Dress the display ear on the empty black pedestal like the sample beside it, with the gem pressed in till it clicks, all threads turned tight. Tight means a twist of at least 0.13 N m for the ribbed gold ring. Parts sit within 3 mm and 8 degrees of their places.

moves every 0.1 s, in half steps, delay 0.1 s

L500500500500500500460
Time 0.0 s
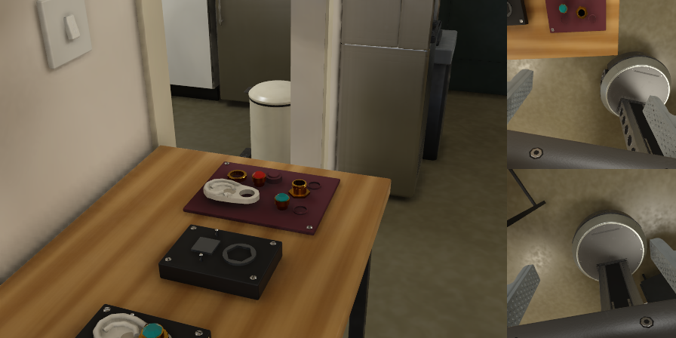C528 R589539516500600500559500581110e655447529 L530530426500600500559500581110e576455381

L496514501500506500460
L489538499500514500460
L479566496500526500460
L469588494500534500460
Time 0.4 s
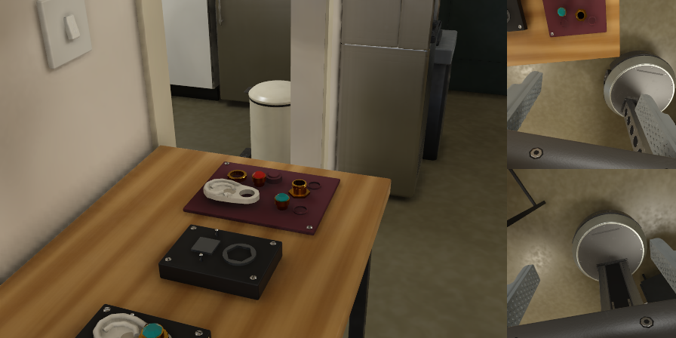C528 R589539516500600500559500581110e655447529 L528537425500600500566500575079e573459381

L467600494500538500460
L466602497500540500472
L468602495500540500500
L468602495501538502500
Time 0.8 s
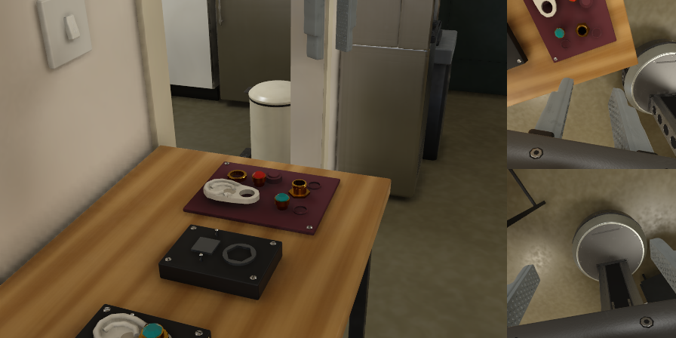C528 R589539516500600500559500581110e655447529 L521558424501600499584500554036e564468382

L471602496501536502500
L473602496501532502500
L482592497500522500500
L490572500501510502500
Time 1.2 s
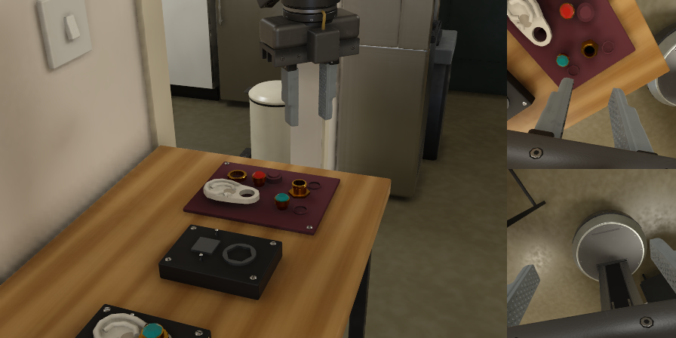C528 R589539516500600500559500581110e655447529 L516577423501600500593499536036e557476384

L497550500501504502500
L500528500
L501514502
L501508502
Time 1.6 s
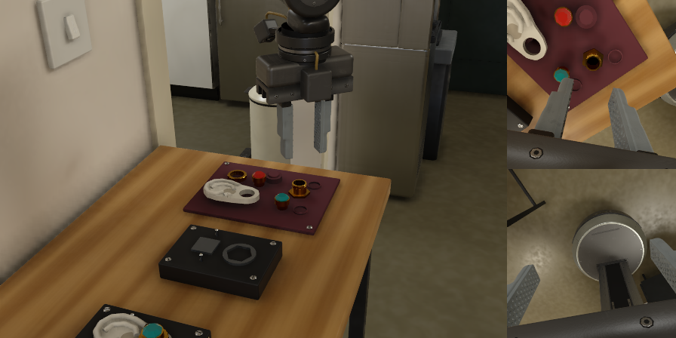C528 R589539516500600500559500581110e655447529 L515586423500600500594500533036e553482385

hold
hold
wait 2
L500502500
L497524505
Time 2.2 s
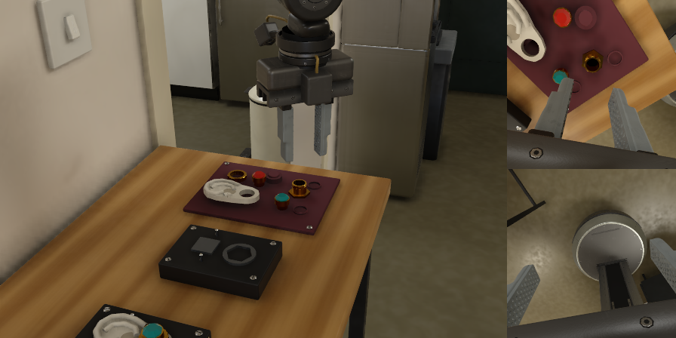C528 R589539516500600500559500581110e655447529 L516587423500600500594500533036e553483385

L494546512
L496560514
L496558511
L498544507
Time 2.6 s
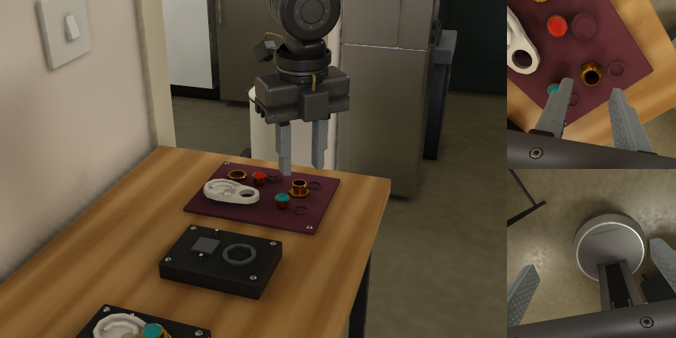C528 R589539516500600500559500581110e655447529 L515594425500600500594500533036e550487388

L500524503
L501510502
L500504500
hold
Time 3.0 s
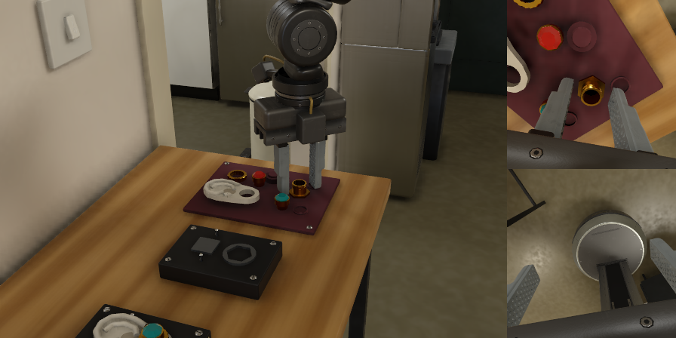C528 R589539516500600500559500581110e655447529 L515601426500600500594500533036e548491390

L500502500
hold
hold
hold
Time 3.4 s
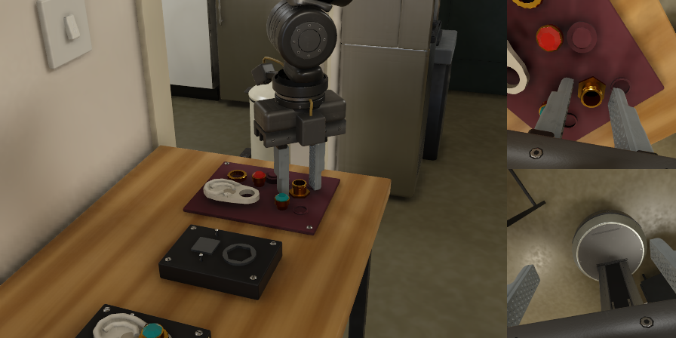C528 R589539516500600500559500581110e655447529 L514601426500600500594500533036e548491390

L500498500500500500464
hold
hold
hold
hold
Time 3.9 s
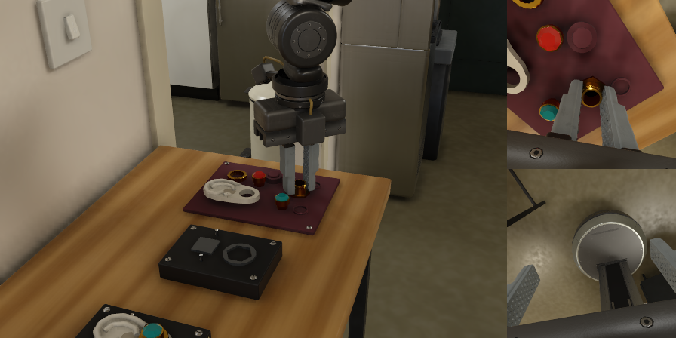C528 R589539516500600500559500581110e655447529 L514601426500600500594500533019e548491390

hold
L500486500
L502460499
L494440487500492500500
L482434463500480500500
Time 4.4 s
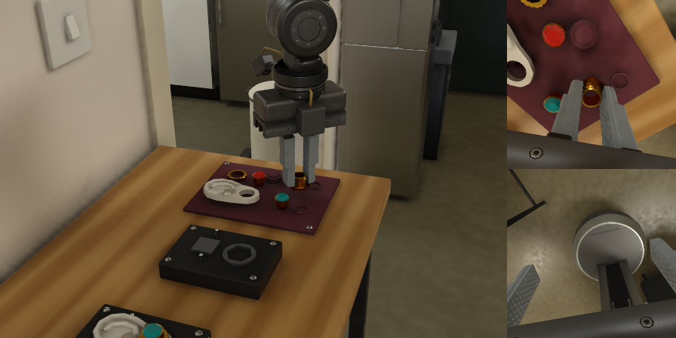C528 R589539516500600500559500581110e655447529 L514596426500600500594500533019e549489389

L470448434499466498500
L458472413499454498500
L452492403498448501500
L448500398498446501500
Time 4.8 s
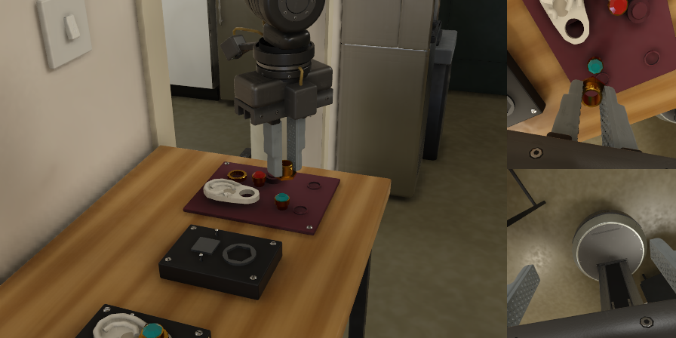C528 R589539516500600500559500581110e655447529 L508587412501600500583499556019e553486382

L449500400498446501500
L450500401500448500500
L459510415498456501500
L470528442498468501500
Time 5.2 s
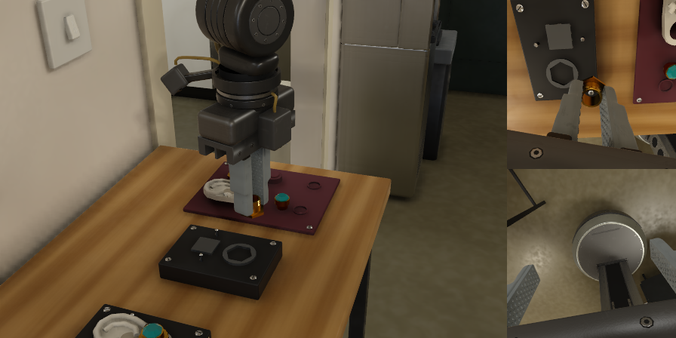C528 R589539516500600500559500581110e655447529 L497588389500600500553499585019e553492374

L486536470498482501500
L494530489
L500518500
L501508502
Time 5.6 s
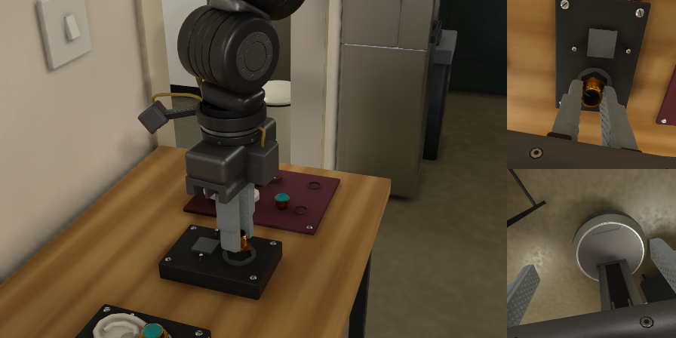C528 R589539515500600500559500581110e655447529 L495594385500600500546500589019e552496374

hold
hold
hold
L500506503
L501510504
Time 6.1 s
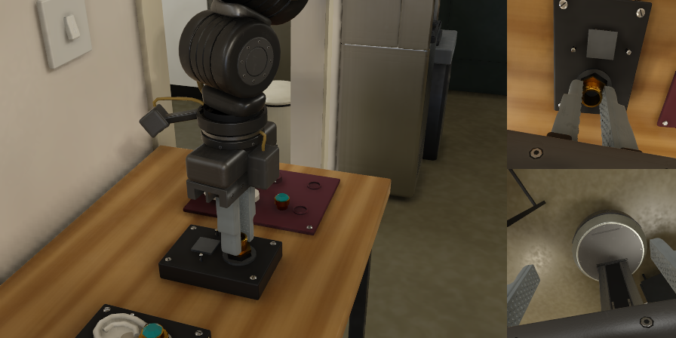C528 R589539516500600500559500581110e655447529 L495595385500600500547500589019e551497374

L500510503
hold
L500504500
L501504502
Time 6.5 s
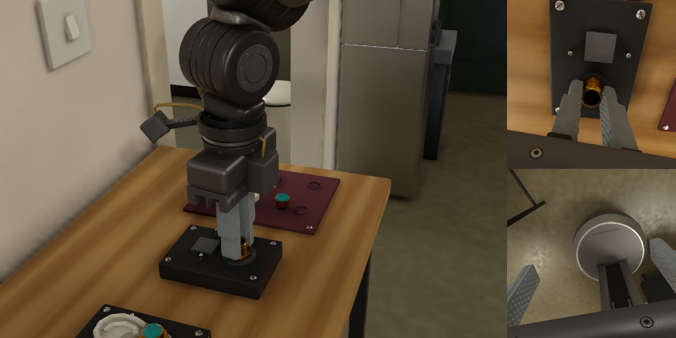C528 R589539516500600500559500581110e655447529 L495596386500600500547500589019e551498374

L501506502
L500506500
L500504500
hold
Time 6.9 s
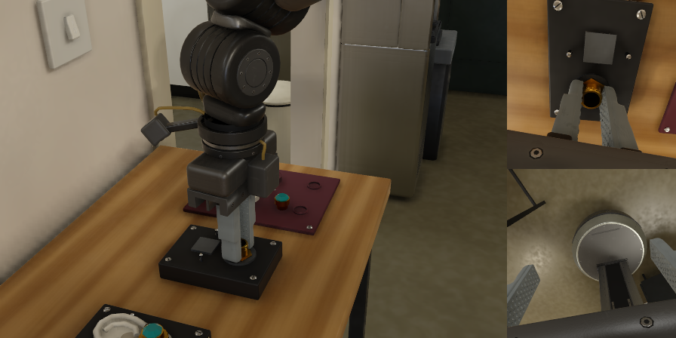C528 R589539516500600500559500581110e655447529 L495598386500600500547500588019e551498374

hold
L500500500500500500537
hold
hold
hold
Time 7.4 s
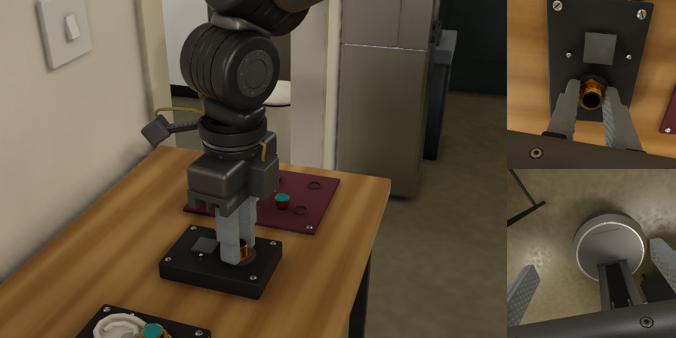C528 R589539516500600500559500581110e655447529 L495598386500600500547500588038e551499374

hold
hold
L501494502
L501472502
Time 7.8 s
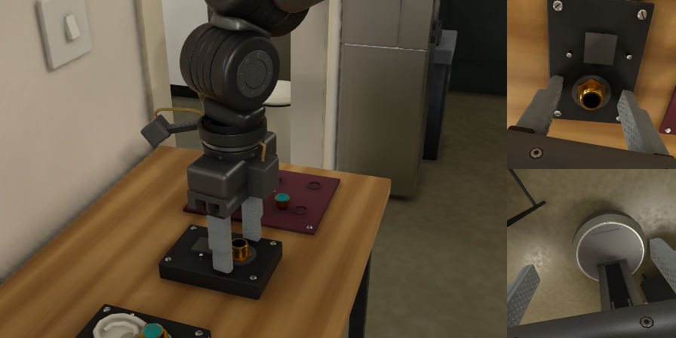C528 R589539516500600500559500581110e655447529 L495598386500600500547500588056e551499374

L501450507
L499446540500496500500
L495460576500490500500
L494480603499488498500
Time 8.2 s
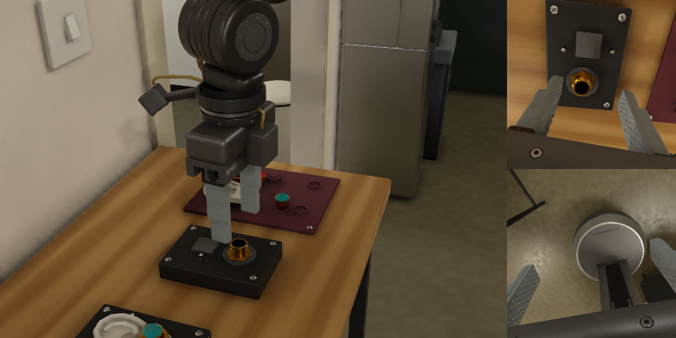C528 R589539515500600500559500581110e655447529 L494589391499600500545500589056e552494375

L491494613499488498500
L491500613500488500500
L492504607503488500500
L495518582502492499500
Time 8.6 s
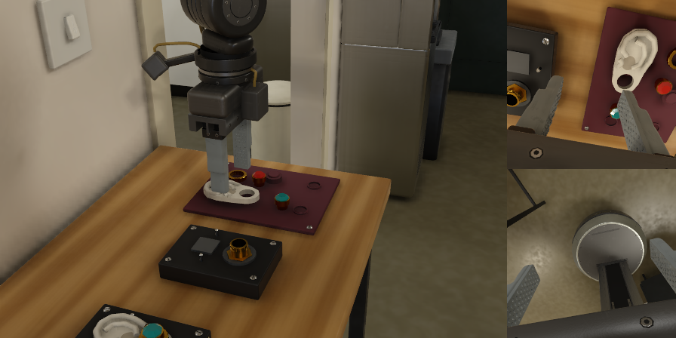C528 R589539516500600500559500581110e655447529 L492588413500600499537501593056e547492389

L497532557500494500500
L497534528
L499526508
L500514500
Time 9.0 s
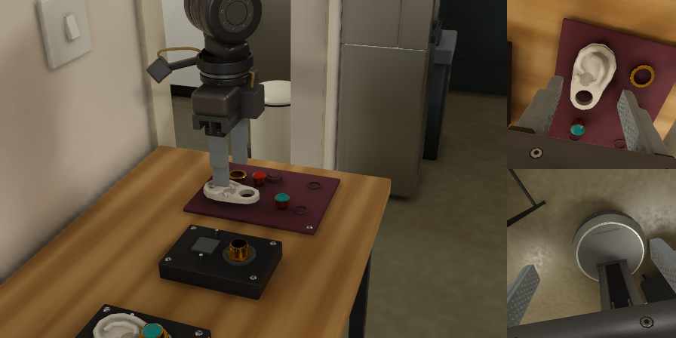C528 R589539516500600500559500581110e655447529 L491594423500600499534501594056e544497399

L502506499
hold
hold
hold
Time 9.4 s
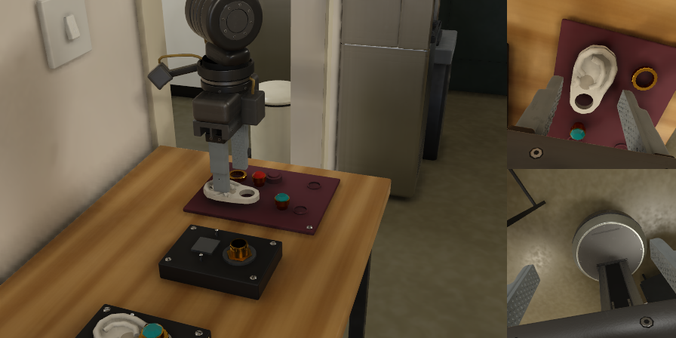C528 R589539516500600500559500581110e655447529 L491595423500600500534500594056e544497398

hold
hold
L500514500
L500528500
L500530497
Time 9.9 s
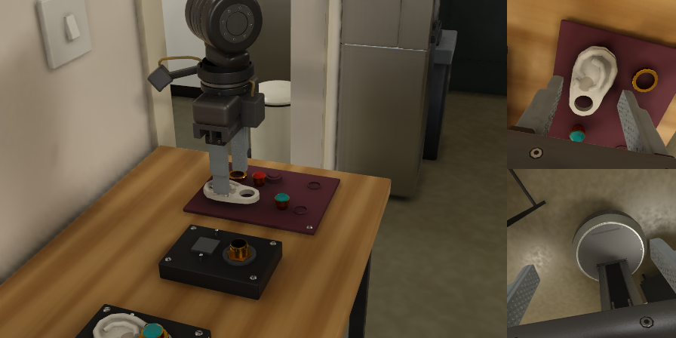C528 R589539516500600500559500581110e655447529 L491597423500600500534500594056e543499399

L499520498
L500510500
L501504502
hold
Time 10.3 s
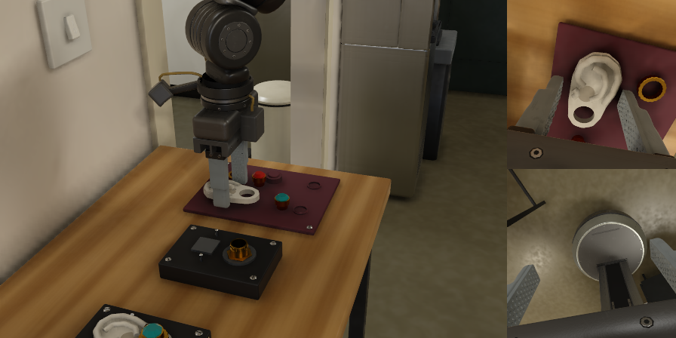C528 R589539515500600500559500581110e655447529 L491600423500600500534500594056e543501399

hold
hold
L502500499500500500482
L502500499
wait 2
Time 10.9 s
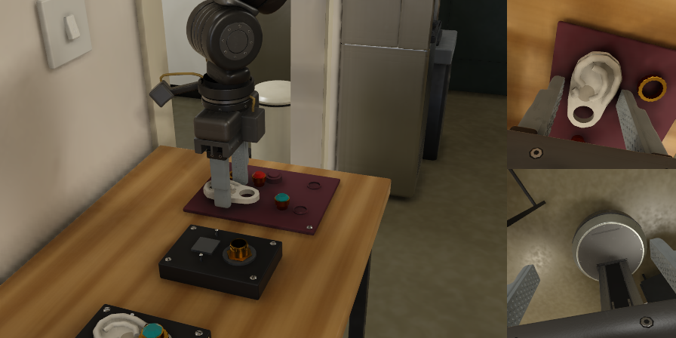C528 R589539516500600500559500581110e655447529 L491601423500600500534500594046e543501399

hold
hold
L500486500
L500462500
L500442484
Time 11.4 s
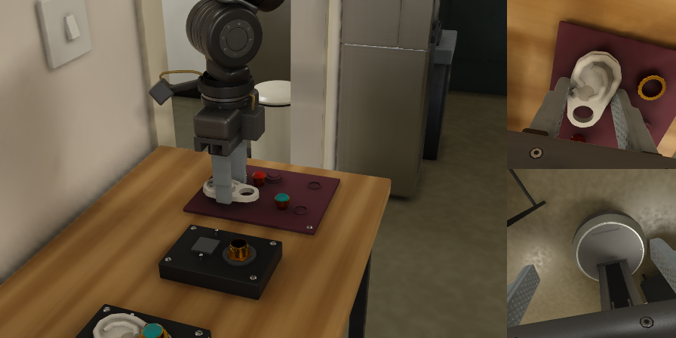C528 R589539516500600500559500581110e655447529 L491599423500600500534500594042e543500399

L499436454
L498450424
L494474404
L492492393
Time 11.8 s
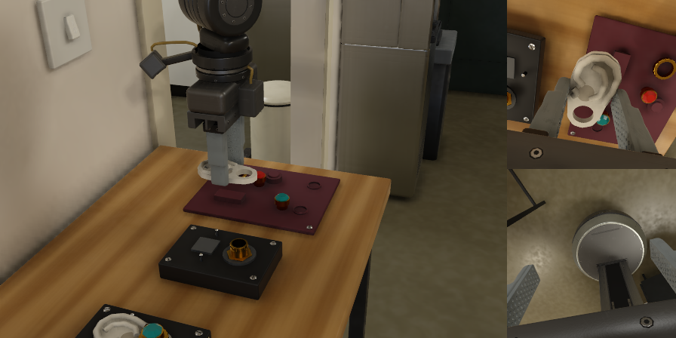C528 R589539516500600500559500581110e655447529 L491588413500600500534500594042e546494393

L491500388
L494508404
L497520430
L500526462
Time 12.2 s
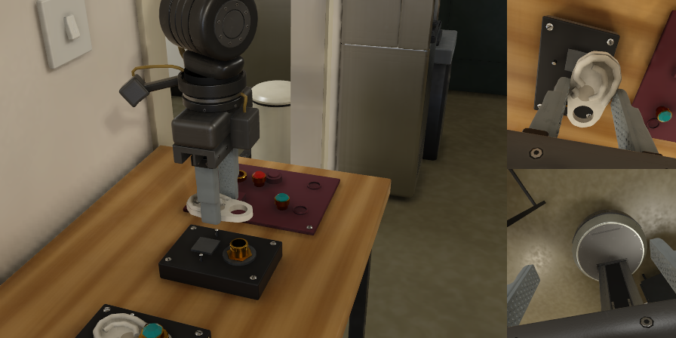C528 R589539515500600500559500581110e655447529 L490589392500600500534500594042e549495382

L499524483
L500516497
L500508503
hold
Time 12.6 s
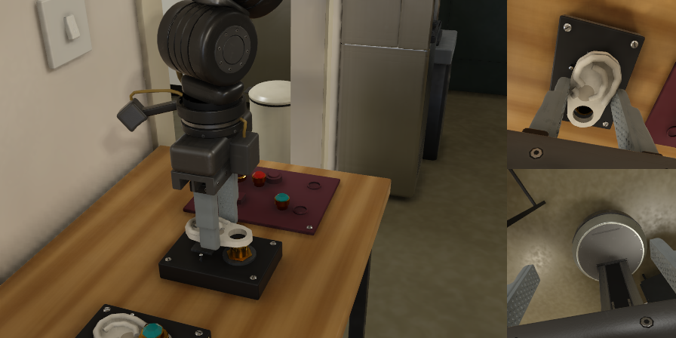C528 R589539516500600500559500581110e655447529 L490593388500600500534500594042e548498380

L501500502
hold
L500500500
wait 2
L502502499
L502504499
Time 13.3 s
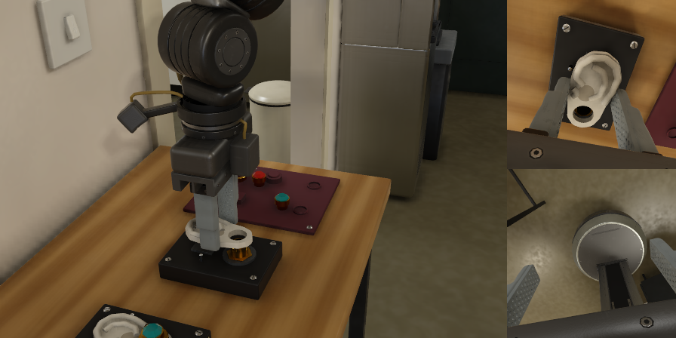C528 R589539516500600500559500581110e655447529 L490593388500600500534500594042e548498380

L502506499
L501506502
L501506502
L500504500
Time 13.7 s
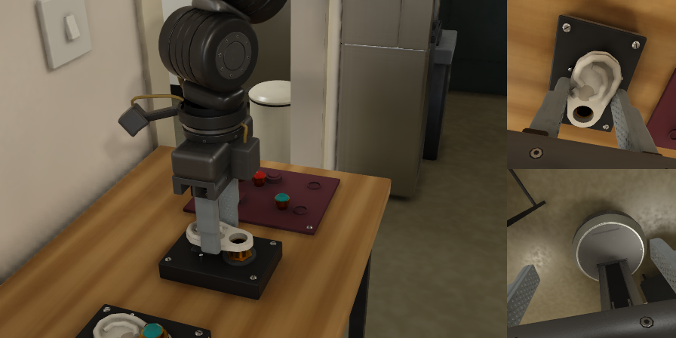C528 R589539515500600500559500581110e655447529 L490594388500600500534500594042e548499380

hold
hold
hold
L501504502
L501510502
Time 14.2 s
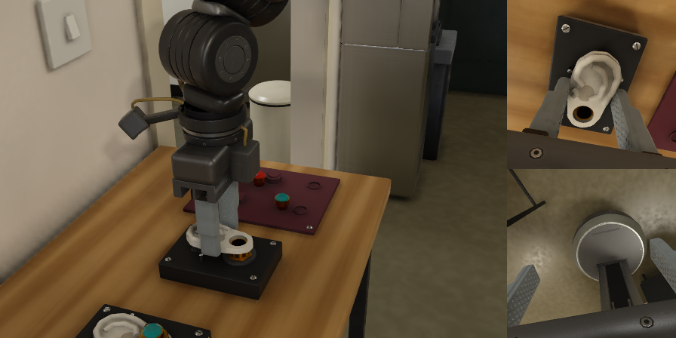C528 R589539516500600500559500581110e655447529 L490595388500600500534500594042e548499380

L500514500
L500514500
hold
hold
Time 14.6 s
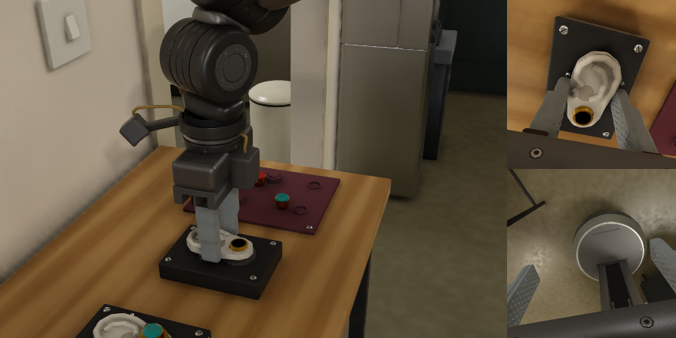C528 R589539516500600500559500581110e655447529 L490598388500600500534500594042e548501380

hold
L500502500500502500510
hold
hold
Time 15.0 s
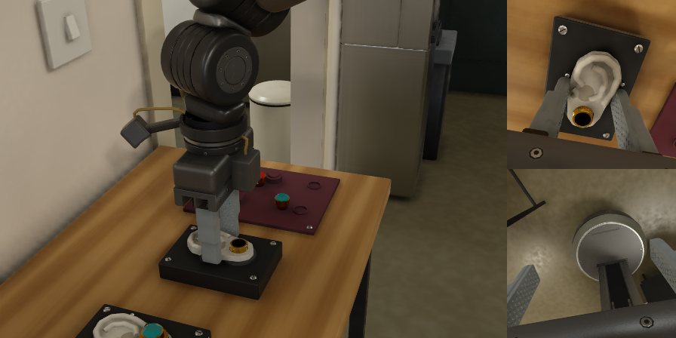C528 R589539516500600500559500581110e655447529 L490598388500600500534500594042e548501380

hold
L500494500
L500470500
L502448509
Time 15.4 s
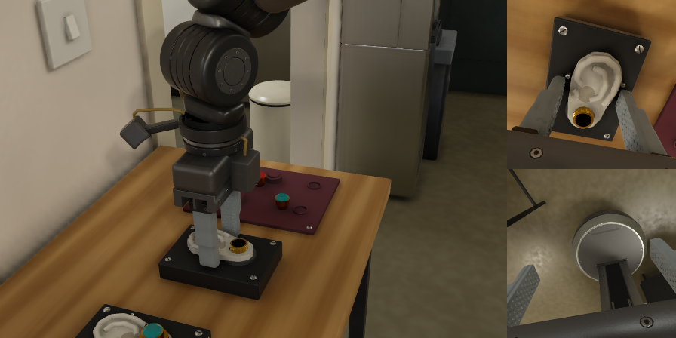C528 R589539516500600500559500581110e655447529 L490597388500600500534500594052e548501380

L504446540
L508458576
L507476603
L507492613
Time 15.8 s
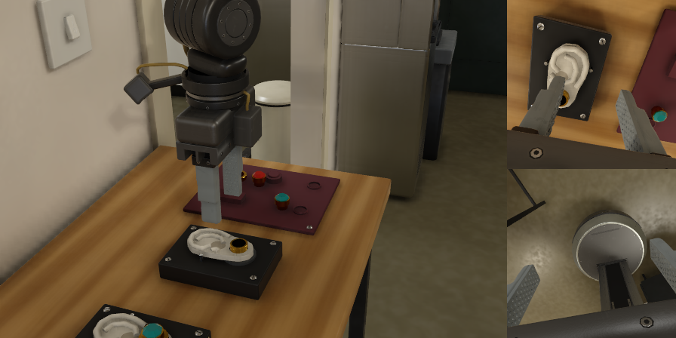C528 R589539515500600500559500581110e655447529 L490588398500600500534500594052e549495383

L510500616
L508500615
L510500613
L509504609
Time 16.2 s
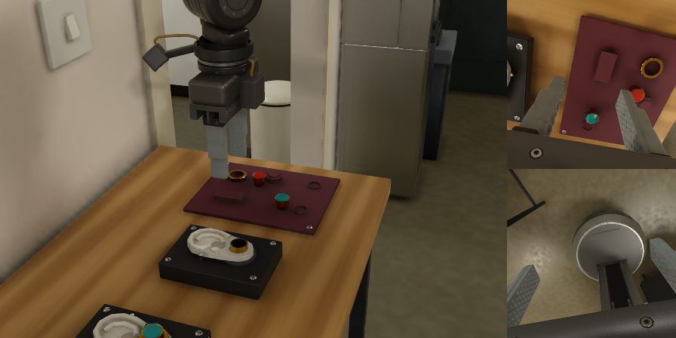C528 R589539516500600500559500581110e655447529 L492588422500600499534501594052e546493395

L508518586
L506534557
L502534527
L498524507
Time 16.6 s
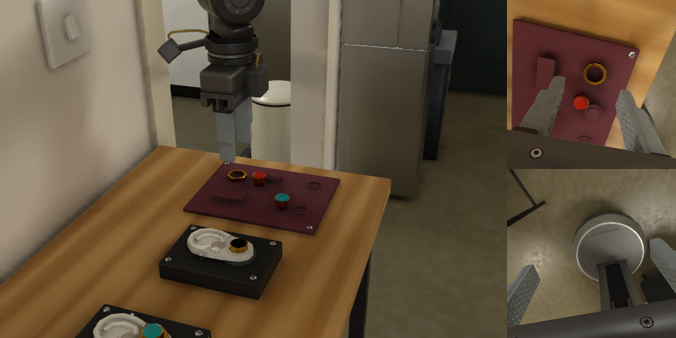C528 R589539516500600500559500581110e655447529 L493592438500600499535501594052e543495407

L499512498
L502506499
hold
hold
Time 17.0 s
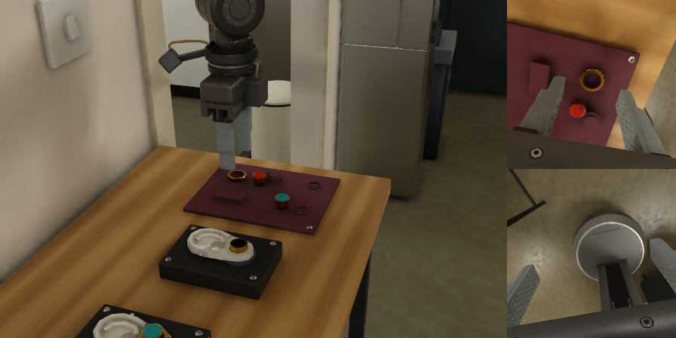C528 R589539515500600500559500581110e655447529 L493595438500600500534500594052e543498408

hold
hold
L500518500500500500488
L500536500e495518507
L500538500e496514511
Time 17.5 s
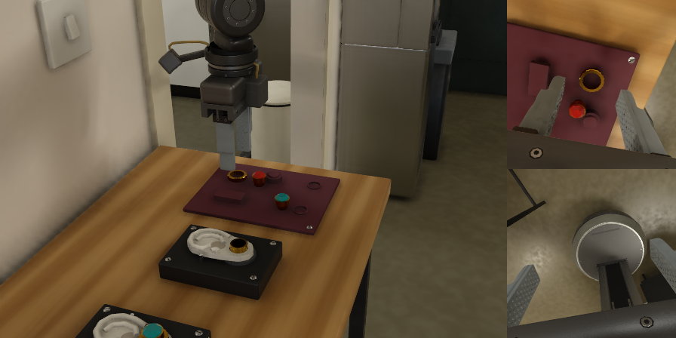C528 R589539516500600500559500581110e655447529 L493596438500600500535500594047e542498408

L498526501e500500513
L500514500e500498510
L500506500e501498504
hold
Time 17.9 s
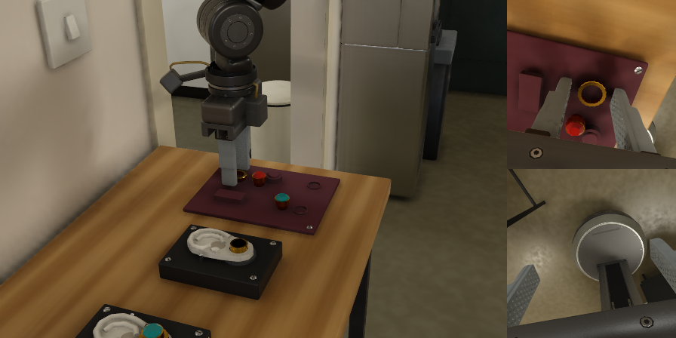C528 R589539516500600500559500581110e655447529 L492602438500600500535500594040e542500411

hold
hold
L501500502500500500460
hold
hold
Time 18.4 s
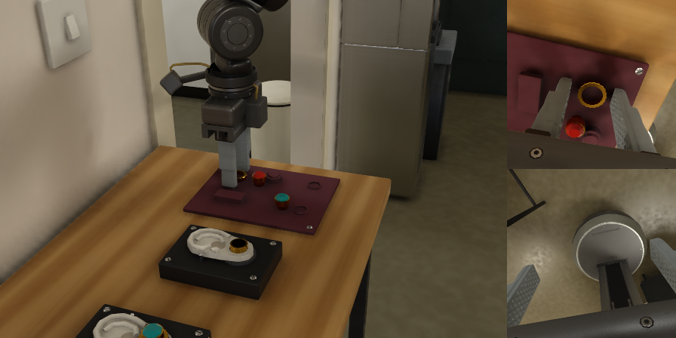C528 R589539516500600500559500581110e655447529 L492602438500600500534500594040e542500411

hold
hold
hold
L500486500
L500464500
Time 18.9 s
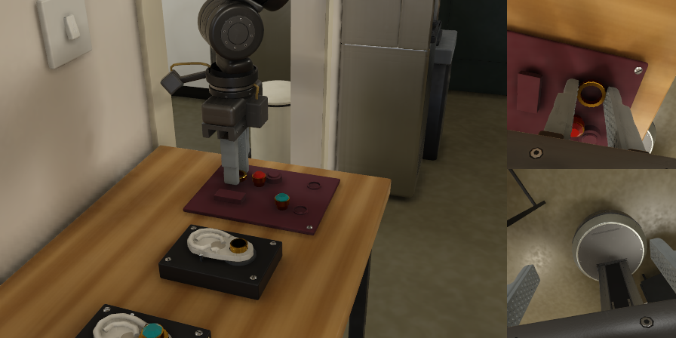C528 R589539516500600500559500581110e655447529 L493602438500600500535500594027e542499411

L501442486500494500500
L502430465500484500500
L503440438500472500500
L503464415500462500500
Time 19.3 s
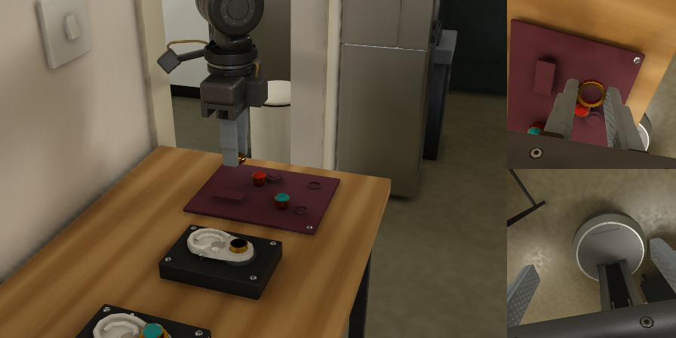C528 R589539516500600500559500581110e655447529 L493592435500600500530500595027e544494407

L505488398500456497500
L502498392500452500500
L502498392500452500500
L505498395500454500500
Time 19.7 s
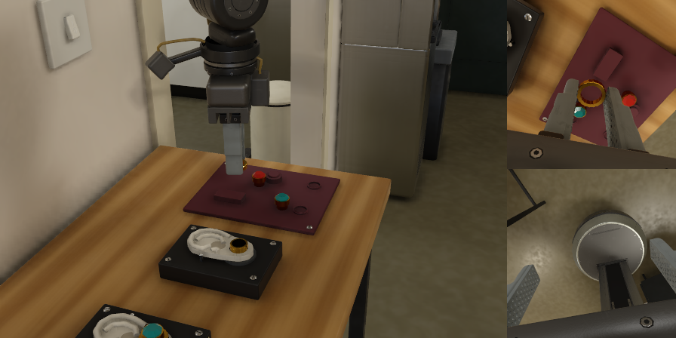C528 R589539515500600500559500581110e655447529 L493588413500600500496500600027e548492387

L505498395499454498500
L505500395499454498500
L502508413500460500500
L502522439498472501500
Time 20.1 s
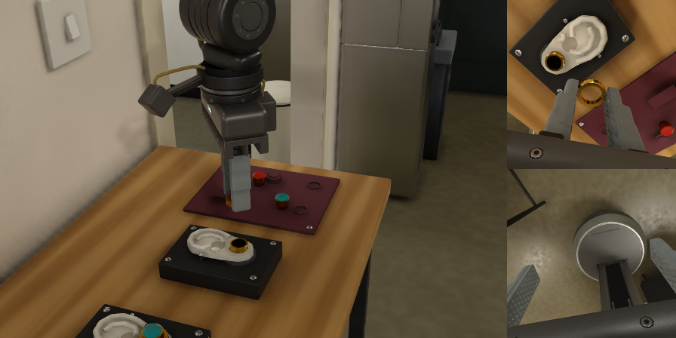C528 R589539516500600500559500581110e655447529 L494587394500600500468500595027e551494377

L501526466498486501500
L500522487
L500514500500498500500
hold
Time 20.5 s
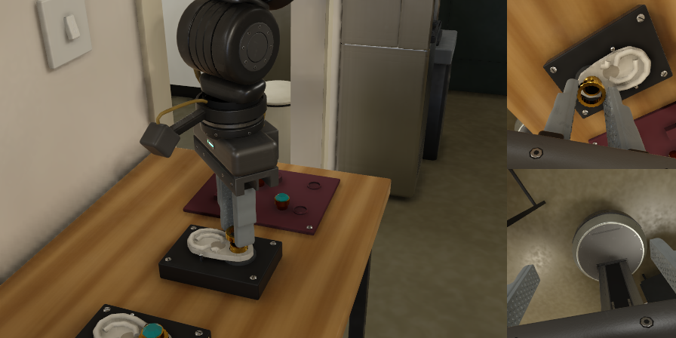C528 R589539516500600500559500581110e655447529 L495592385500600500456500590027e552498372

L501502502
hold
L500500500
hold
hold
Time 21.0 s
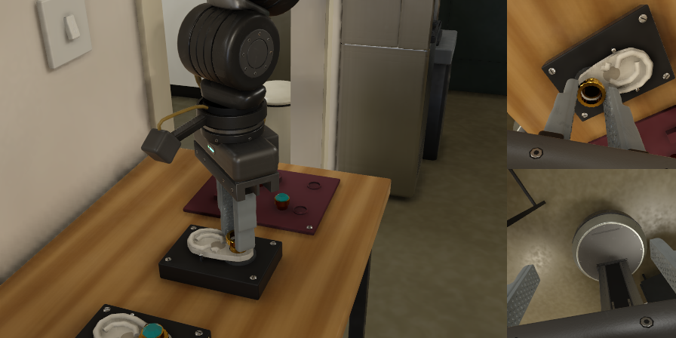C528 R589539516500600500559500581110e655447529 L495593385500600500455500590027e552498372

L501502502
L501504502
L501506502
L500508500
hold
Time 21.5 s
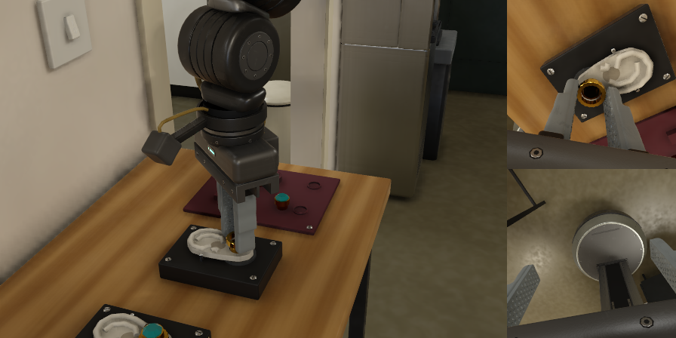C528 R589539516500600500559500581110e655447529 L495594386500600500455500590027e551499372

hold
hold
L500500500
L500498500
hold
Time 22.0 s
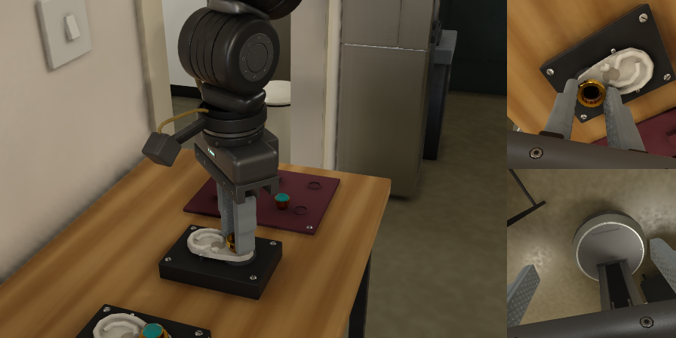C528 R589539516500600500559500581110e655447529 L495594386500600500456500590027e551499373

L502498499
L502500499
L502504499
hold
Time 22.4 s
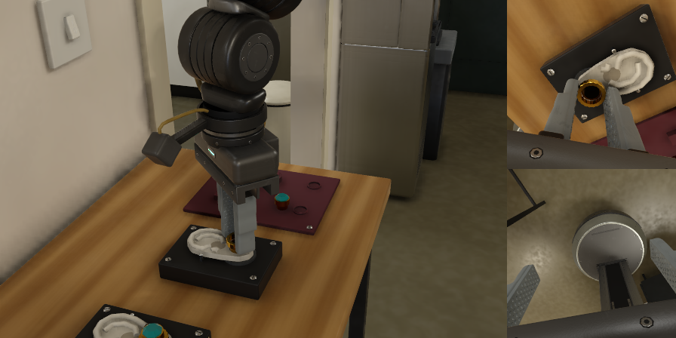C528 R589539516500600500559500581110e655447529 L495594386500600500456500590027e551499372

hold
hold
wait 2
L501504502500514500500
L500506500500532500500
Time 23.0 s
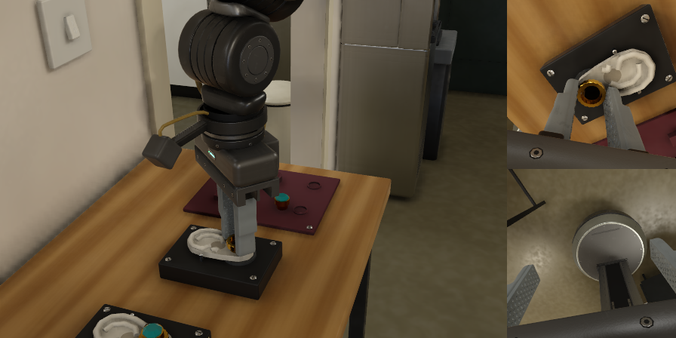C528 R589539516500600500559500581110e655447529 L495594385500600500455500590027e551499372

L500506500500564500500
L500504500500594500500
R500500500 L500504500500610500500
L500504500500612500500
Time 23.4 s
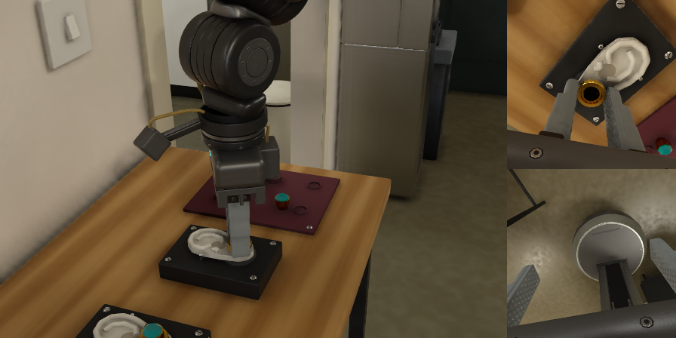C528 R589539516500600500559500581110e655447529 L495595386500600500505500600027e551497375

L500504500500614500500
L500504500500614500500e499476524
L499504498500614500500
L499504498500614500500
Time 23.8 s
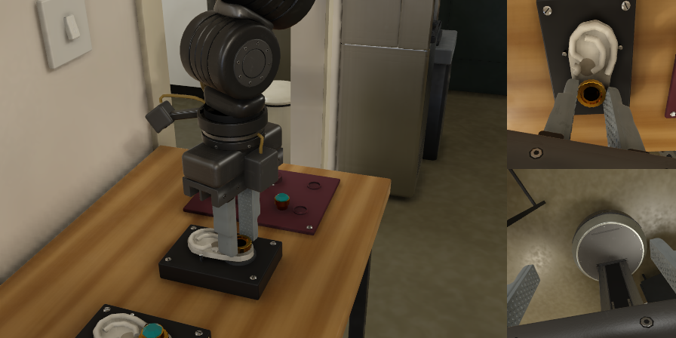C528 R589539516500600500559500581110e655447529 L495595386500600500567500574027e551493378

L499504498498612501500
L499504498498612501500
L499504498500612500500
L499504498500612500500
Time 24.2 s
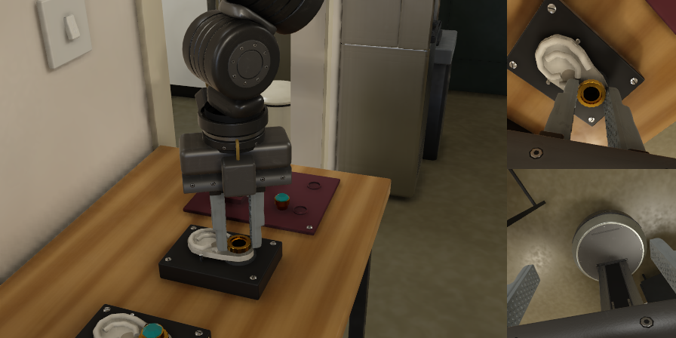C528 R589539516500600500559500581110e655447529 L495595386500600500600500494027e551489384

L499504498498614501500
L499504498498614501500
L499504498500614500500e495490535
L499504498500614500500e496494527
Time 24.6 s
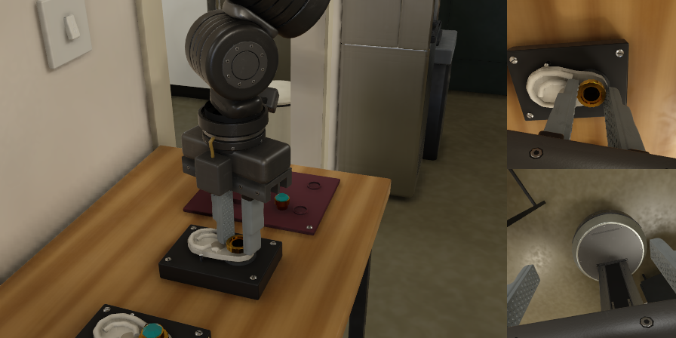C528 R589539516500600500559500581110e655447529 L495595386500600500573500432027e550487388

L499504498500614500500e497498513
L499504498500614500500e498502501
L499504498500612500500e500502500
L499504498501612502500e500502500
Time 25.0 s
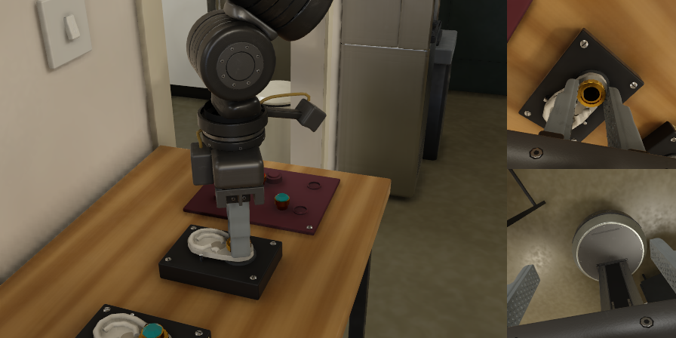C528 R589539516500600500559500581110e655447529 L495595386500600500492500400027e550486391

L497504500500614500500e500502500
L498504501500612500500e499502498
L498504501500614500500e500502500
L498504501501614502500e500502497
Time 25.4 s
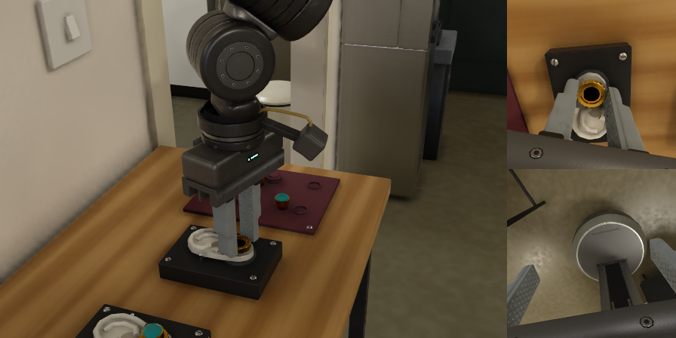C528 R589538516500600500559500581110e655447529 L495595386500600500424500435027e550486391

L498504501500614500500e500502500
L500504500500614500500e499502498
L500504500500614500500e498502501
L500504500502606499500e499502498
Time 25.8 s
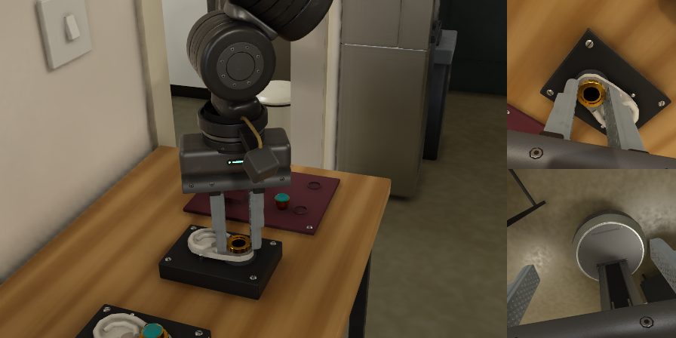C528 R589538516500600500559500581110e655447529 L495595385500600500400500499027e550486391

L500504500500568500500
L500504500500528500500
hold
hold
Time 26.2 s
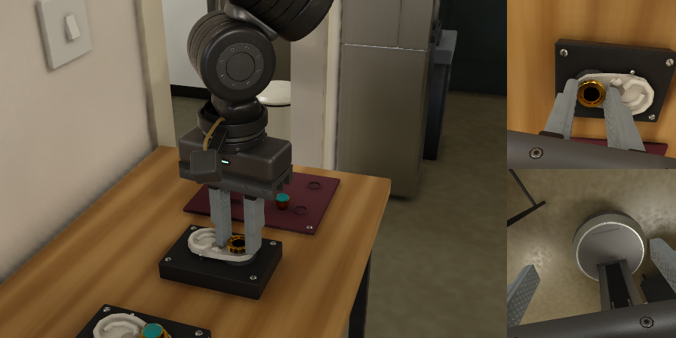C528 R589539516500600500559500581110e655447529 L495595386500600500412500548027e549485392

L500504500500492500510
L500504500500478500508
L500504500500444500500
L498502501500410500500
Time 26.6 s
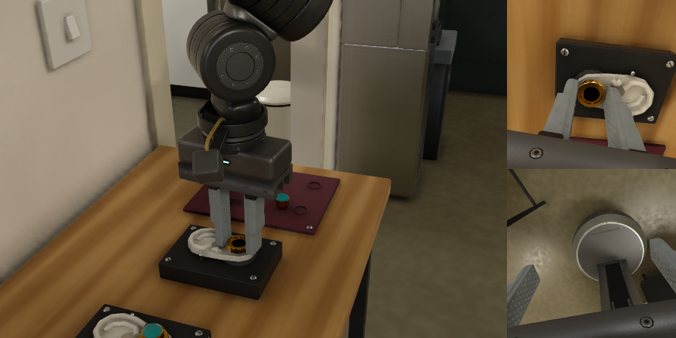C528 R589539516500600500559500581110e655447529 L495595385500600500408500538037e550486390

L500502500500390500500
L499502498500386500500
L500500497500386500500
L500500497500386500500
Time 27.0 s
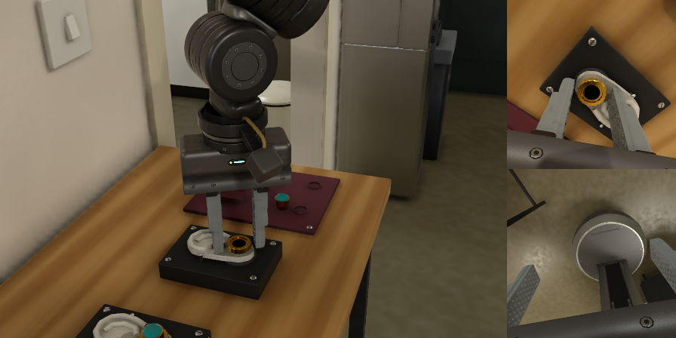C528 R589539516500600500559500581110e655447529 L495595386500600500403500475035e550487386

L500500500500386500500
L500500500500386500500e502524470
L501500502500388500500
L500500500500388500500
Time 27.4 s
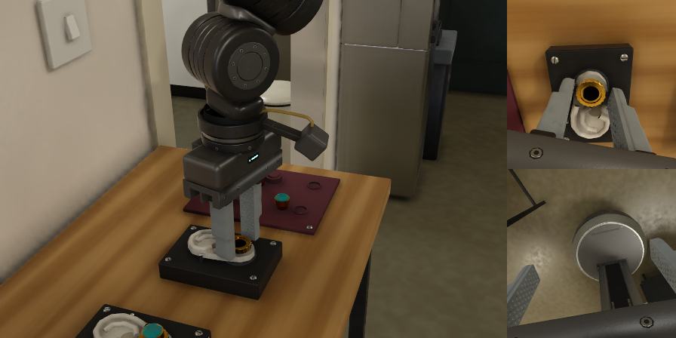C528 R589539516500600500559500581110e655447529 L495595386500600500450500413035e551491380

L500498500500388500500
L500500500500386500500
L500498503500388500500
L500500500500388500500
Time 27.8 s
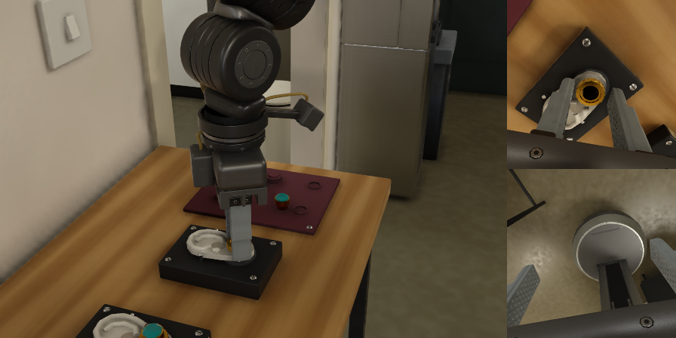C528 R589539516500600500559500581110e655447529 L495595385500600500527500404035e551495375

L500500500500388500500
L500500500500388500500
L500498500500388500500
L501498502500388500500
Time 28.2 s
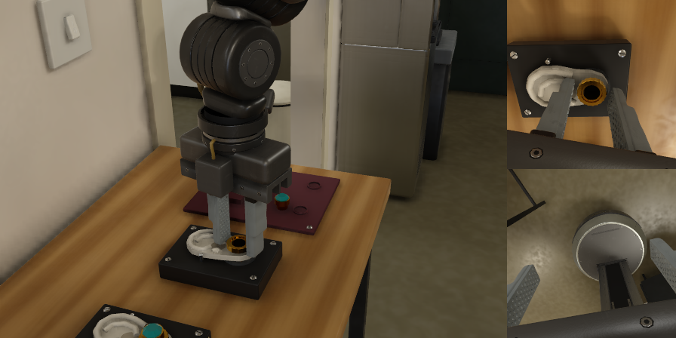C528 R589539516500600500559500581110e655447529 L495595385500600500592500461035e551500372

L501500502500386500500
L500500500502388499500
L502500499502388499500
L500498500500388500500
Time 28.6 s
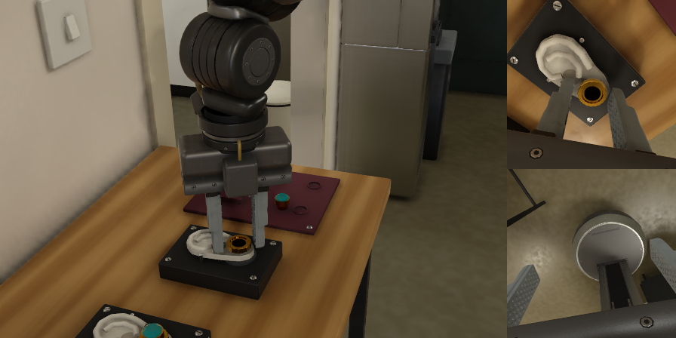C528 R589539516500600500559500581110e655447529 L495595385500600500592500538035e551503370

L501498502500388500500e498500501
L501498502500388500500
L501498502500388500500e500496503
L502500499500394500500
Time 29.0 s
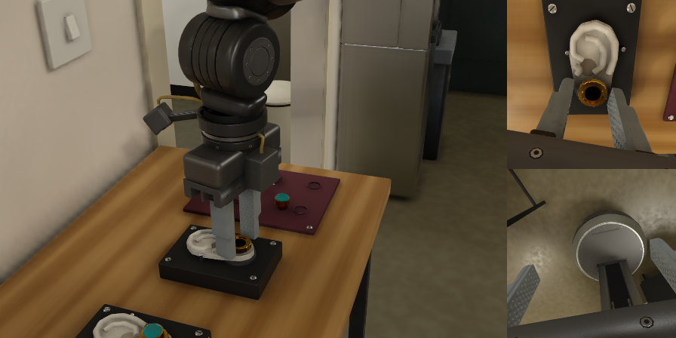C528 R589539516500600500559500581110e655447529 L495595386500600500547500588035e551503370

L500500500500432500500
L500500500500470500500
hold
hold
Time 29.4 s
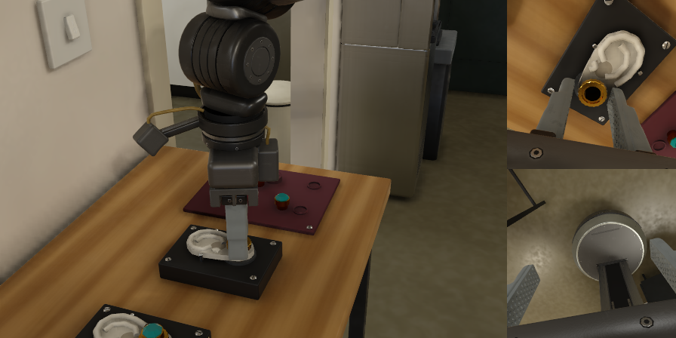C528 R589539515500600500559500581110e655448529 L495595385500600500498500600035e551504370

hold
hold
L500500500500546500465
L500500500500590500500
L500498500500612500500
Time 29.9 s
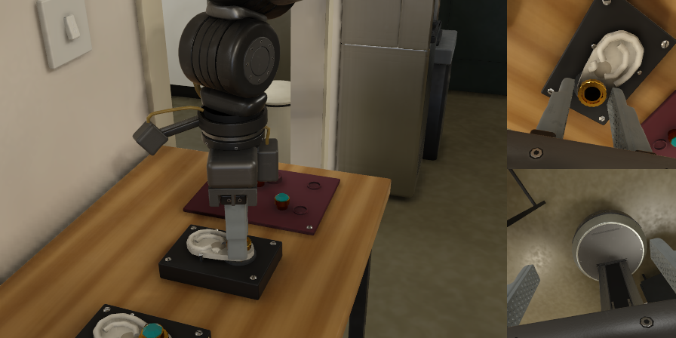C528 R589539515500600500559500581110e655448529 L495595386500600500518500598027e551503371

L500498500500614500500
L502500499500614500500
L502500499500614500500
L502500499498614501500
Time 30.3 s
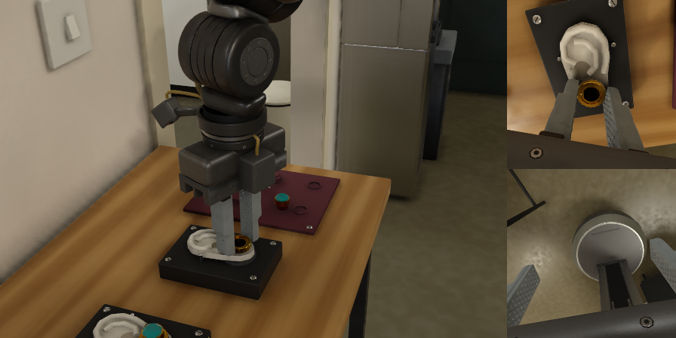C528 R589539516500600500559500581110e655448529 L495595386500600501583500555026e551499373

L500500497498614501500
L500500497498614501500
L499500498498612501500
L499500498498614501500
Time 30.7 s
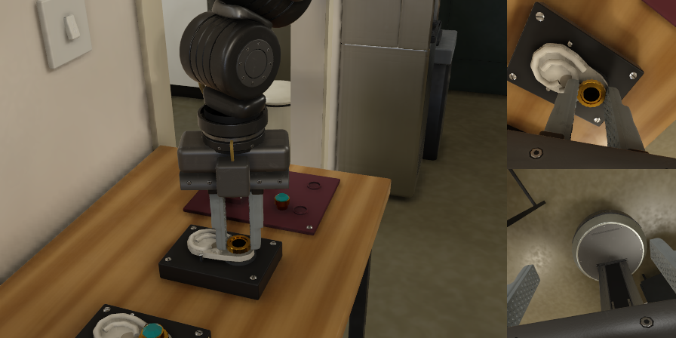C528 R589539516500600500559500581110e655448529 L495595386500600501599500489026e551496375

L499500498498614501500
L499500498498614501500
L499500498498614501500
L499500498498614501500
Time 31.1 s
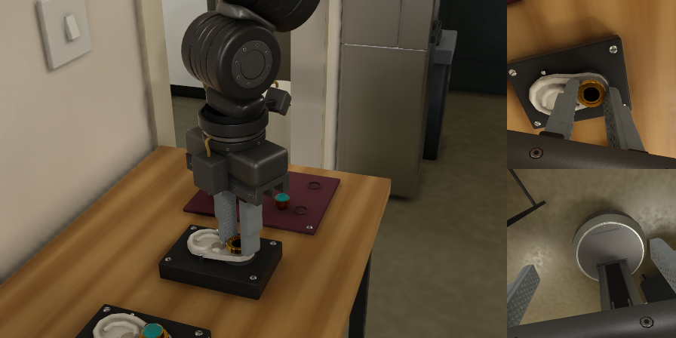C528 R589539516500600500559500581110e655448529 L495595386500600500561500421026e551491379

L499500498498612501500
L497500500500614500500
L497500500500614500500
L497500500498614501500
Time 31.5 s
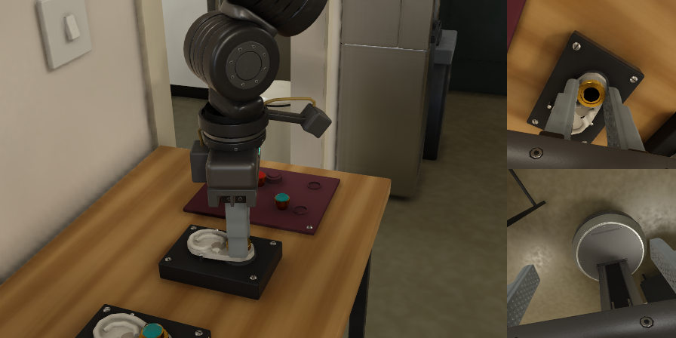C528 R589539516500600500559500581110e655448529 L495595386501600500475501403026e550487386

L497500500500614503500
L497500500501616502500
L498500501500614500500e498494520
L498500501498614501500e498498507
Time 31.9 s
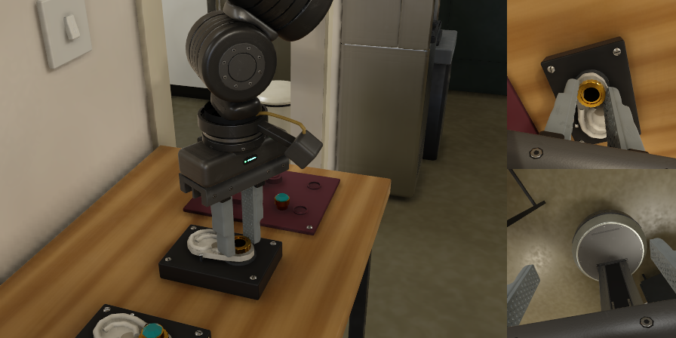C528 R589539516500600500559500581110e655447529 L495595385500600501413501451026e550486391

L498500501498612501500e500498500
L498500501501614502500e500500497
L498500501500608500500e500500503
L500500500500570500500
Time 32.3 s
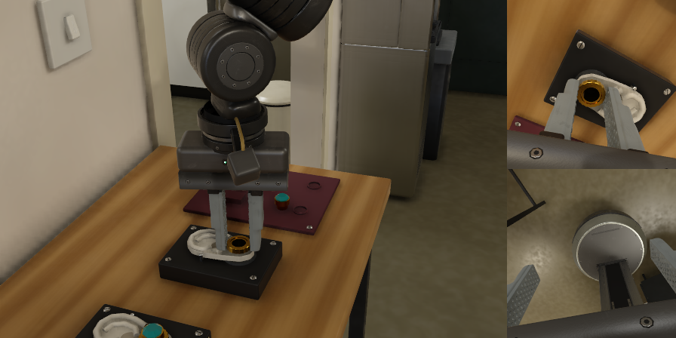C528 R589539516500600500559500581110e655447529 L495595385500600500402500518026e550485391

L500498500500528500500
hold
hold
hold
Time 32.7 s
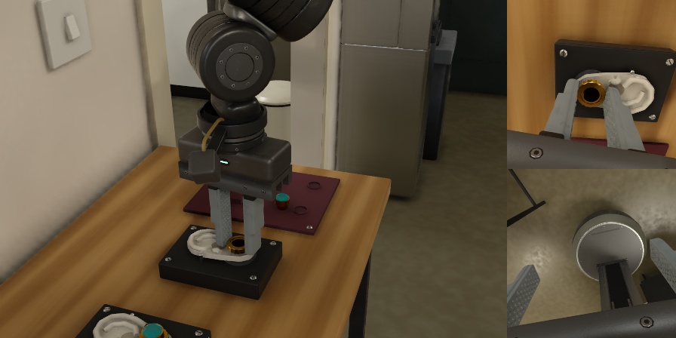C528 R589539516500600500559500581110e655447529 L495595386500600500412500548026e550485392

hold
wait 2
L501498502
hold
hold
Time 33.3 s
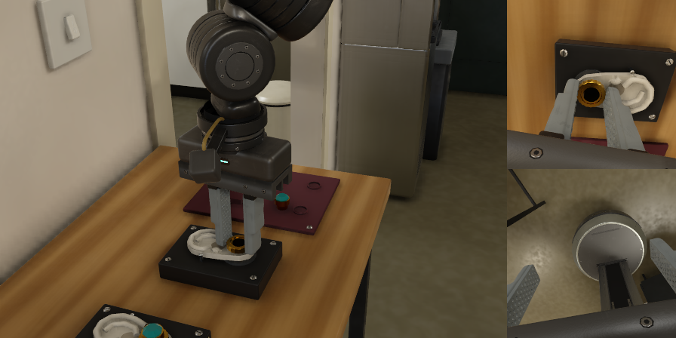C528 R589539515500600500559500581110e655447529 L495595386500600500412500548026e550485392

L501498502500492500510
L501498502500478500509
L500500500500444500500
L500500500500408500500
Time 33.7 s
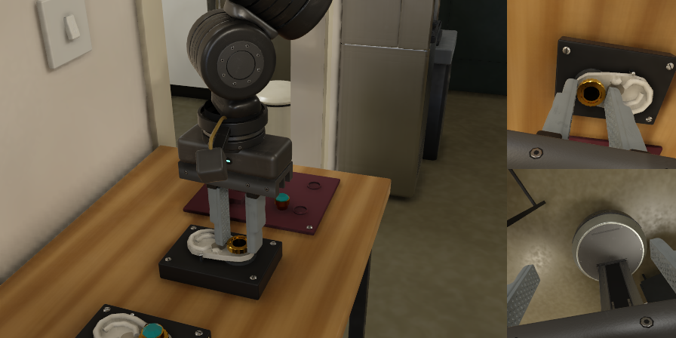C528 R589539516500600500559500581110e655447529 L495595386500600500407500538035e550485391

L500500500500388500500
L500500500501382502500
L500500500500382500500
L500498500500382500500
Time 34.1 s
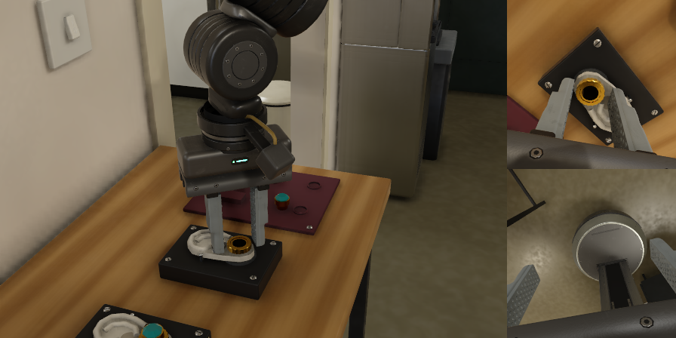C528 R589539516500600500559500581110e655447529 L495595386500600500408500462035e550487386

L500498500500384500500
L501500502500382500500
L501500502500382500500
L500500500500384500500
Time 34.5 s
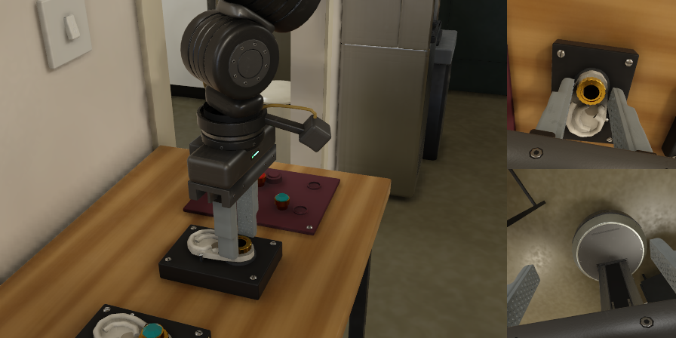C528 R589539516500600500559500581110e655447529 L495595386500600500466500406035e551490380

L500500500500382500500
L502500499500384500500
L500500500500382500500
L500500500500382500500
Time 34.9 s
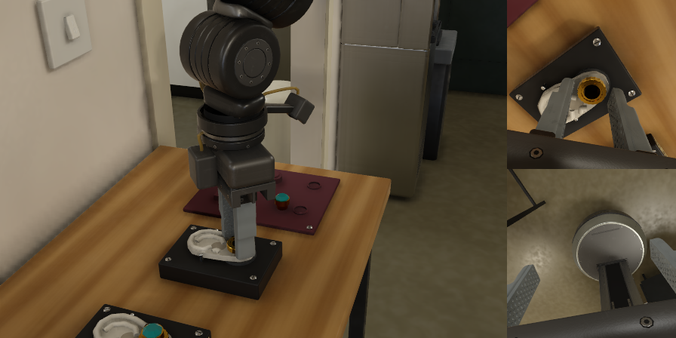C528 R589539516500600500559500581110e655447529 L495595386500600500546500411035e551495376

L501498502500382500500
L503500500500382500500
L500498500500382500500
L500500500500382500500
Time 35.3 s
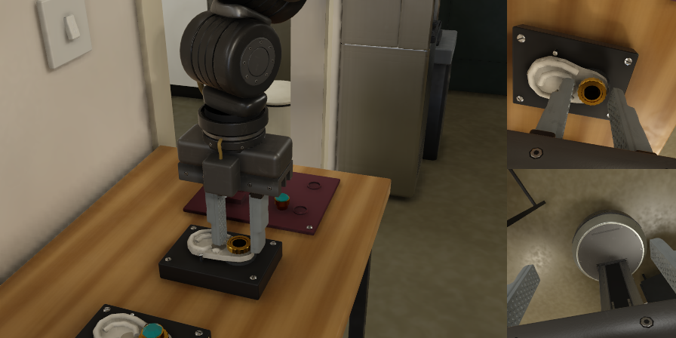C528 R589539516500600500559500581110e655447529 L495595386500600500599500485035e551500372

L500500500500384500500
L501500502502382499500
L500498500502382499500
L500498500500384500500
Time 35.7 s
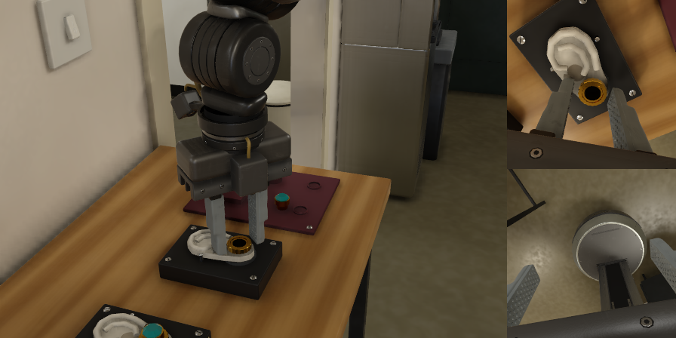C528 R589539516500600500559500581110e655447529 L495595386500600500584500554035e551502371

L500500500499384498500e500500503
L501500502500382500500
L501498502500382500500e501494502
L502500499500388500500
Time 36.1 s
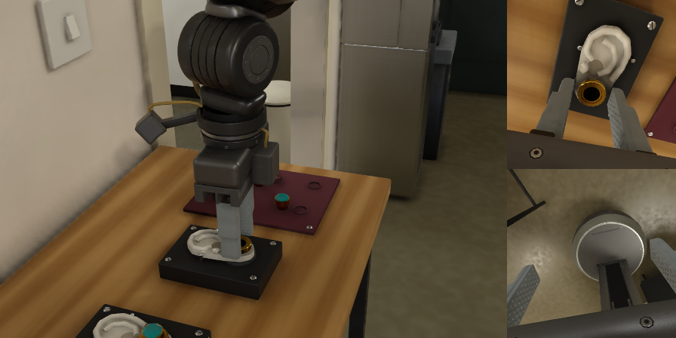C528 R589539516500600500559500581110e655447529 L495595386500600500518500598035e551504370

L500498500500428500500
hold
L500500500500496500500
L501500502
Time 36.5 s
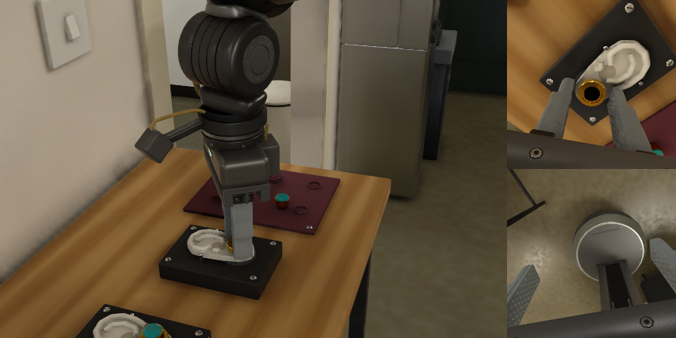C528 R589539516500600500559500581110e655447529 L495595385500600500476500597035e551504370

hold
L501498502500524500465
L500500500500564500500
L500500500500596500500
L500500500500610500500
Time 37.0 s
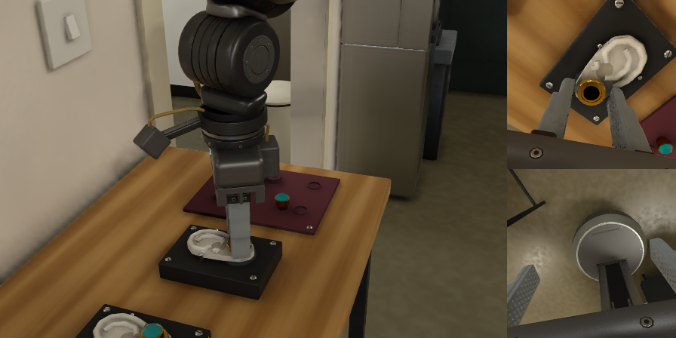C528 R589539516500600500559500581110e655447529 L495595386500600500504500600027e551502371

L500500500500610500500
L502500499500610500500
L502500499500610500500
L502500499500610500500
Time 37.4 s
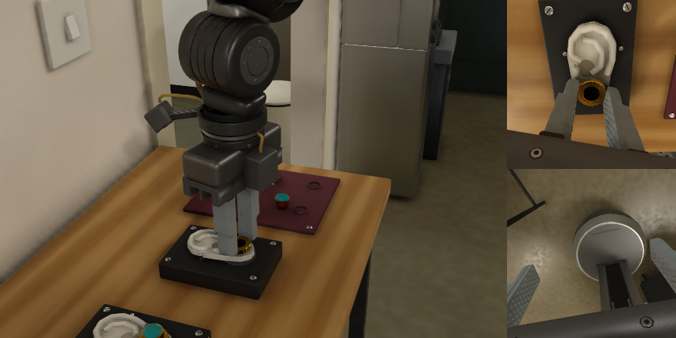C528 R589539516500600500559500581110e655447529 L495595386500600500566500575026e551499372

L500500500500610500500
L500500500498610501500
L499500498498612501500
L499500498498610501500
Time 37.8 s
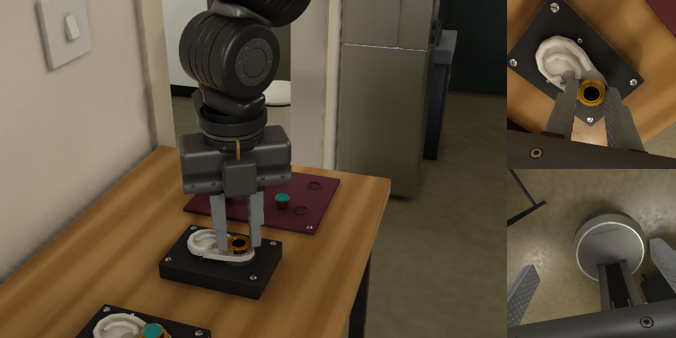C528 R589539516500600500559500581110e655447529 L495595386500600501600500507026e551495375

L499500498498612501500
L499500498498610501500
L499500498498610501500
L499500498498608501500
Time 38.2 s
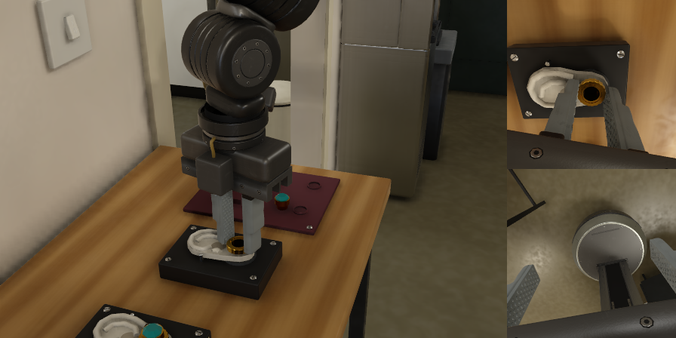C528 R589539516500600500559500581110e655447529 L495595386500600500576500434026e551491379

L499500498500612500500
L499500498500612500500
L497500500498610501500
L497500500498612501500
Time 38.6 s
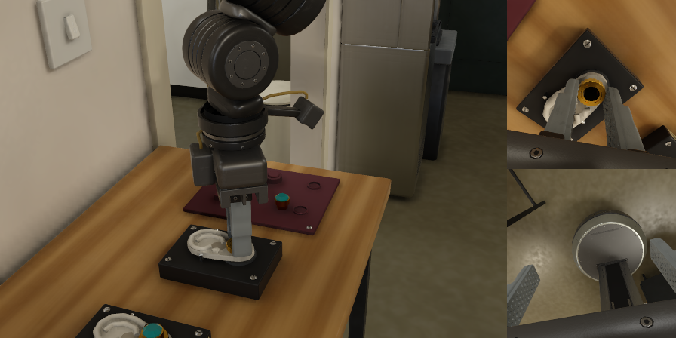C528 R589539516500600500559500581110e655447529 L495595386500600500499500400026e551487386

L497500500498612501500
L497500500501610502500
L498500501501610502500
L498500501500610500500e499496511
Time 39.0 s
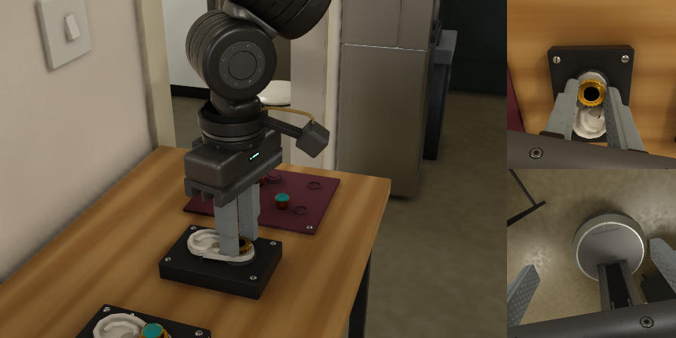C528 R589539516500600500559500581110e655447529 L495595386500600501429501430026e550485391

L498500501498612501500e500500500
L498500501500610500500e502500496
L498500501501612502500e500500500
L500500500500610500500e500500500
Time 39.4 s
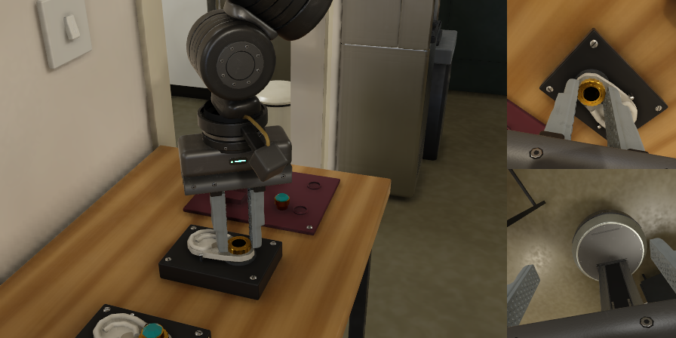C528 R589539516500600500559500581110e655447529 L495595386500600500400500491026e550485391

L500500500500588500500e502500496
L501500502500546500500
hold
hold
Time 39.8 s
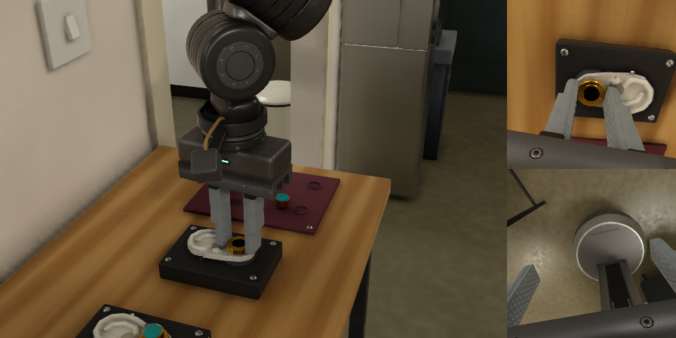C528 R589539516500600500559500581110e655447529 L495595386500600500412500548026e550485391

hold
L501500502502492499510
L501500502502478499509
L500500500500442500500
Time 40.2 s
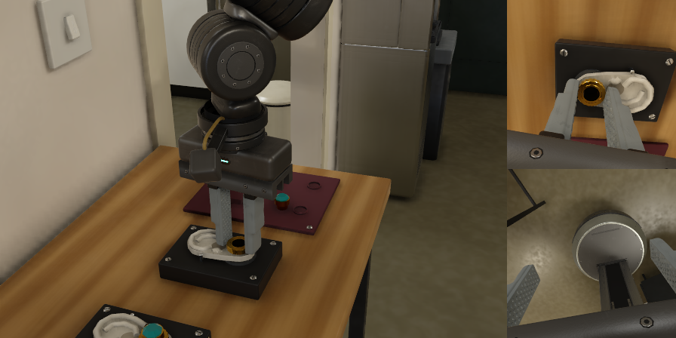C528 R589539516500600500559500581110e655447529 L495595386500600500411500546030e550485391

L500498500500406500500
L500498500500386500500
L500500500500384500500
L500500500500382500500
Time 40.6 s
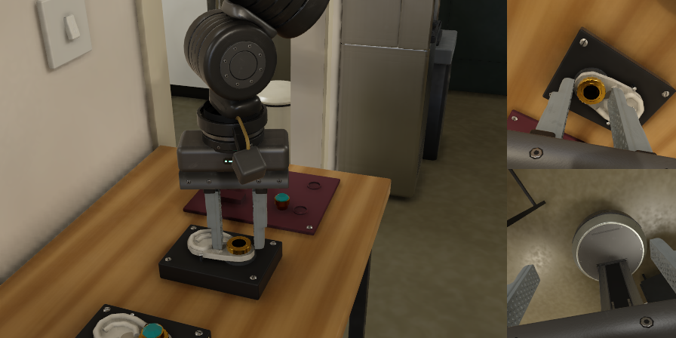C528 R589539516500600500559500581110e655447529 L495595386500600500400500492035e550487387

L500500500500382500500
L500498500500382500500
L500498500500384500500
L500500500500384500500
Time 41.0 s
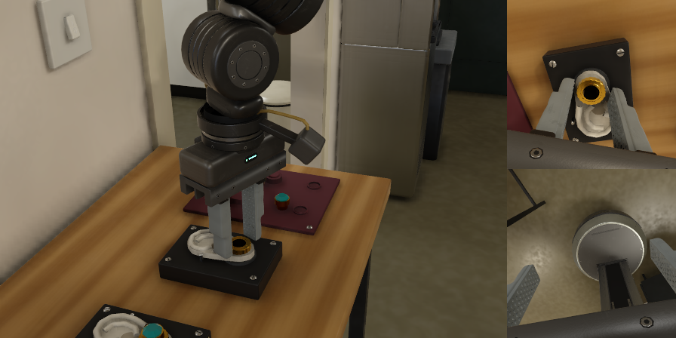C528 R589539516500600500559500581110e655447529 L495595386500600500439500421035e551490381

L500500500499384498500
L501500502499382498500
L501500502500382500500
L500500500500382500500
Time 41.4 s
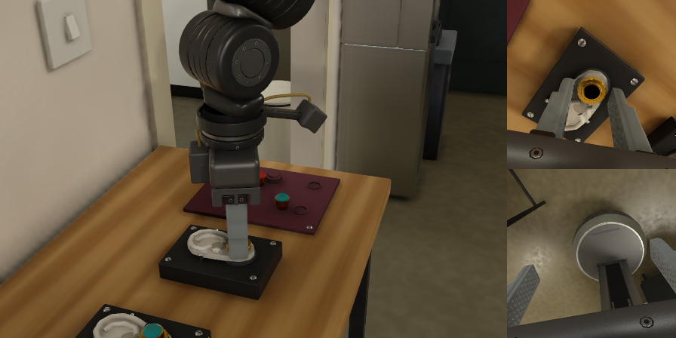C528 R589539516500600500559500581110e655447529 L495595386500600500527500404035e551495376

L502500499500382500500
L502500499500382500500
L500500500500382500500e500524484
L500498500500384500500
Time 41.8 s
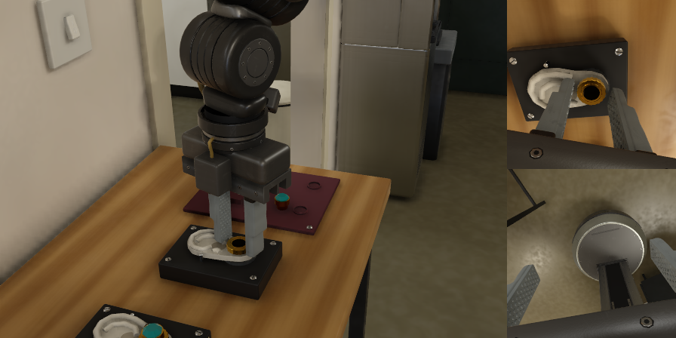C528 R589539516500600500559500581110e655447529 L495595386500600500584500446035e551498373

L501498502500384500500
L501500502500384500500
L500500500500382500500
L500500500502382499500
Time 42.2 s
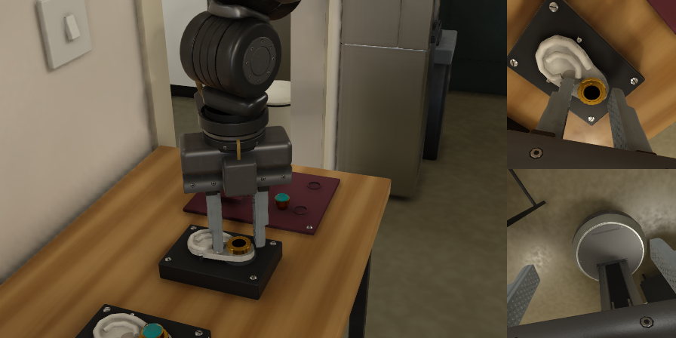C528 R589539516500600500559500581110e655447529 L495595386499600500594501535035e551503370

L500500500502384499500e498502501
L501500502500382500500
L500498503500382500500e498496504
L503500500500382500500e498496504
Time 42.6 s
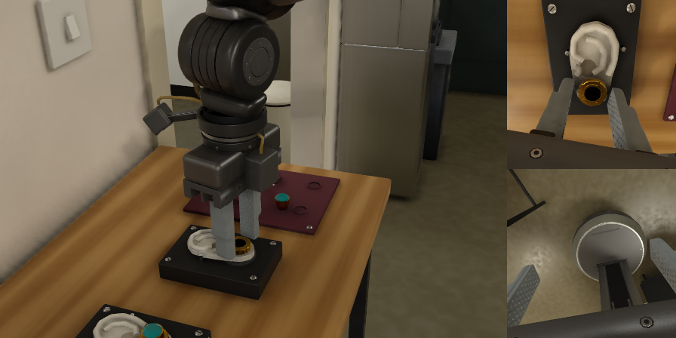C528 R589539515500600500559500581110e655447529 L495595386500600500547500588035e551504370

L500498500500392500500
L502498499500428500500
L500500500500470500500
L500500500
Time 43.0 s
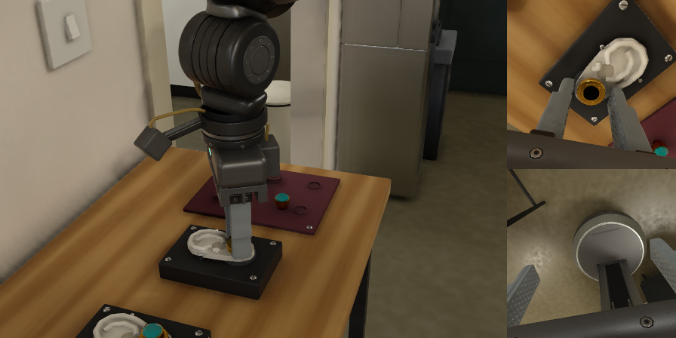C528 R589539516500600500559500581110e655447529 L495595386500600500478500598035e551504370

hold
hold
L501500502500542500465
L500500500500584500500
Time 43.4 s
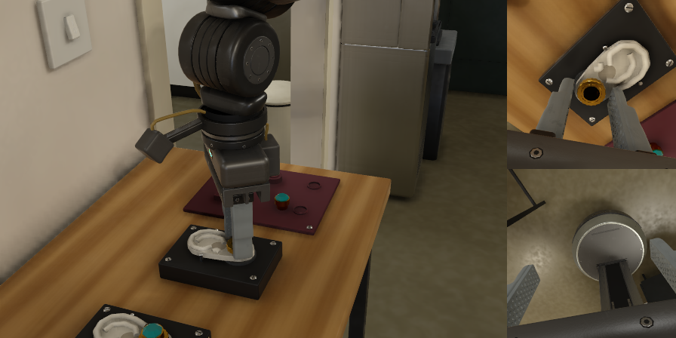C528 R589539516500600500559500581110e655447529 L495595386500600500478500597035e551504370

L500500500500608500500
L500498500500608500500
L500498500500610500500
L500500500500608500500
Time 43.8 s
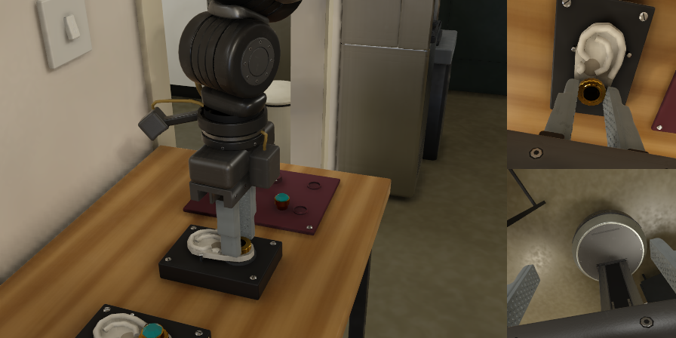C528 R589539516500600500559500581110e655447529 L495595386500600500549500587026e551501372

L500500500500610500500
L500498500498610501500
L500498500498610501500
L500500500500608500500
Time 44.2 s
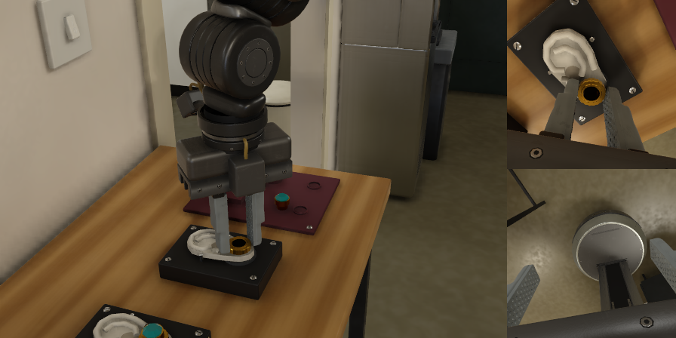C528 R589539516500600500559500581110e655447529 L495595386500600500596500528026e551497374

L500500500500608500500
L500498500498608501500
L499498498498610501500
L499498498500608500500
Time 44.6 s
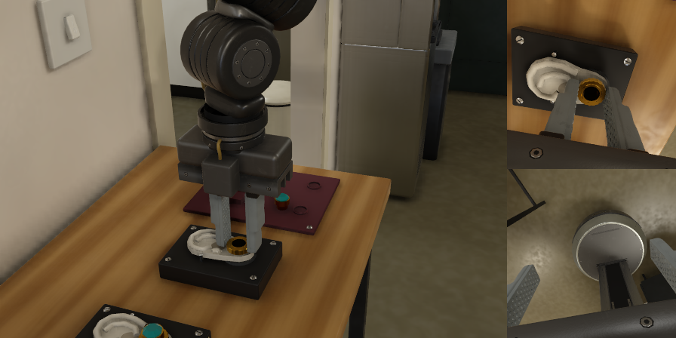C528 R589539516500600500559500581110e655447529 L495595386500600500584500446026e551492379

L499500498500610500500
L499500498500608503500
L500500500500608503500
L500500500500608500500
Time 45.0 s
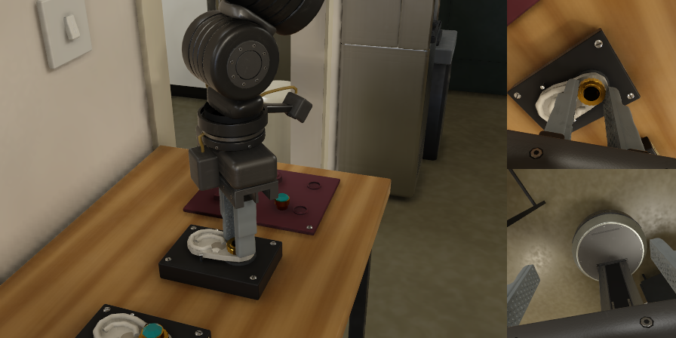C528 R589539516500600500559500581110e655447529 L495595386500600500532500405026e551489382

L500498500500608500500
L500498500500608500500
L500498500498608501500
L500498500498610501500
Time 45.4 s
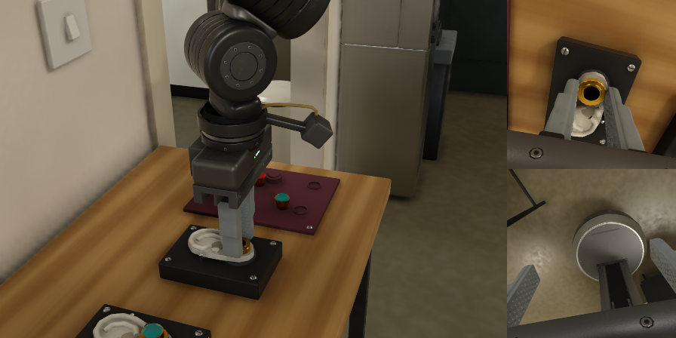C528 R589539516500600500559500581110e655447529 L495595386500600500459500409026e550486387

L500500500500612500500e496496521
L500500500500614500500e498500507
L500500500500610500500e500500500
L500500500500604500500e500500497
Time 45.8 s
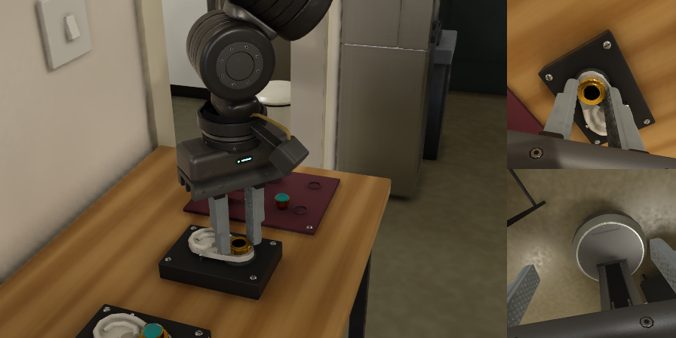C528 R589539516500600500559500581110e655447529 L495595386500600500404500472027e550485391

L500500500500570500500
hold
hold
hold
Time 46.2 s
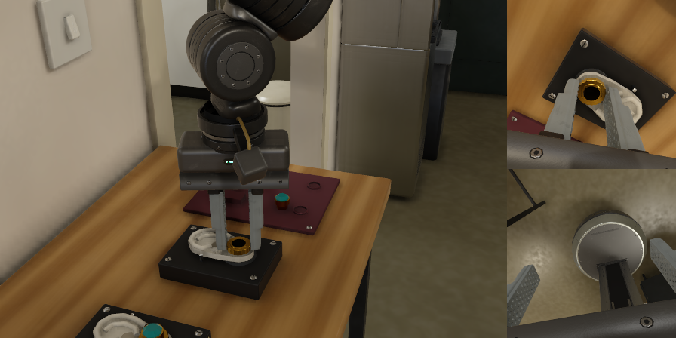C528 R589539516500600500559500581110e655447529 L495595386500600500400500501026e550485391

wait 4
L500502500500528500500
L500502500500556500500e500502500
L500500500500570500500
L500500500500564500500e502500496
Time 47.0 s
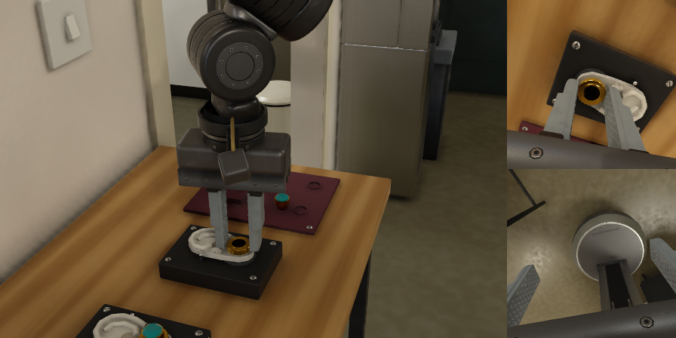C528 R589539516500600500559500581110e655447529 L495595386500600500403500525027e550485392

L500500500500542500500
hold
hold
hold
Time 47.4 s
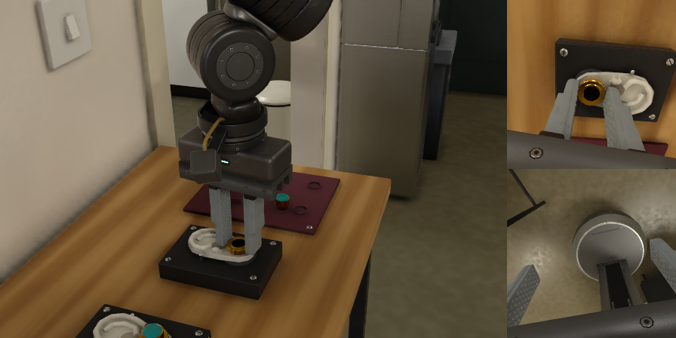C528 R589539516500600500559500581110e655447529 L495595386500600500412500547026e550485391

L500500500500502500510
hold
hold
hold
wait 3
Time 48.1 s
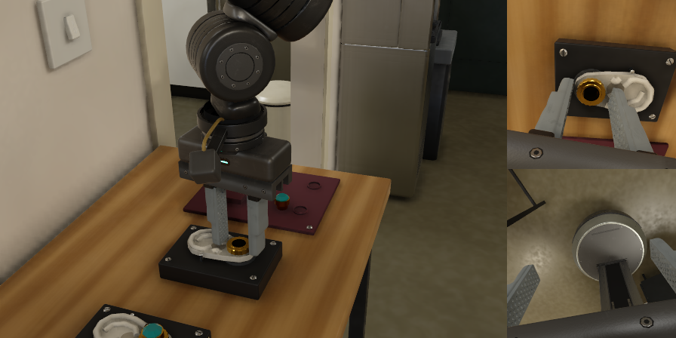C528 R589539516500600500559500581110e655447529 L495595386500600500412500548036e550485391

hold
L501486502
L501464502
L509454521
L524464555e518464503
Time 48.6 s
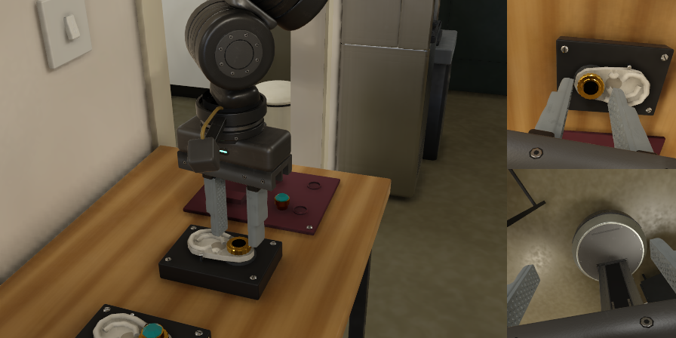C528 R589539515500600500559500581110e655447529 L495590387500600500412500548036e551481392

L537482583e515474496
L543494597e509486492
L543500597e503498495
L542504595e497506497
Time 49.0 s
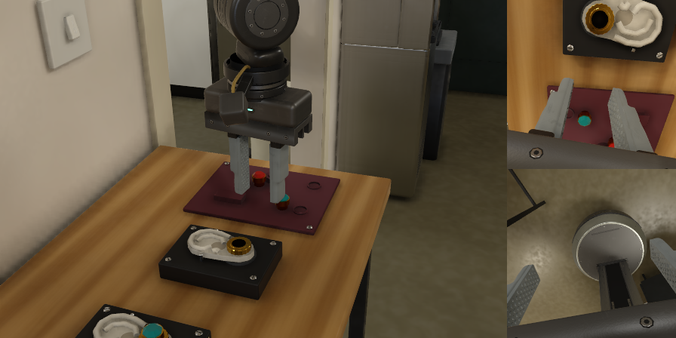C528 R589539516500600500559500581110e655447529 L502588403500600500412500548036e554478391

L534512580e492512506
L523528551
L512536524
L502528509
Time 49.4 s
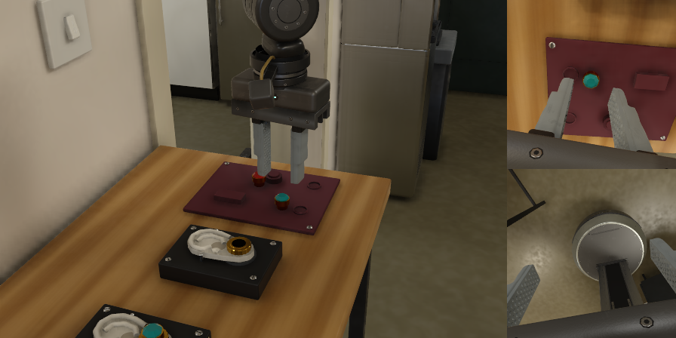C528 R589539516500600500559500581110e655448529 L508591417500600500412500548036e552480392

L501516502
L502508499
hold
hold
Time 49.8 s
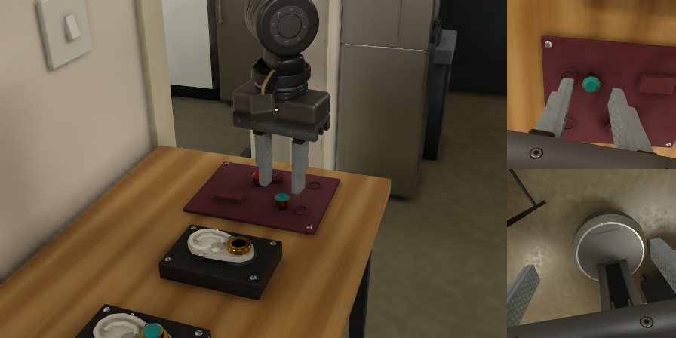C528 R589539515500600500559500581110e655447529 L508595417500600500412500548036e551482393

L498500501
hold
L500500500
L502502499
L502514499
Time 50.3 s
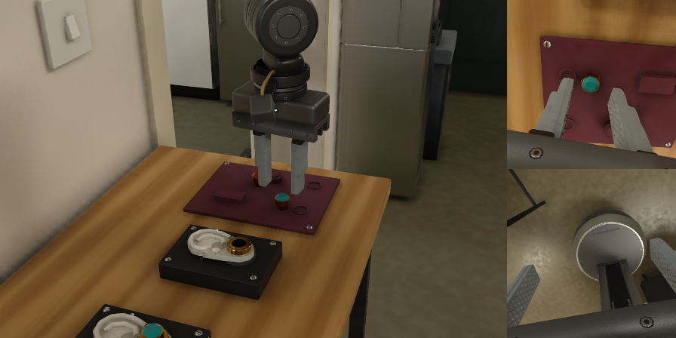C528 R589539516500600500559500581110e655448529 L508595417500600500412500548036e551482393

L502528499
L500528500
L502520499
L500510500
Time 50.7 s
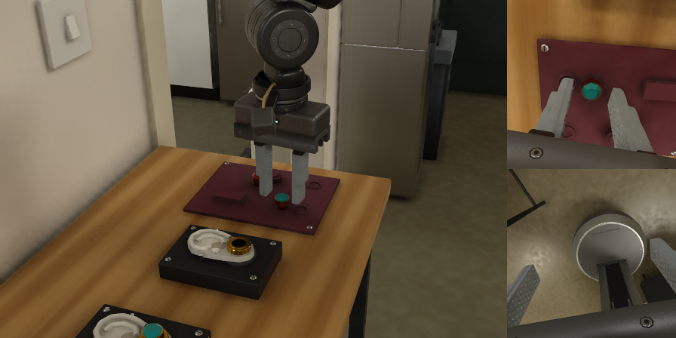C528 R589539516500600500559500581110e655448529 L508599417500600500412500548036e549485394

L502504499
hold
hold
hold
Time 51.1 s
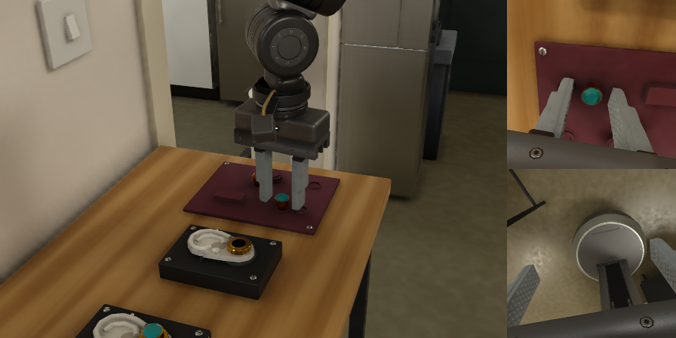C528 R589539516500600500559500581110e655447529 L508600417500600500412500548036e549486394

L500500500500500500464
hold
hold
hold
hold
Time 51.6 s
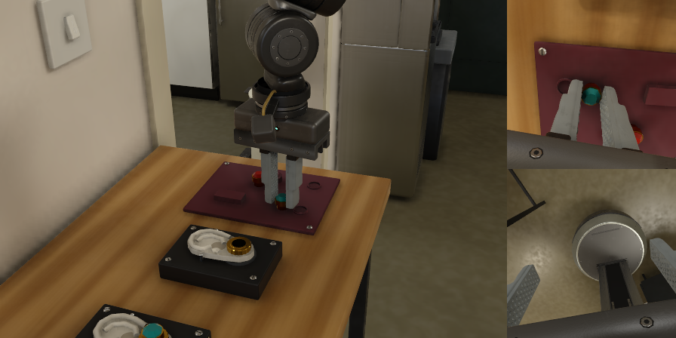C528 R589539516500600500559500581110e655448529 L508600417500600500412500548019e549486394

hold
L501486502
L501464502
L494444487500494500500
L484436461500486500500
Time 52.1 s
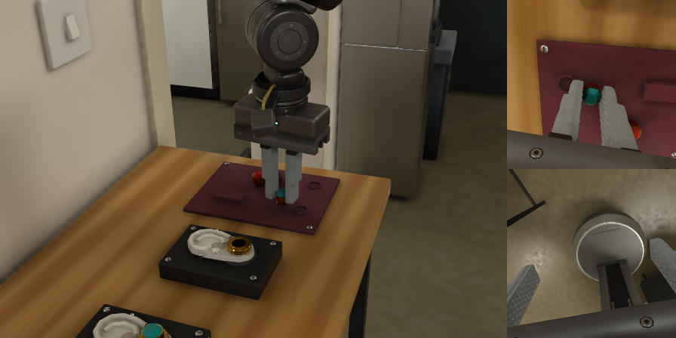C528 R589539516500600500559500581110e655448529 L508598417500600500412500548018e550484393

L471448436500478500500
L463474414500470500500
L458494405500466500500
L457500403500464500500
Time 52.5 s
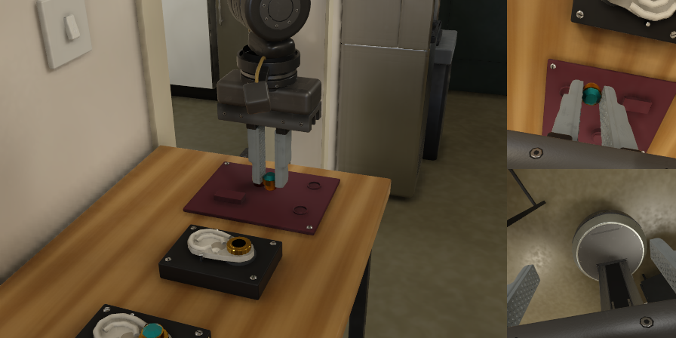C528 R589539516500600500559500581110e655448529 L502587403500600501405500532018e554481385

L462504415498468501500
L471510433498476501500
L483514460498486501500
L492516484
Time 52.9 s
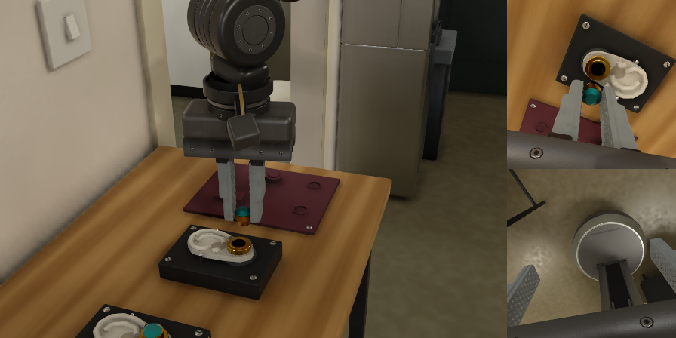C528 R589539515500600500559500581110e655447529 L496588388500600500401500514018e553485381

L497512497
L501508502
hold
hold
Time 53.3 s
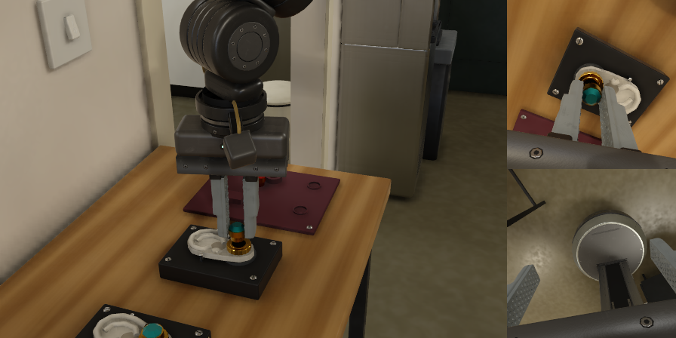C528 R589539516500600500559500581110e655447529 L495591386500600500401500511018e552488381

hold
L500502500
L500504500
L500506500
L500508500
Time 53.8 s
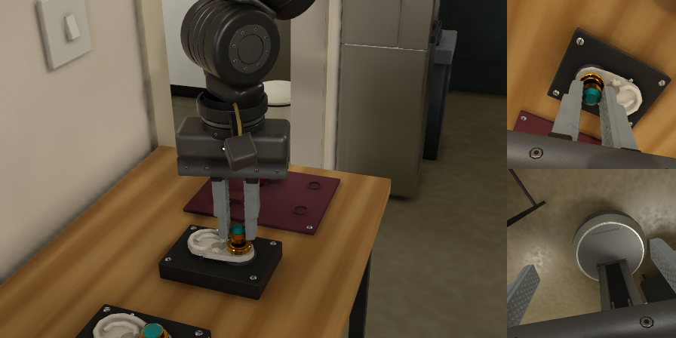C528 R589539516500600500559500581110e655447529 L495592386500600500401500511018e552488381

L500508500
L500508503
L500508503
L500508503
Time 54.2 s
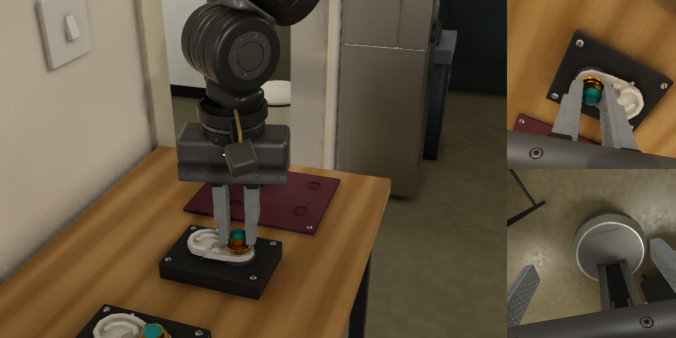C528 R589539515500600500559500581110e655448529 L495594386500600500401500511018e551489381

hold
hold
hold
L500504500502500499510
L500504500502500499508
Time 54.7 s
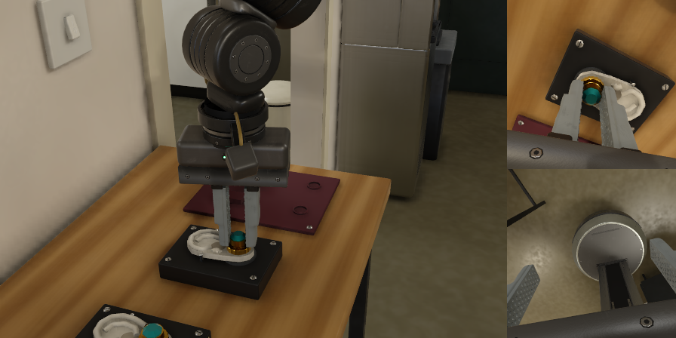C528 R589539516500600500559500581110e655447529 L495594386500600500401500511018e551489381

hold
hold
L498492501
L500476500
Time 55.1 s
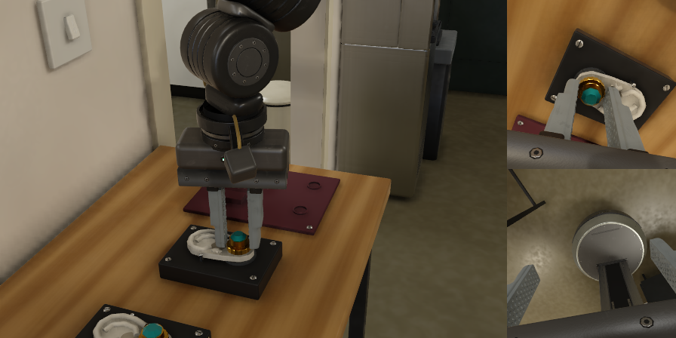C528 R589539516500600500559500581110e655448529 L495594386500600500401500511026e551490381

L501470502
hold
hold
hold
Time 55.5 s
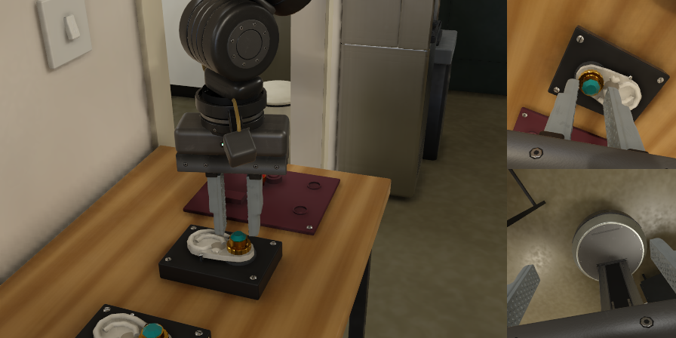C528 R589539516500600500559500581110e655448529 L495590386500600500401500511026e552487381

hold
L500500500500500500474
hold
hold
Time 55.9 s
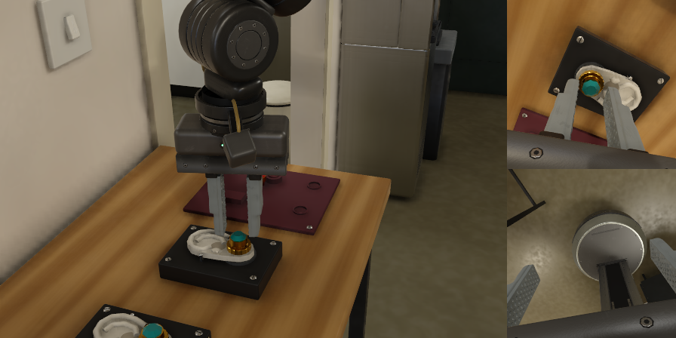C528 R589539516500600500559500581110e655448529 L495591386500600500401500511026e552487381

hold
hold
hold
hold
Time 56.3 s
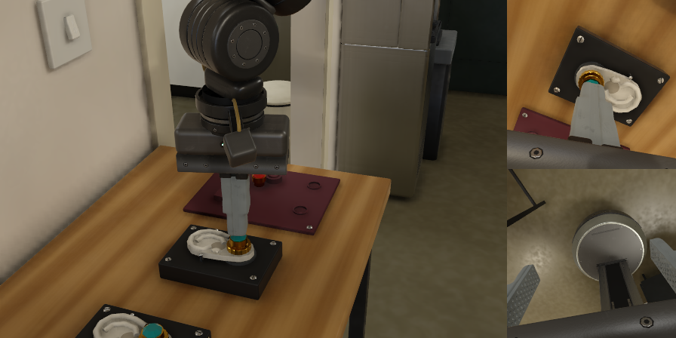C528 R589539516500600500559500581110e655447529 L495591386500600500401500511000e552487381

L500504500
L500508500
L500514500
L500520500
L500528500
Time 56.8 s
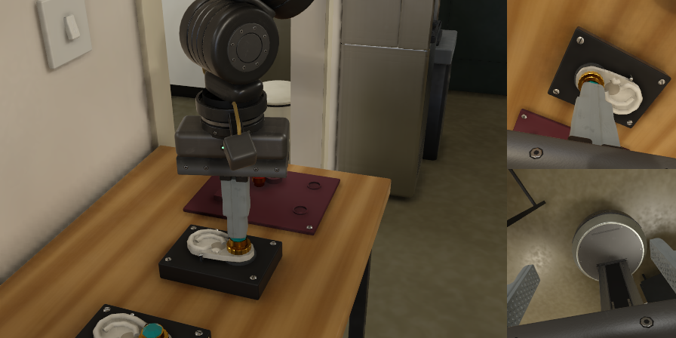C528 R590538516500600500559500581110e655447529 L495591386500600500401500511000e552488381

L500534500
hold
L499534498
hold
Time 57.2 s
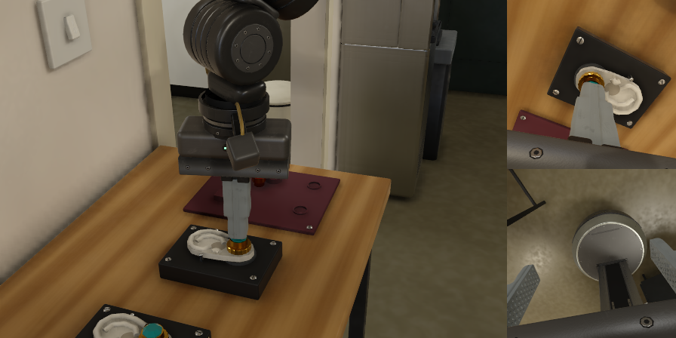C528 R590538516500600500559500581110e655447529 L495592386499600500401499511000e551489381

hold
hold
L500502497
L499476498e511482491
L497470500
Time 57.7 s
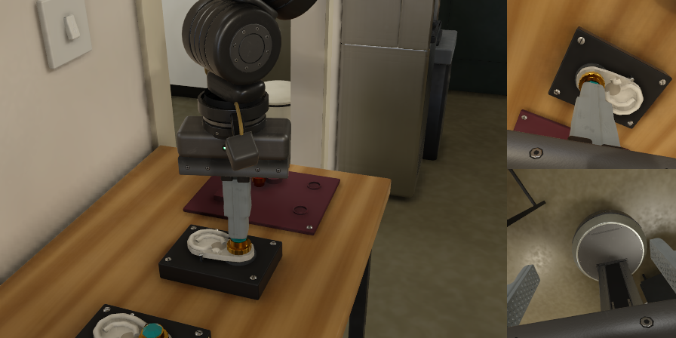C528 R589539516500600500559500581110e655448529 L495591386500600500401500511000e552488381

hold
L507490502
hold
hold
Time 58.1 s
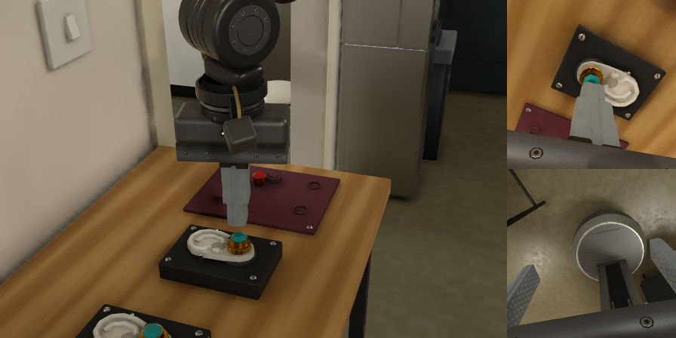C528 R590538516500600500559500581110e655447529 L495587386500600500401500511000e553486380

hold
hold
L502498499
hold
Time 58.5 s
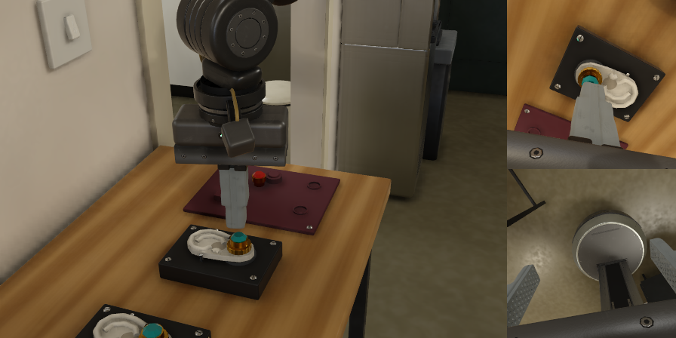C528 R589539515500600500559500581110e655447529 L495588386500600500401500511000e553486380

L500502500
hold
hold
L500498500
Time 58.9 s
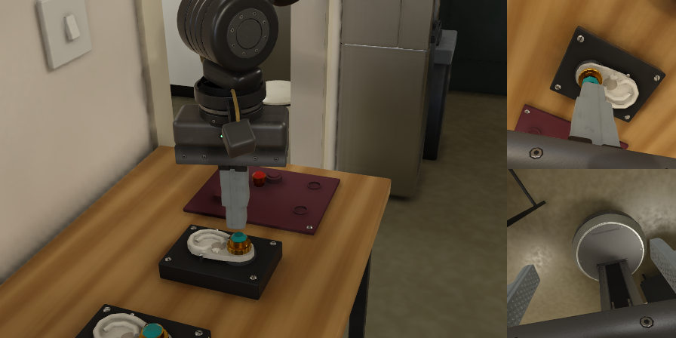C528 R589539515500600500559500581110e655447529 L495588386500600500401500511000e553486380

L501488502500500500540
L500470500500500500540
L500458500500500500540
L502458499498500501540
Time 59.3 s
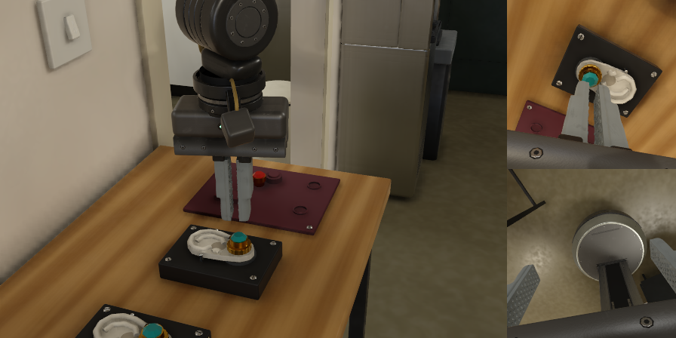C528 R589539516500600500559500581110e655447529 L494584386500600500401500511015e553485380

L501468502500500500538
L501478502
L500490500
L500494500
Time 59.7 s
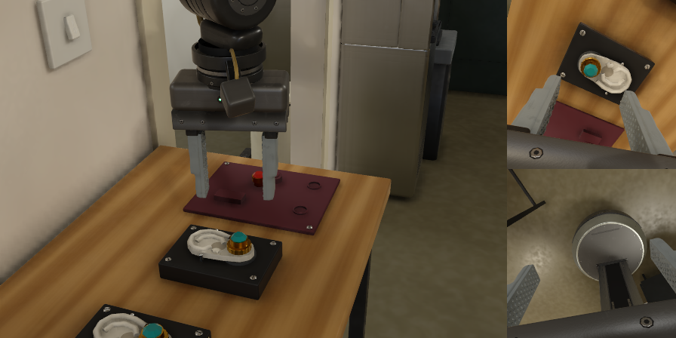C528 R589539516500600500559500581110e655447529 L495578386500600501401500511060e555480381

hold
hold
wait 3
L501498502
hold
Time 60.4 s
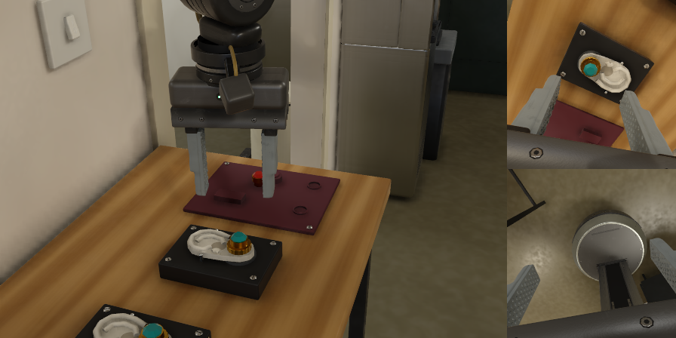C528 R589539516500600500559500581110e655447529 L495578386500600500401500511060e555480381

hold
hold
L502510499500500500460
L502524499500500500460
L502534499500500500460
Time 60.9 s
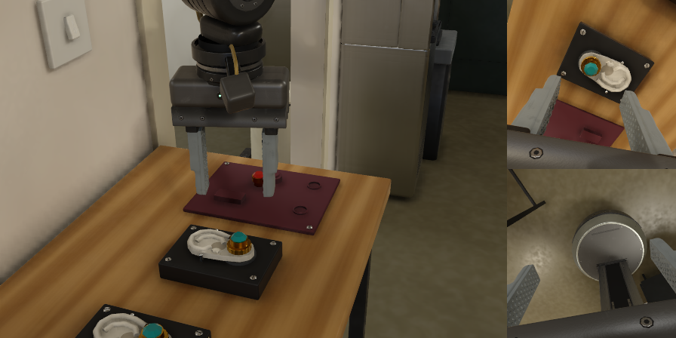C528 R589539516500600500559500581110e655447529 L495578386500600500401500511060e555480381

L500538500500500500460
L501536502500500500467
L501534502
L501528502
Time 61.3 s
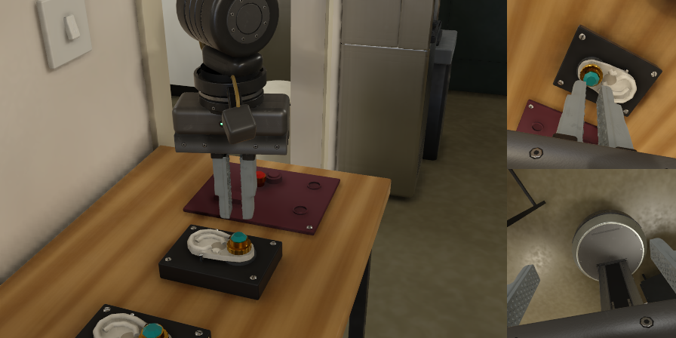C528 R589539516500600500559500581110e655447529 L495586386500600500401500511006e553484381

L500522500
L500518500
L500514500
L500514500
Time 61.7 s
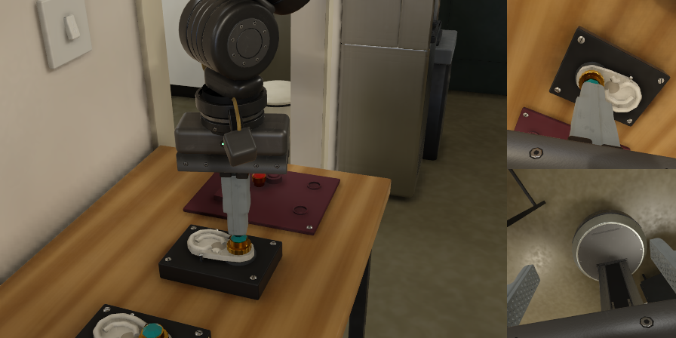C528 R589539516500600500559500581110e655447529 L495591386500600500401500511000e552488381

L500516500
L500524500
L500530500
L500538500
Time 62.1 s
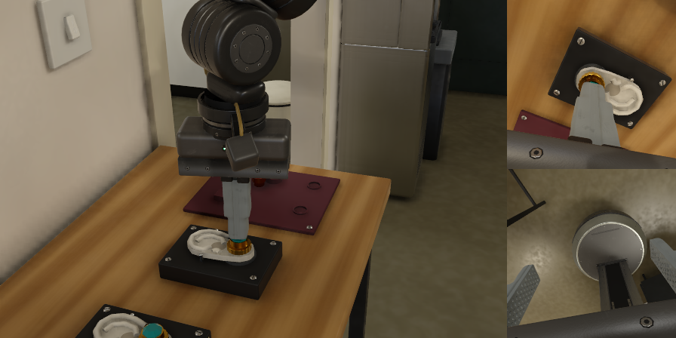C528 R590538516500600500559500581110e655447529 L495592386499600500401499511000e551489381

L500544500
L500544500500500497500
hold
hold
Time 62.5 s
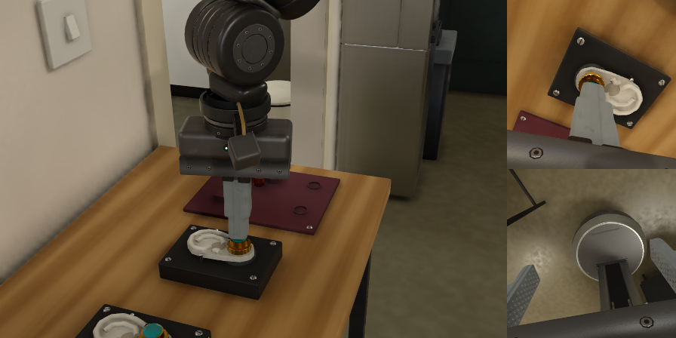C528 R591538516499600500559500581110e655447529 L495592386498600499401498511000e551489381

L502508499
L502476499
L500470500
hold
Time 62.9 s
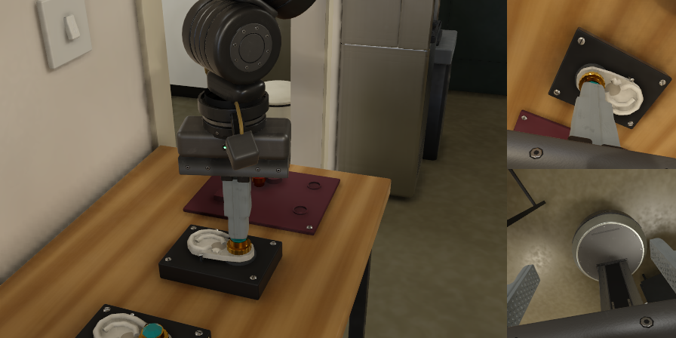C528 R588539515500600500559500581110e655448529 L494590386500600500401500511000e553486381

L507488502
hold
hold
hold
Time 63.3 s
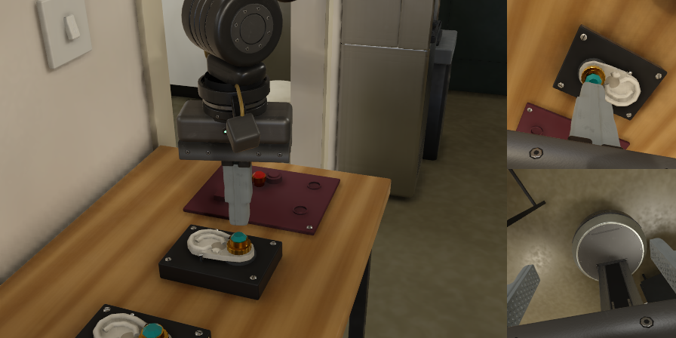C528 R590538516500600500559500581110e655447529 L495587386500600500401500511000e553485381

hold
L500500500
hold
hold
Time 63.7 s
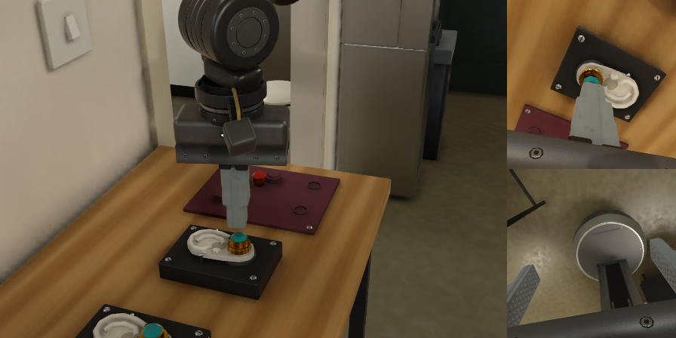C528 R589539516500600500559500581110e655447529 L495588386500600500401500511000e553485381

hold
L499478498500500500540e508492494
L502452499500500500540
L501438502500500500540
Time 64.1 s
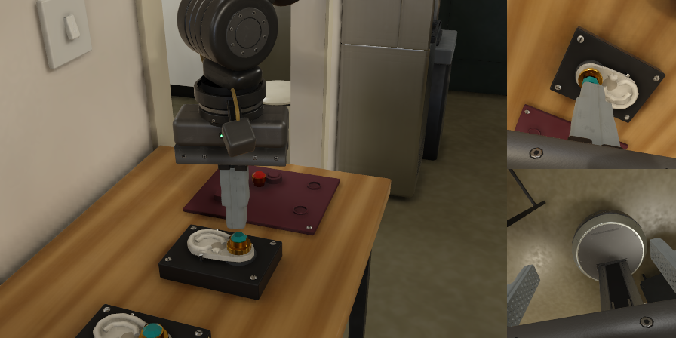C528 R589539515500600500559500581110e655447529 L494585385500600500401500511005e554484380

L503444500500500500540
L500462500500500500540
L500480500500500500540
L499490498500500500540
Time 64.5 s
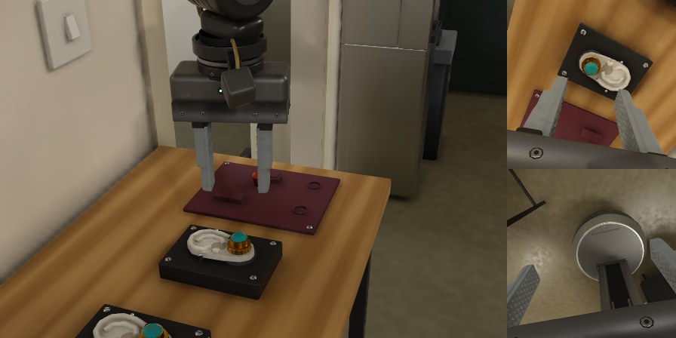C528 R589539516500600500559500581110e655447529 L495575386500600500401500511062e556479381

L500494500500500500531
hold
hold
hold
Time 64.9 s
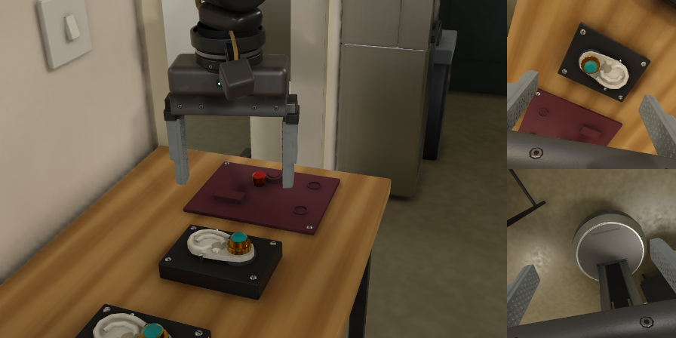C528 R589539516500600500559500581110e655447529 L495574385500600500401500511101e557479381

hold
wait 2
L501498502
L501496502
hold
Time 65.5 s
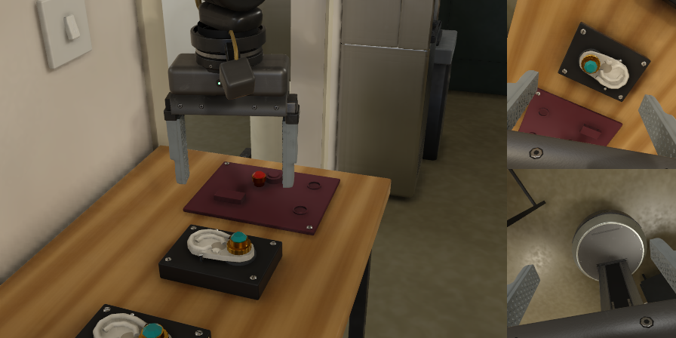C528 R589539516500600500559500581110e655447529 L495574386500600500401500511101e557479381

L503498500
hold
hold
L500500500
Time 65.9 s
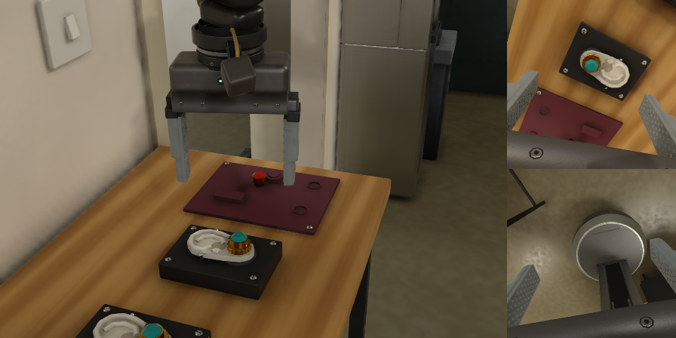C528 R589539516500600500559500581110e655447529 L495574386500600500401500511101e557478381

hold
hold
hold
hold
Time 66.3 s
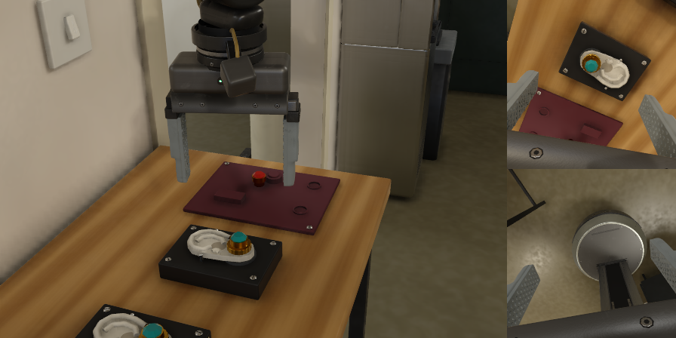C528 R589539516500600500559500581110e655447529 L495574386500600500401500511101e557478381

hold
hold
hold
hold
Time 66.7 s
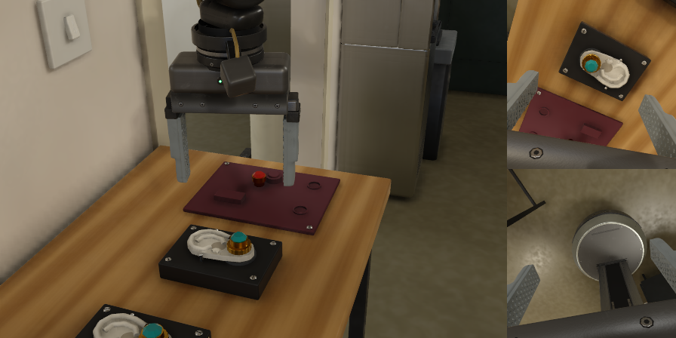C528 R589539516500600500559500581110e655447529 L495574386500600500401500511101e557478381

done
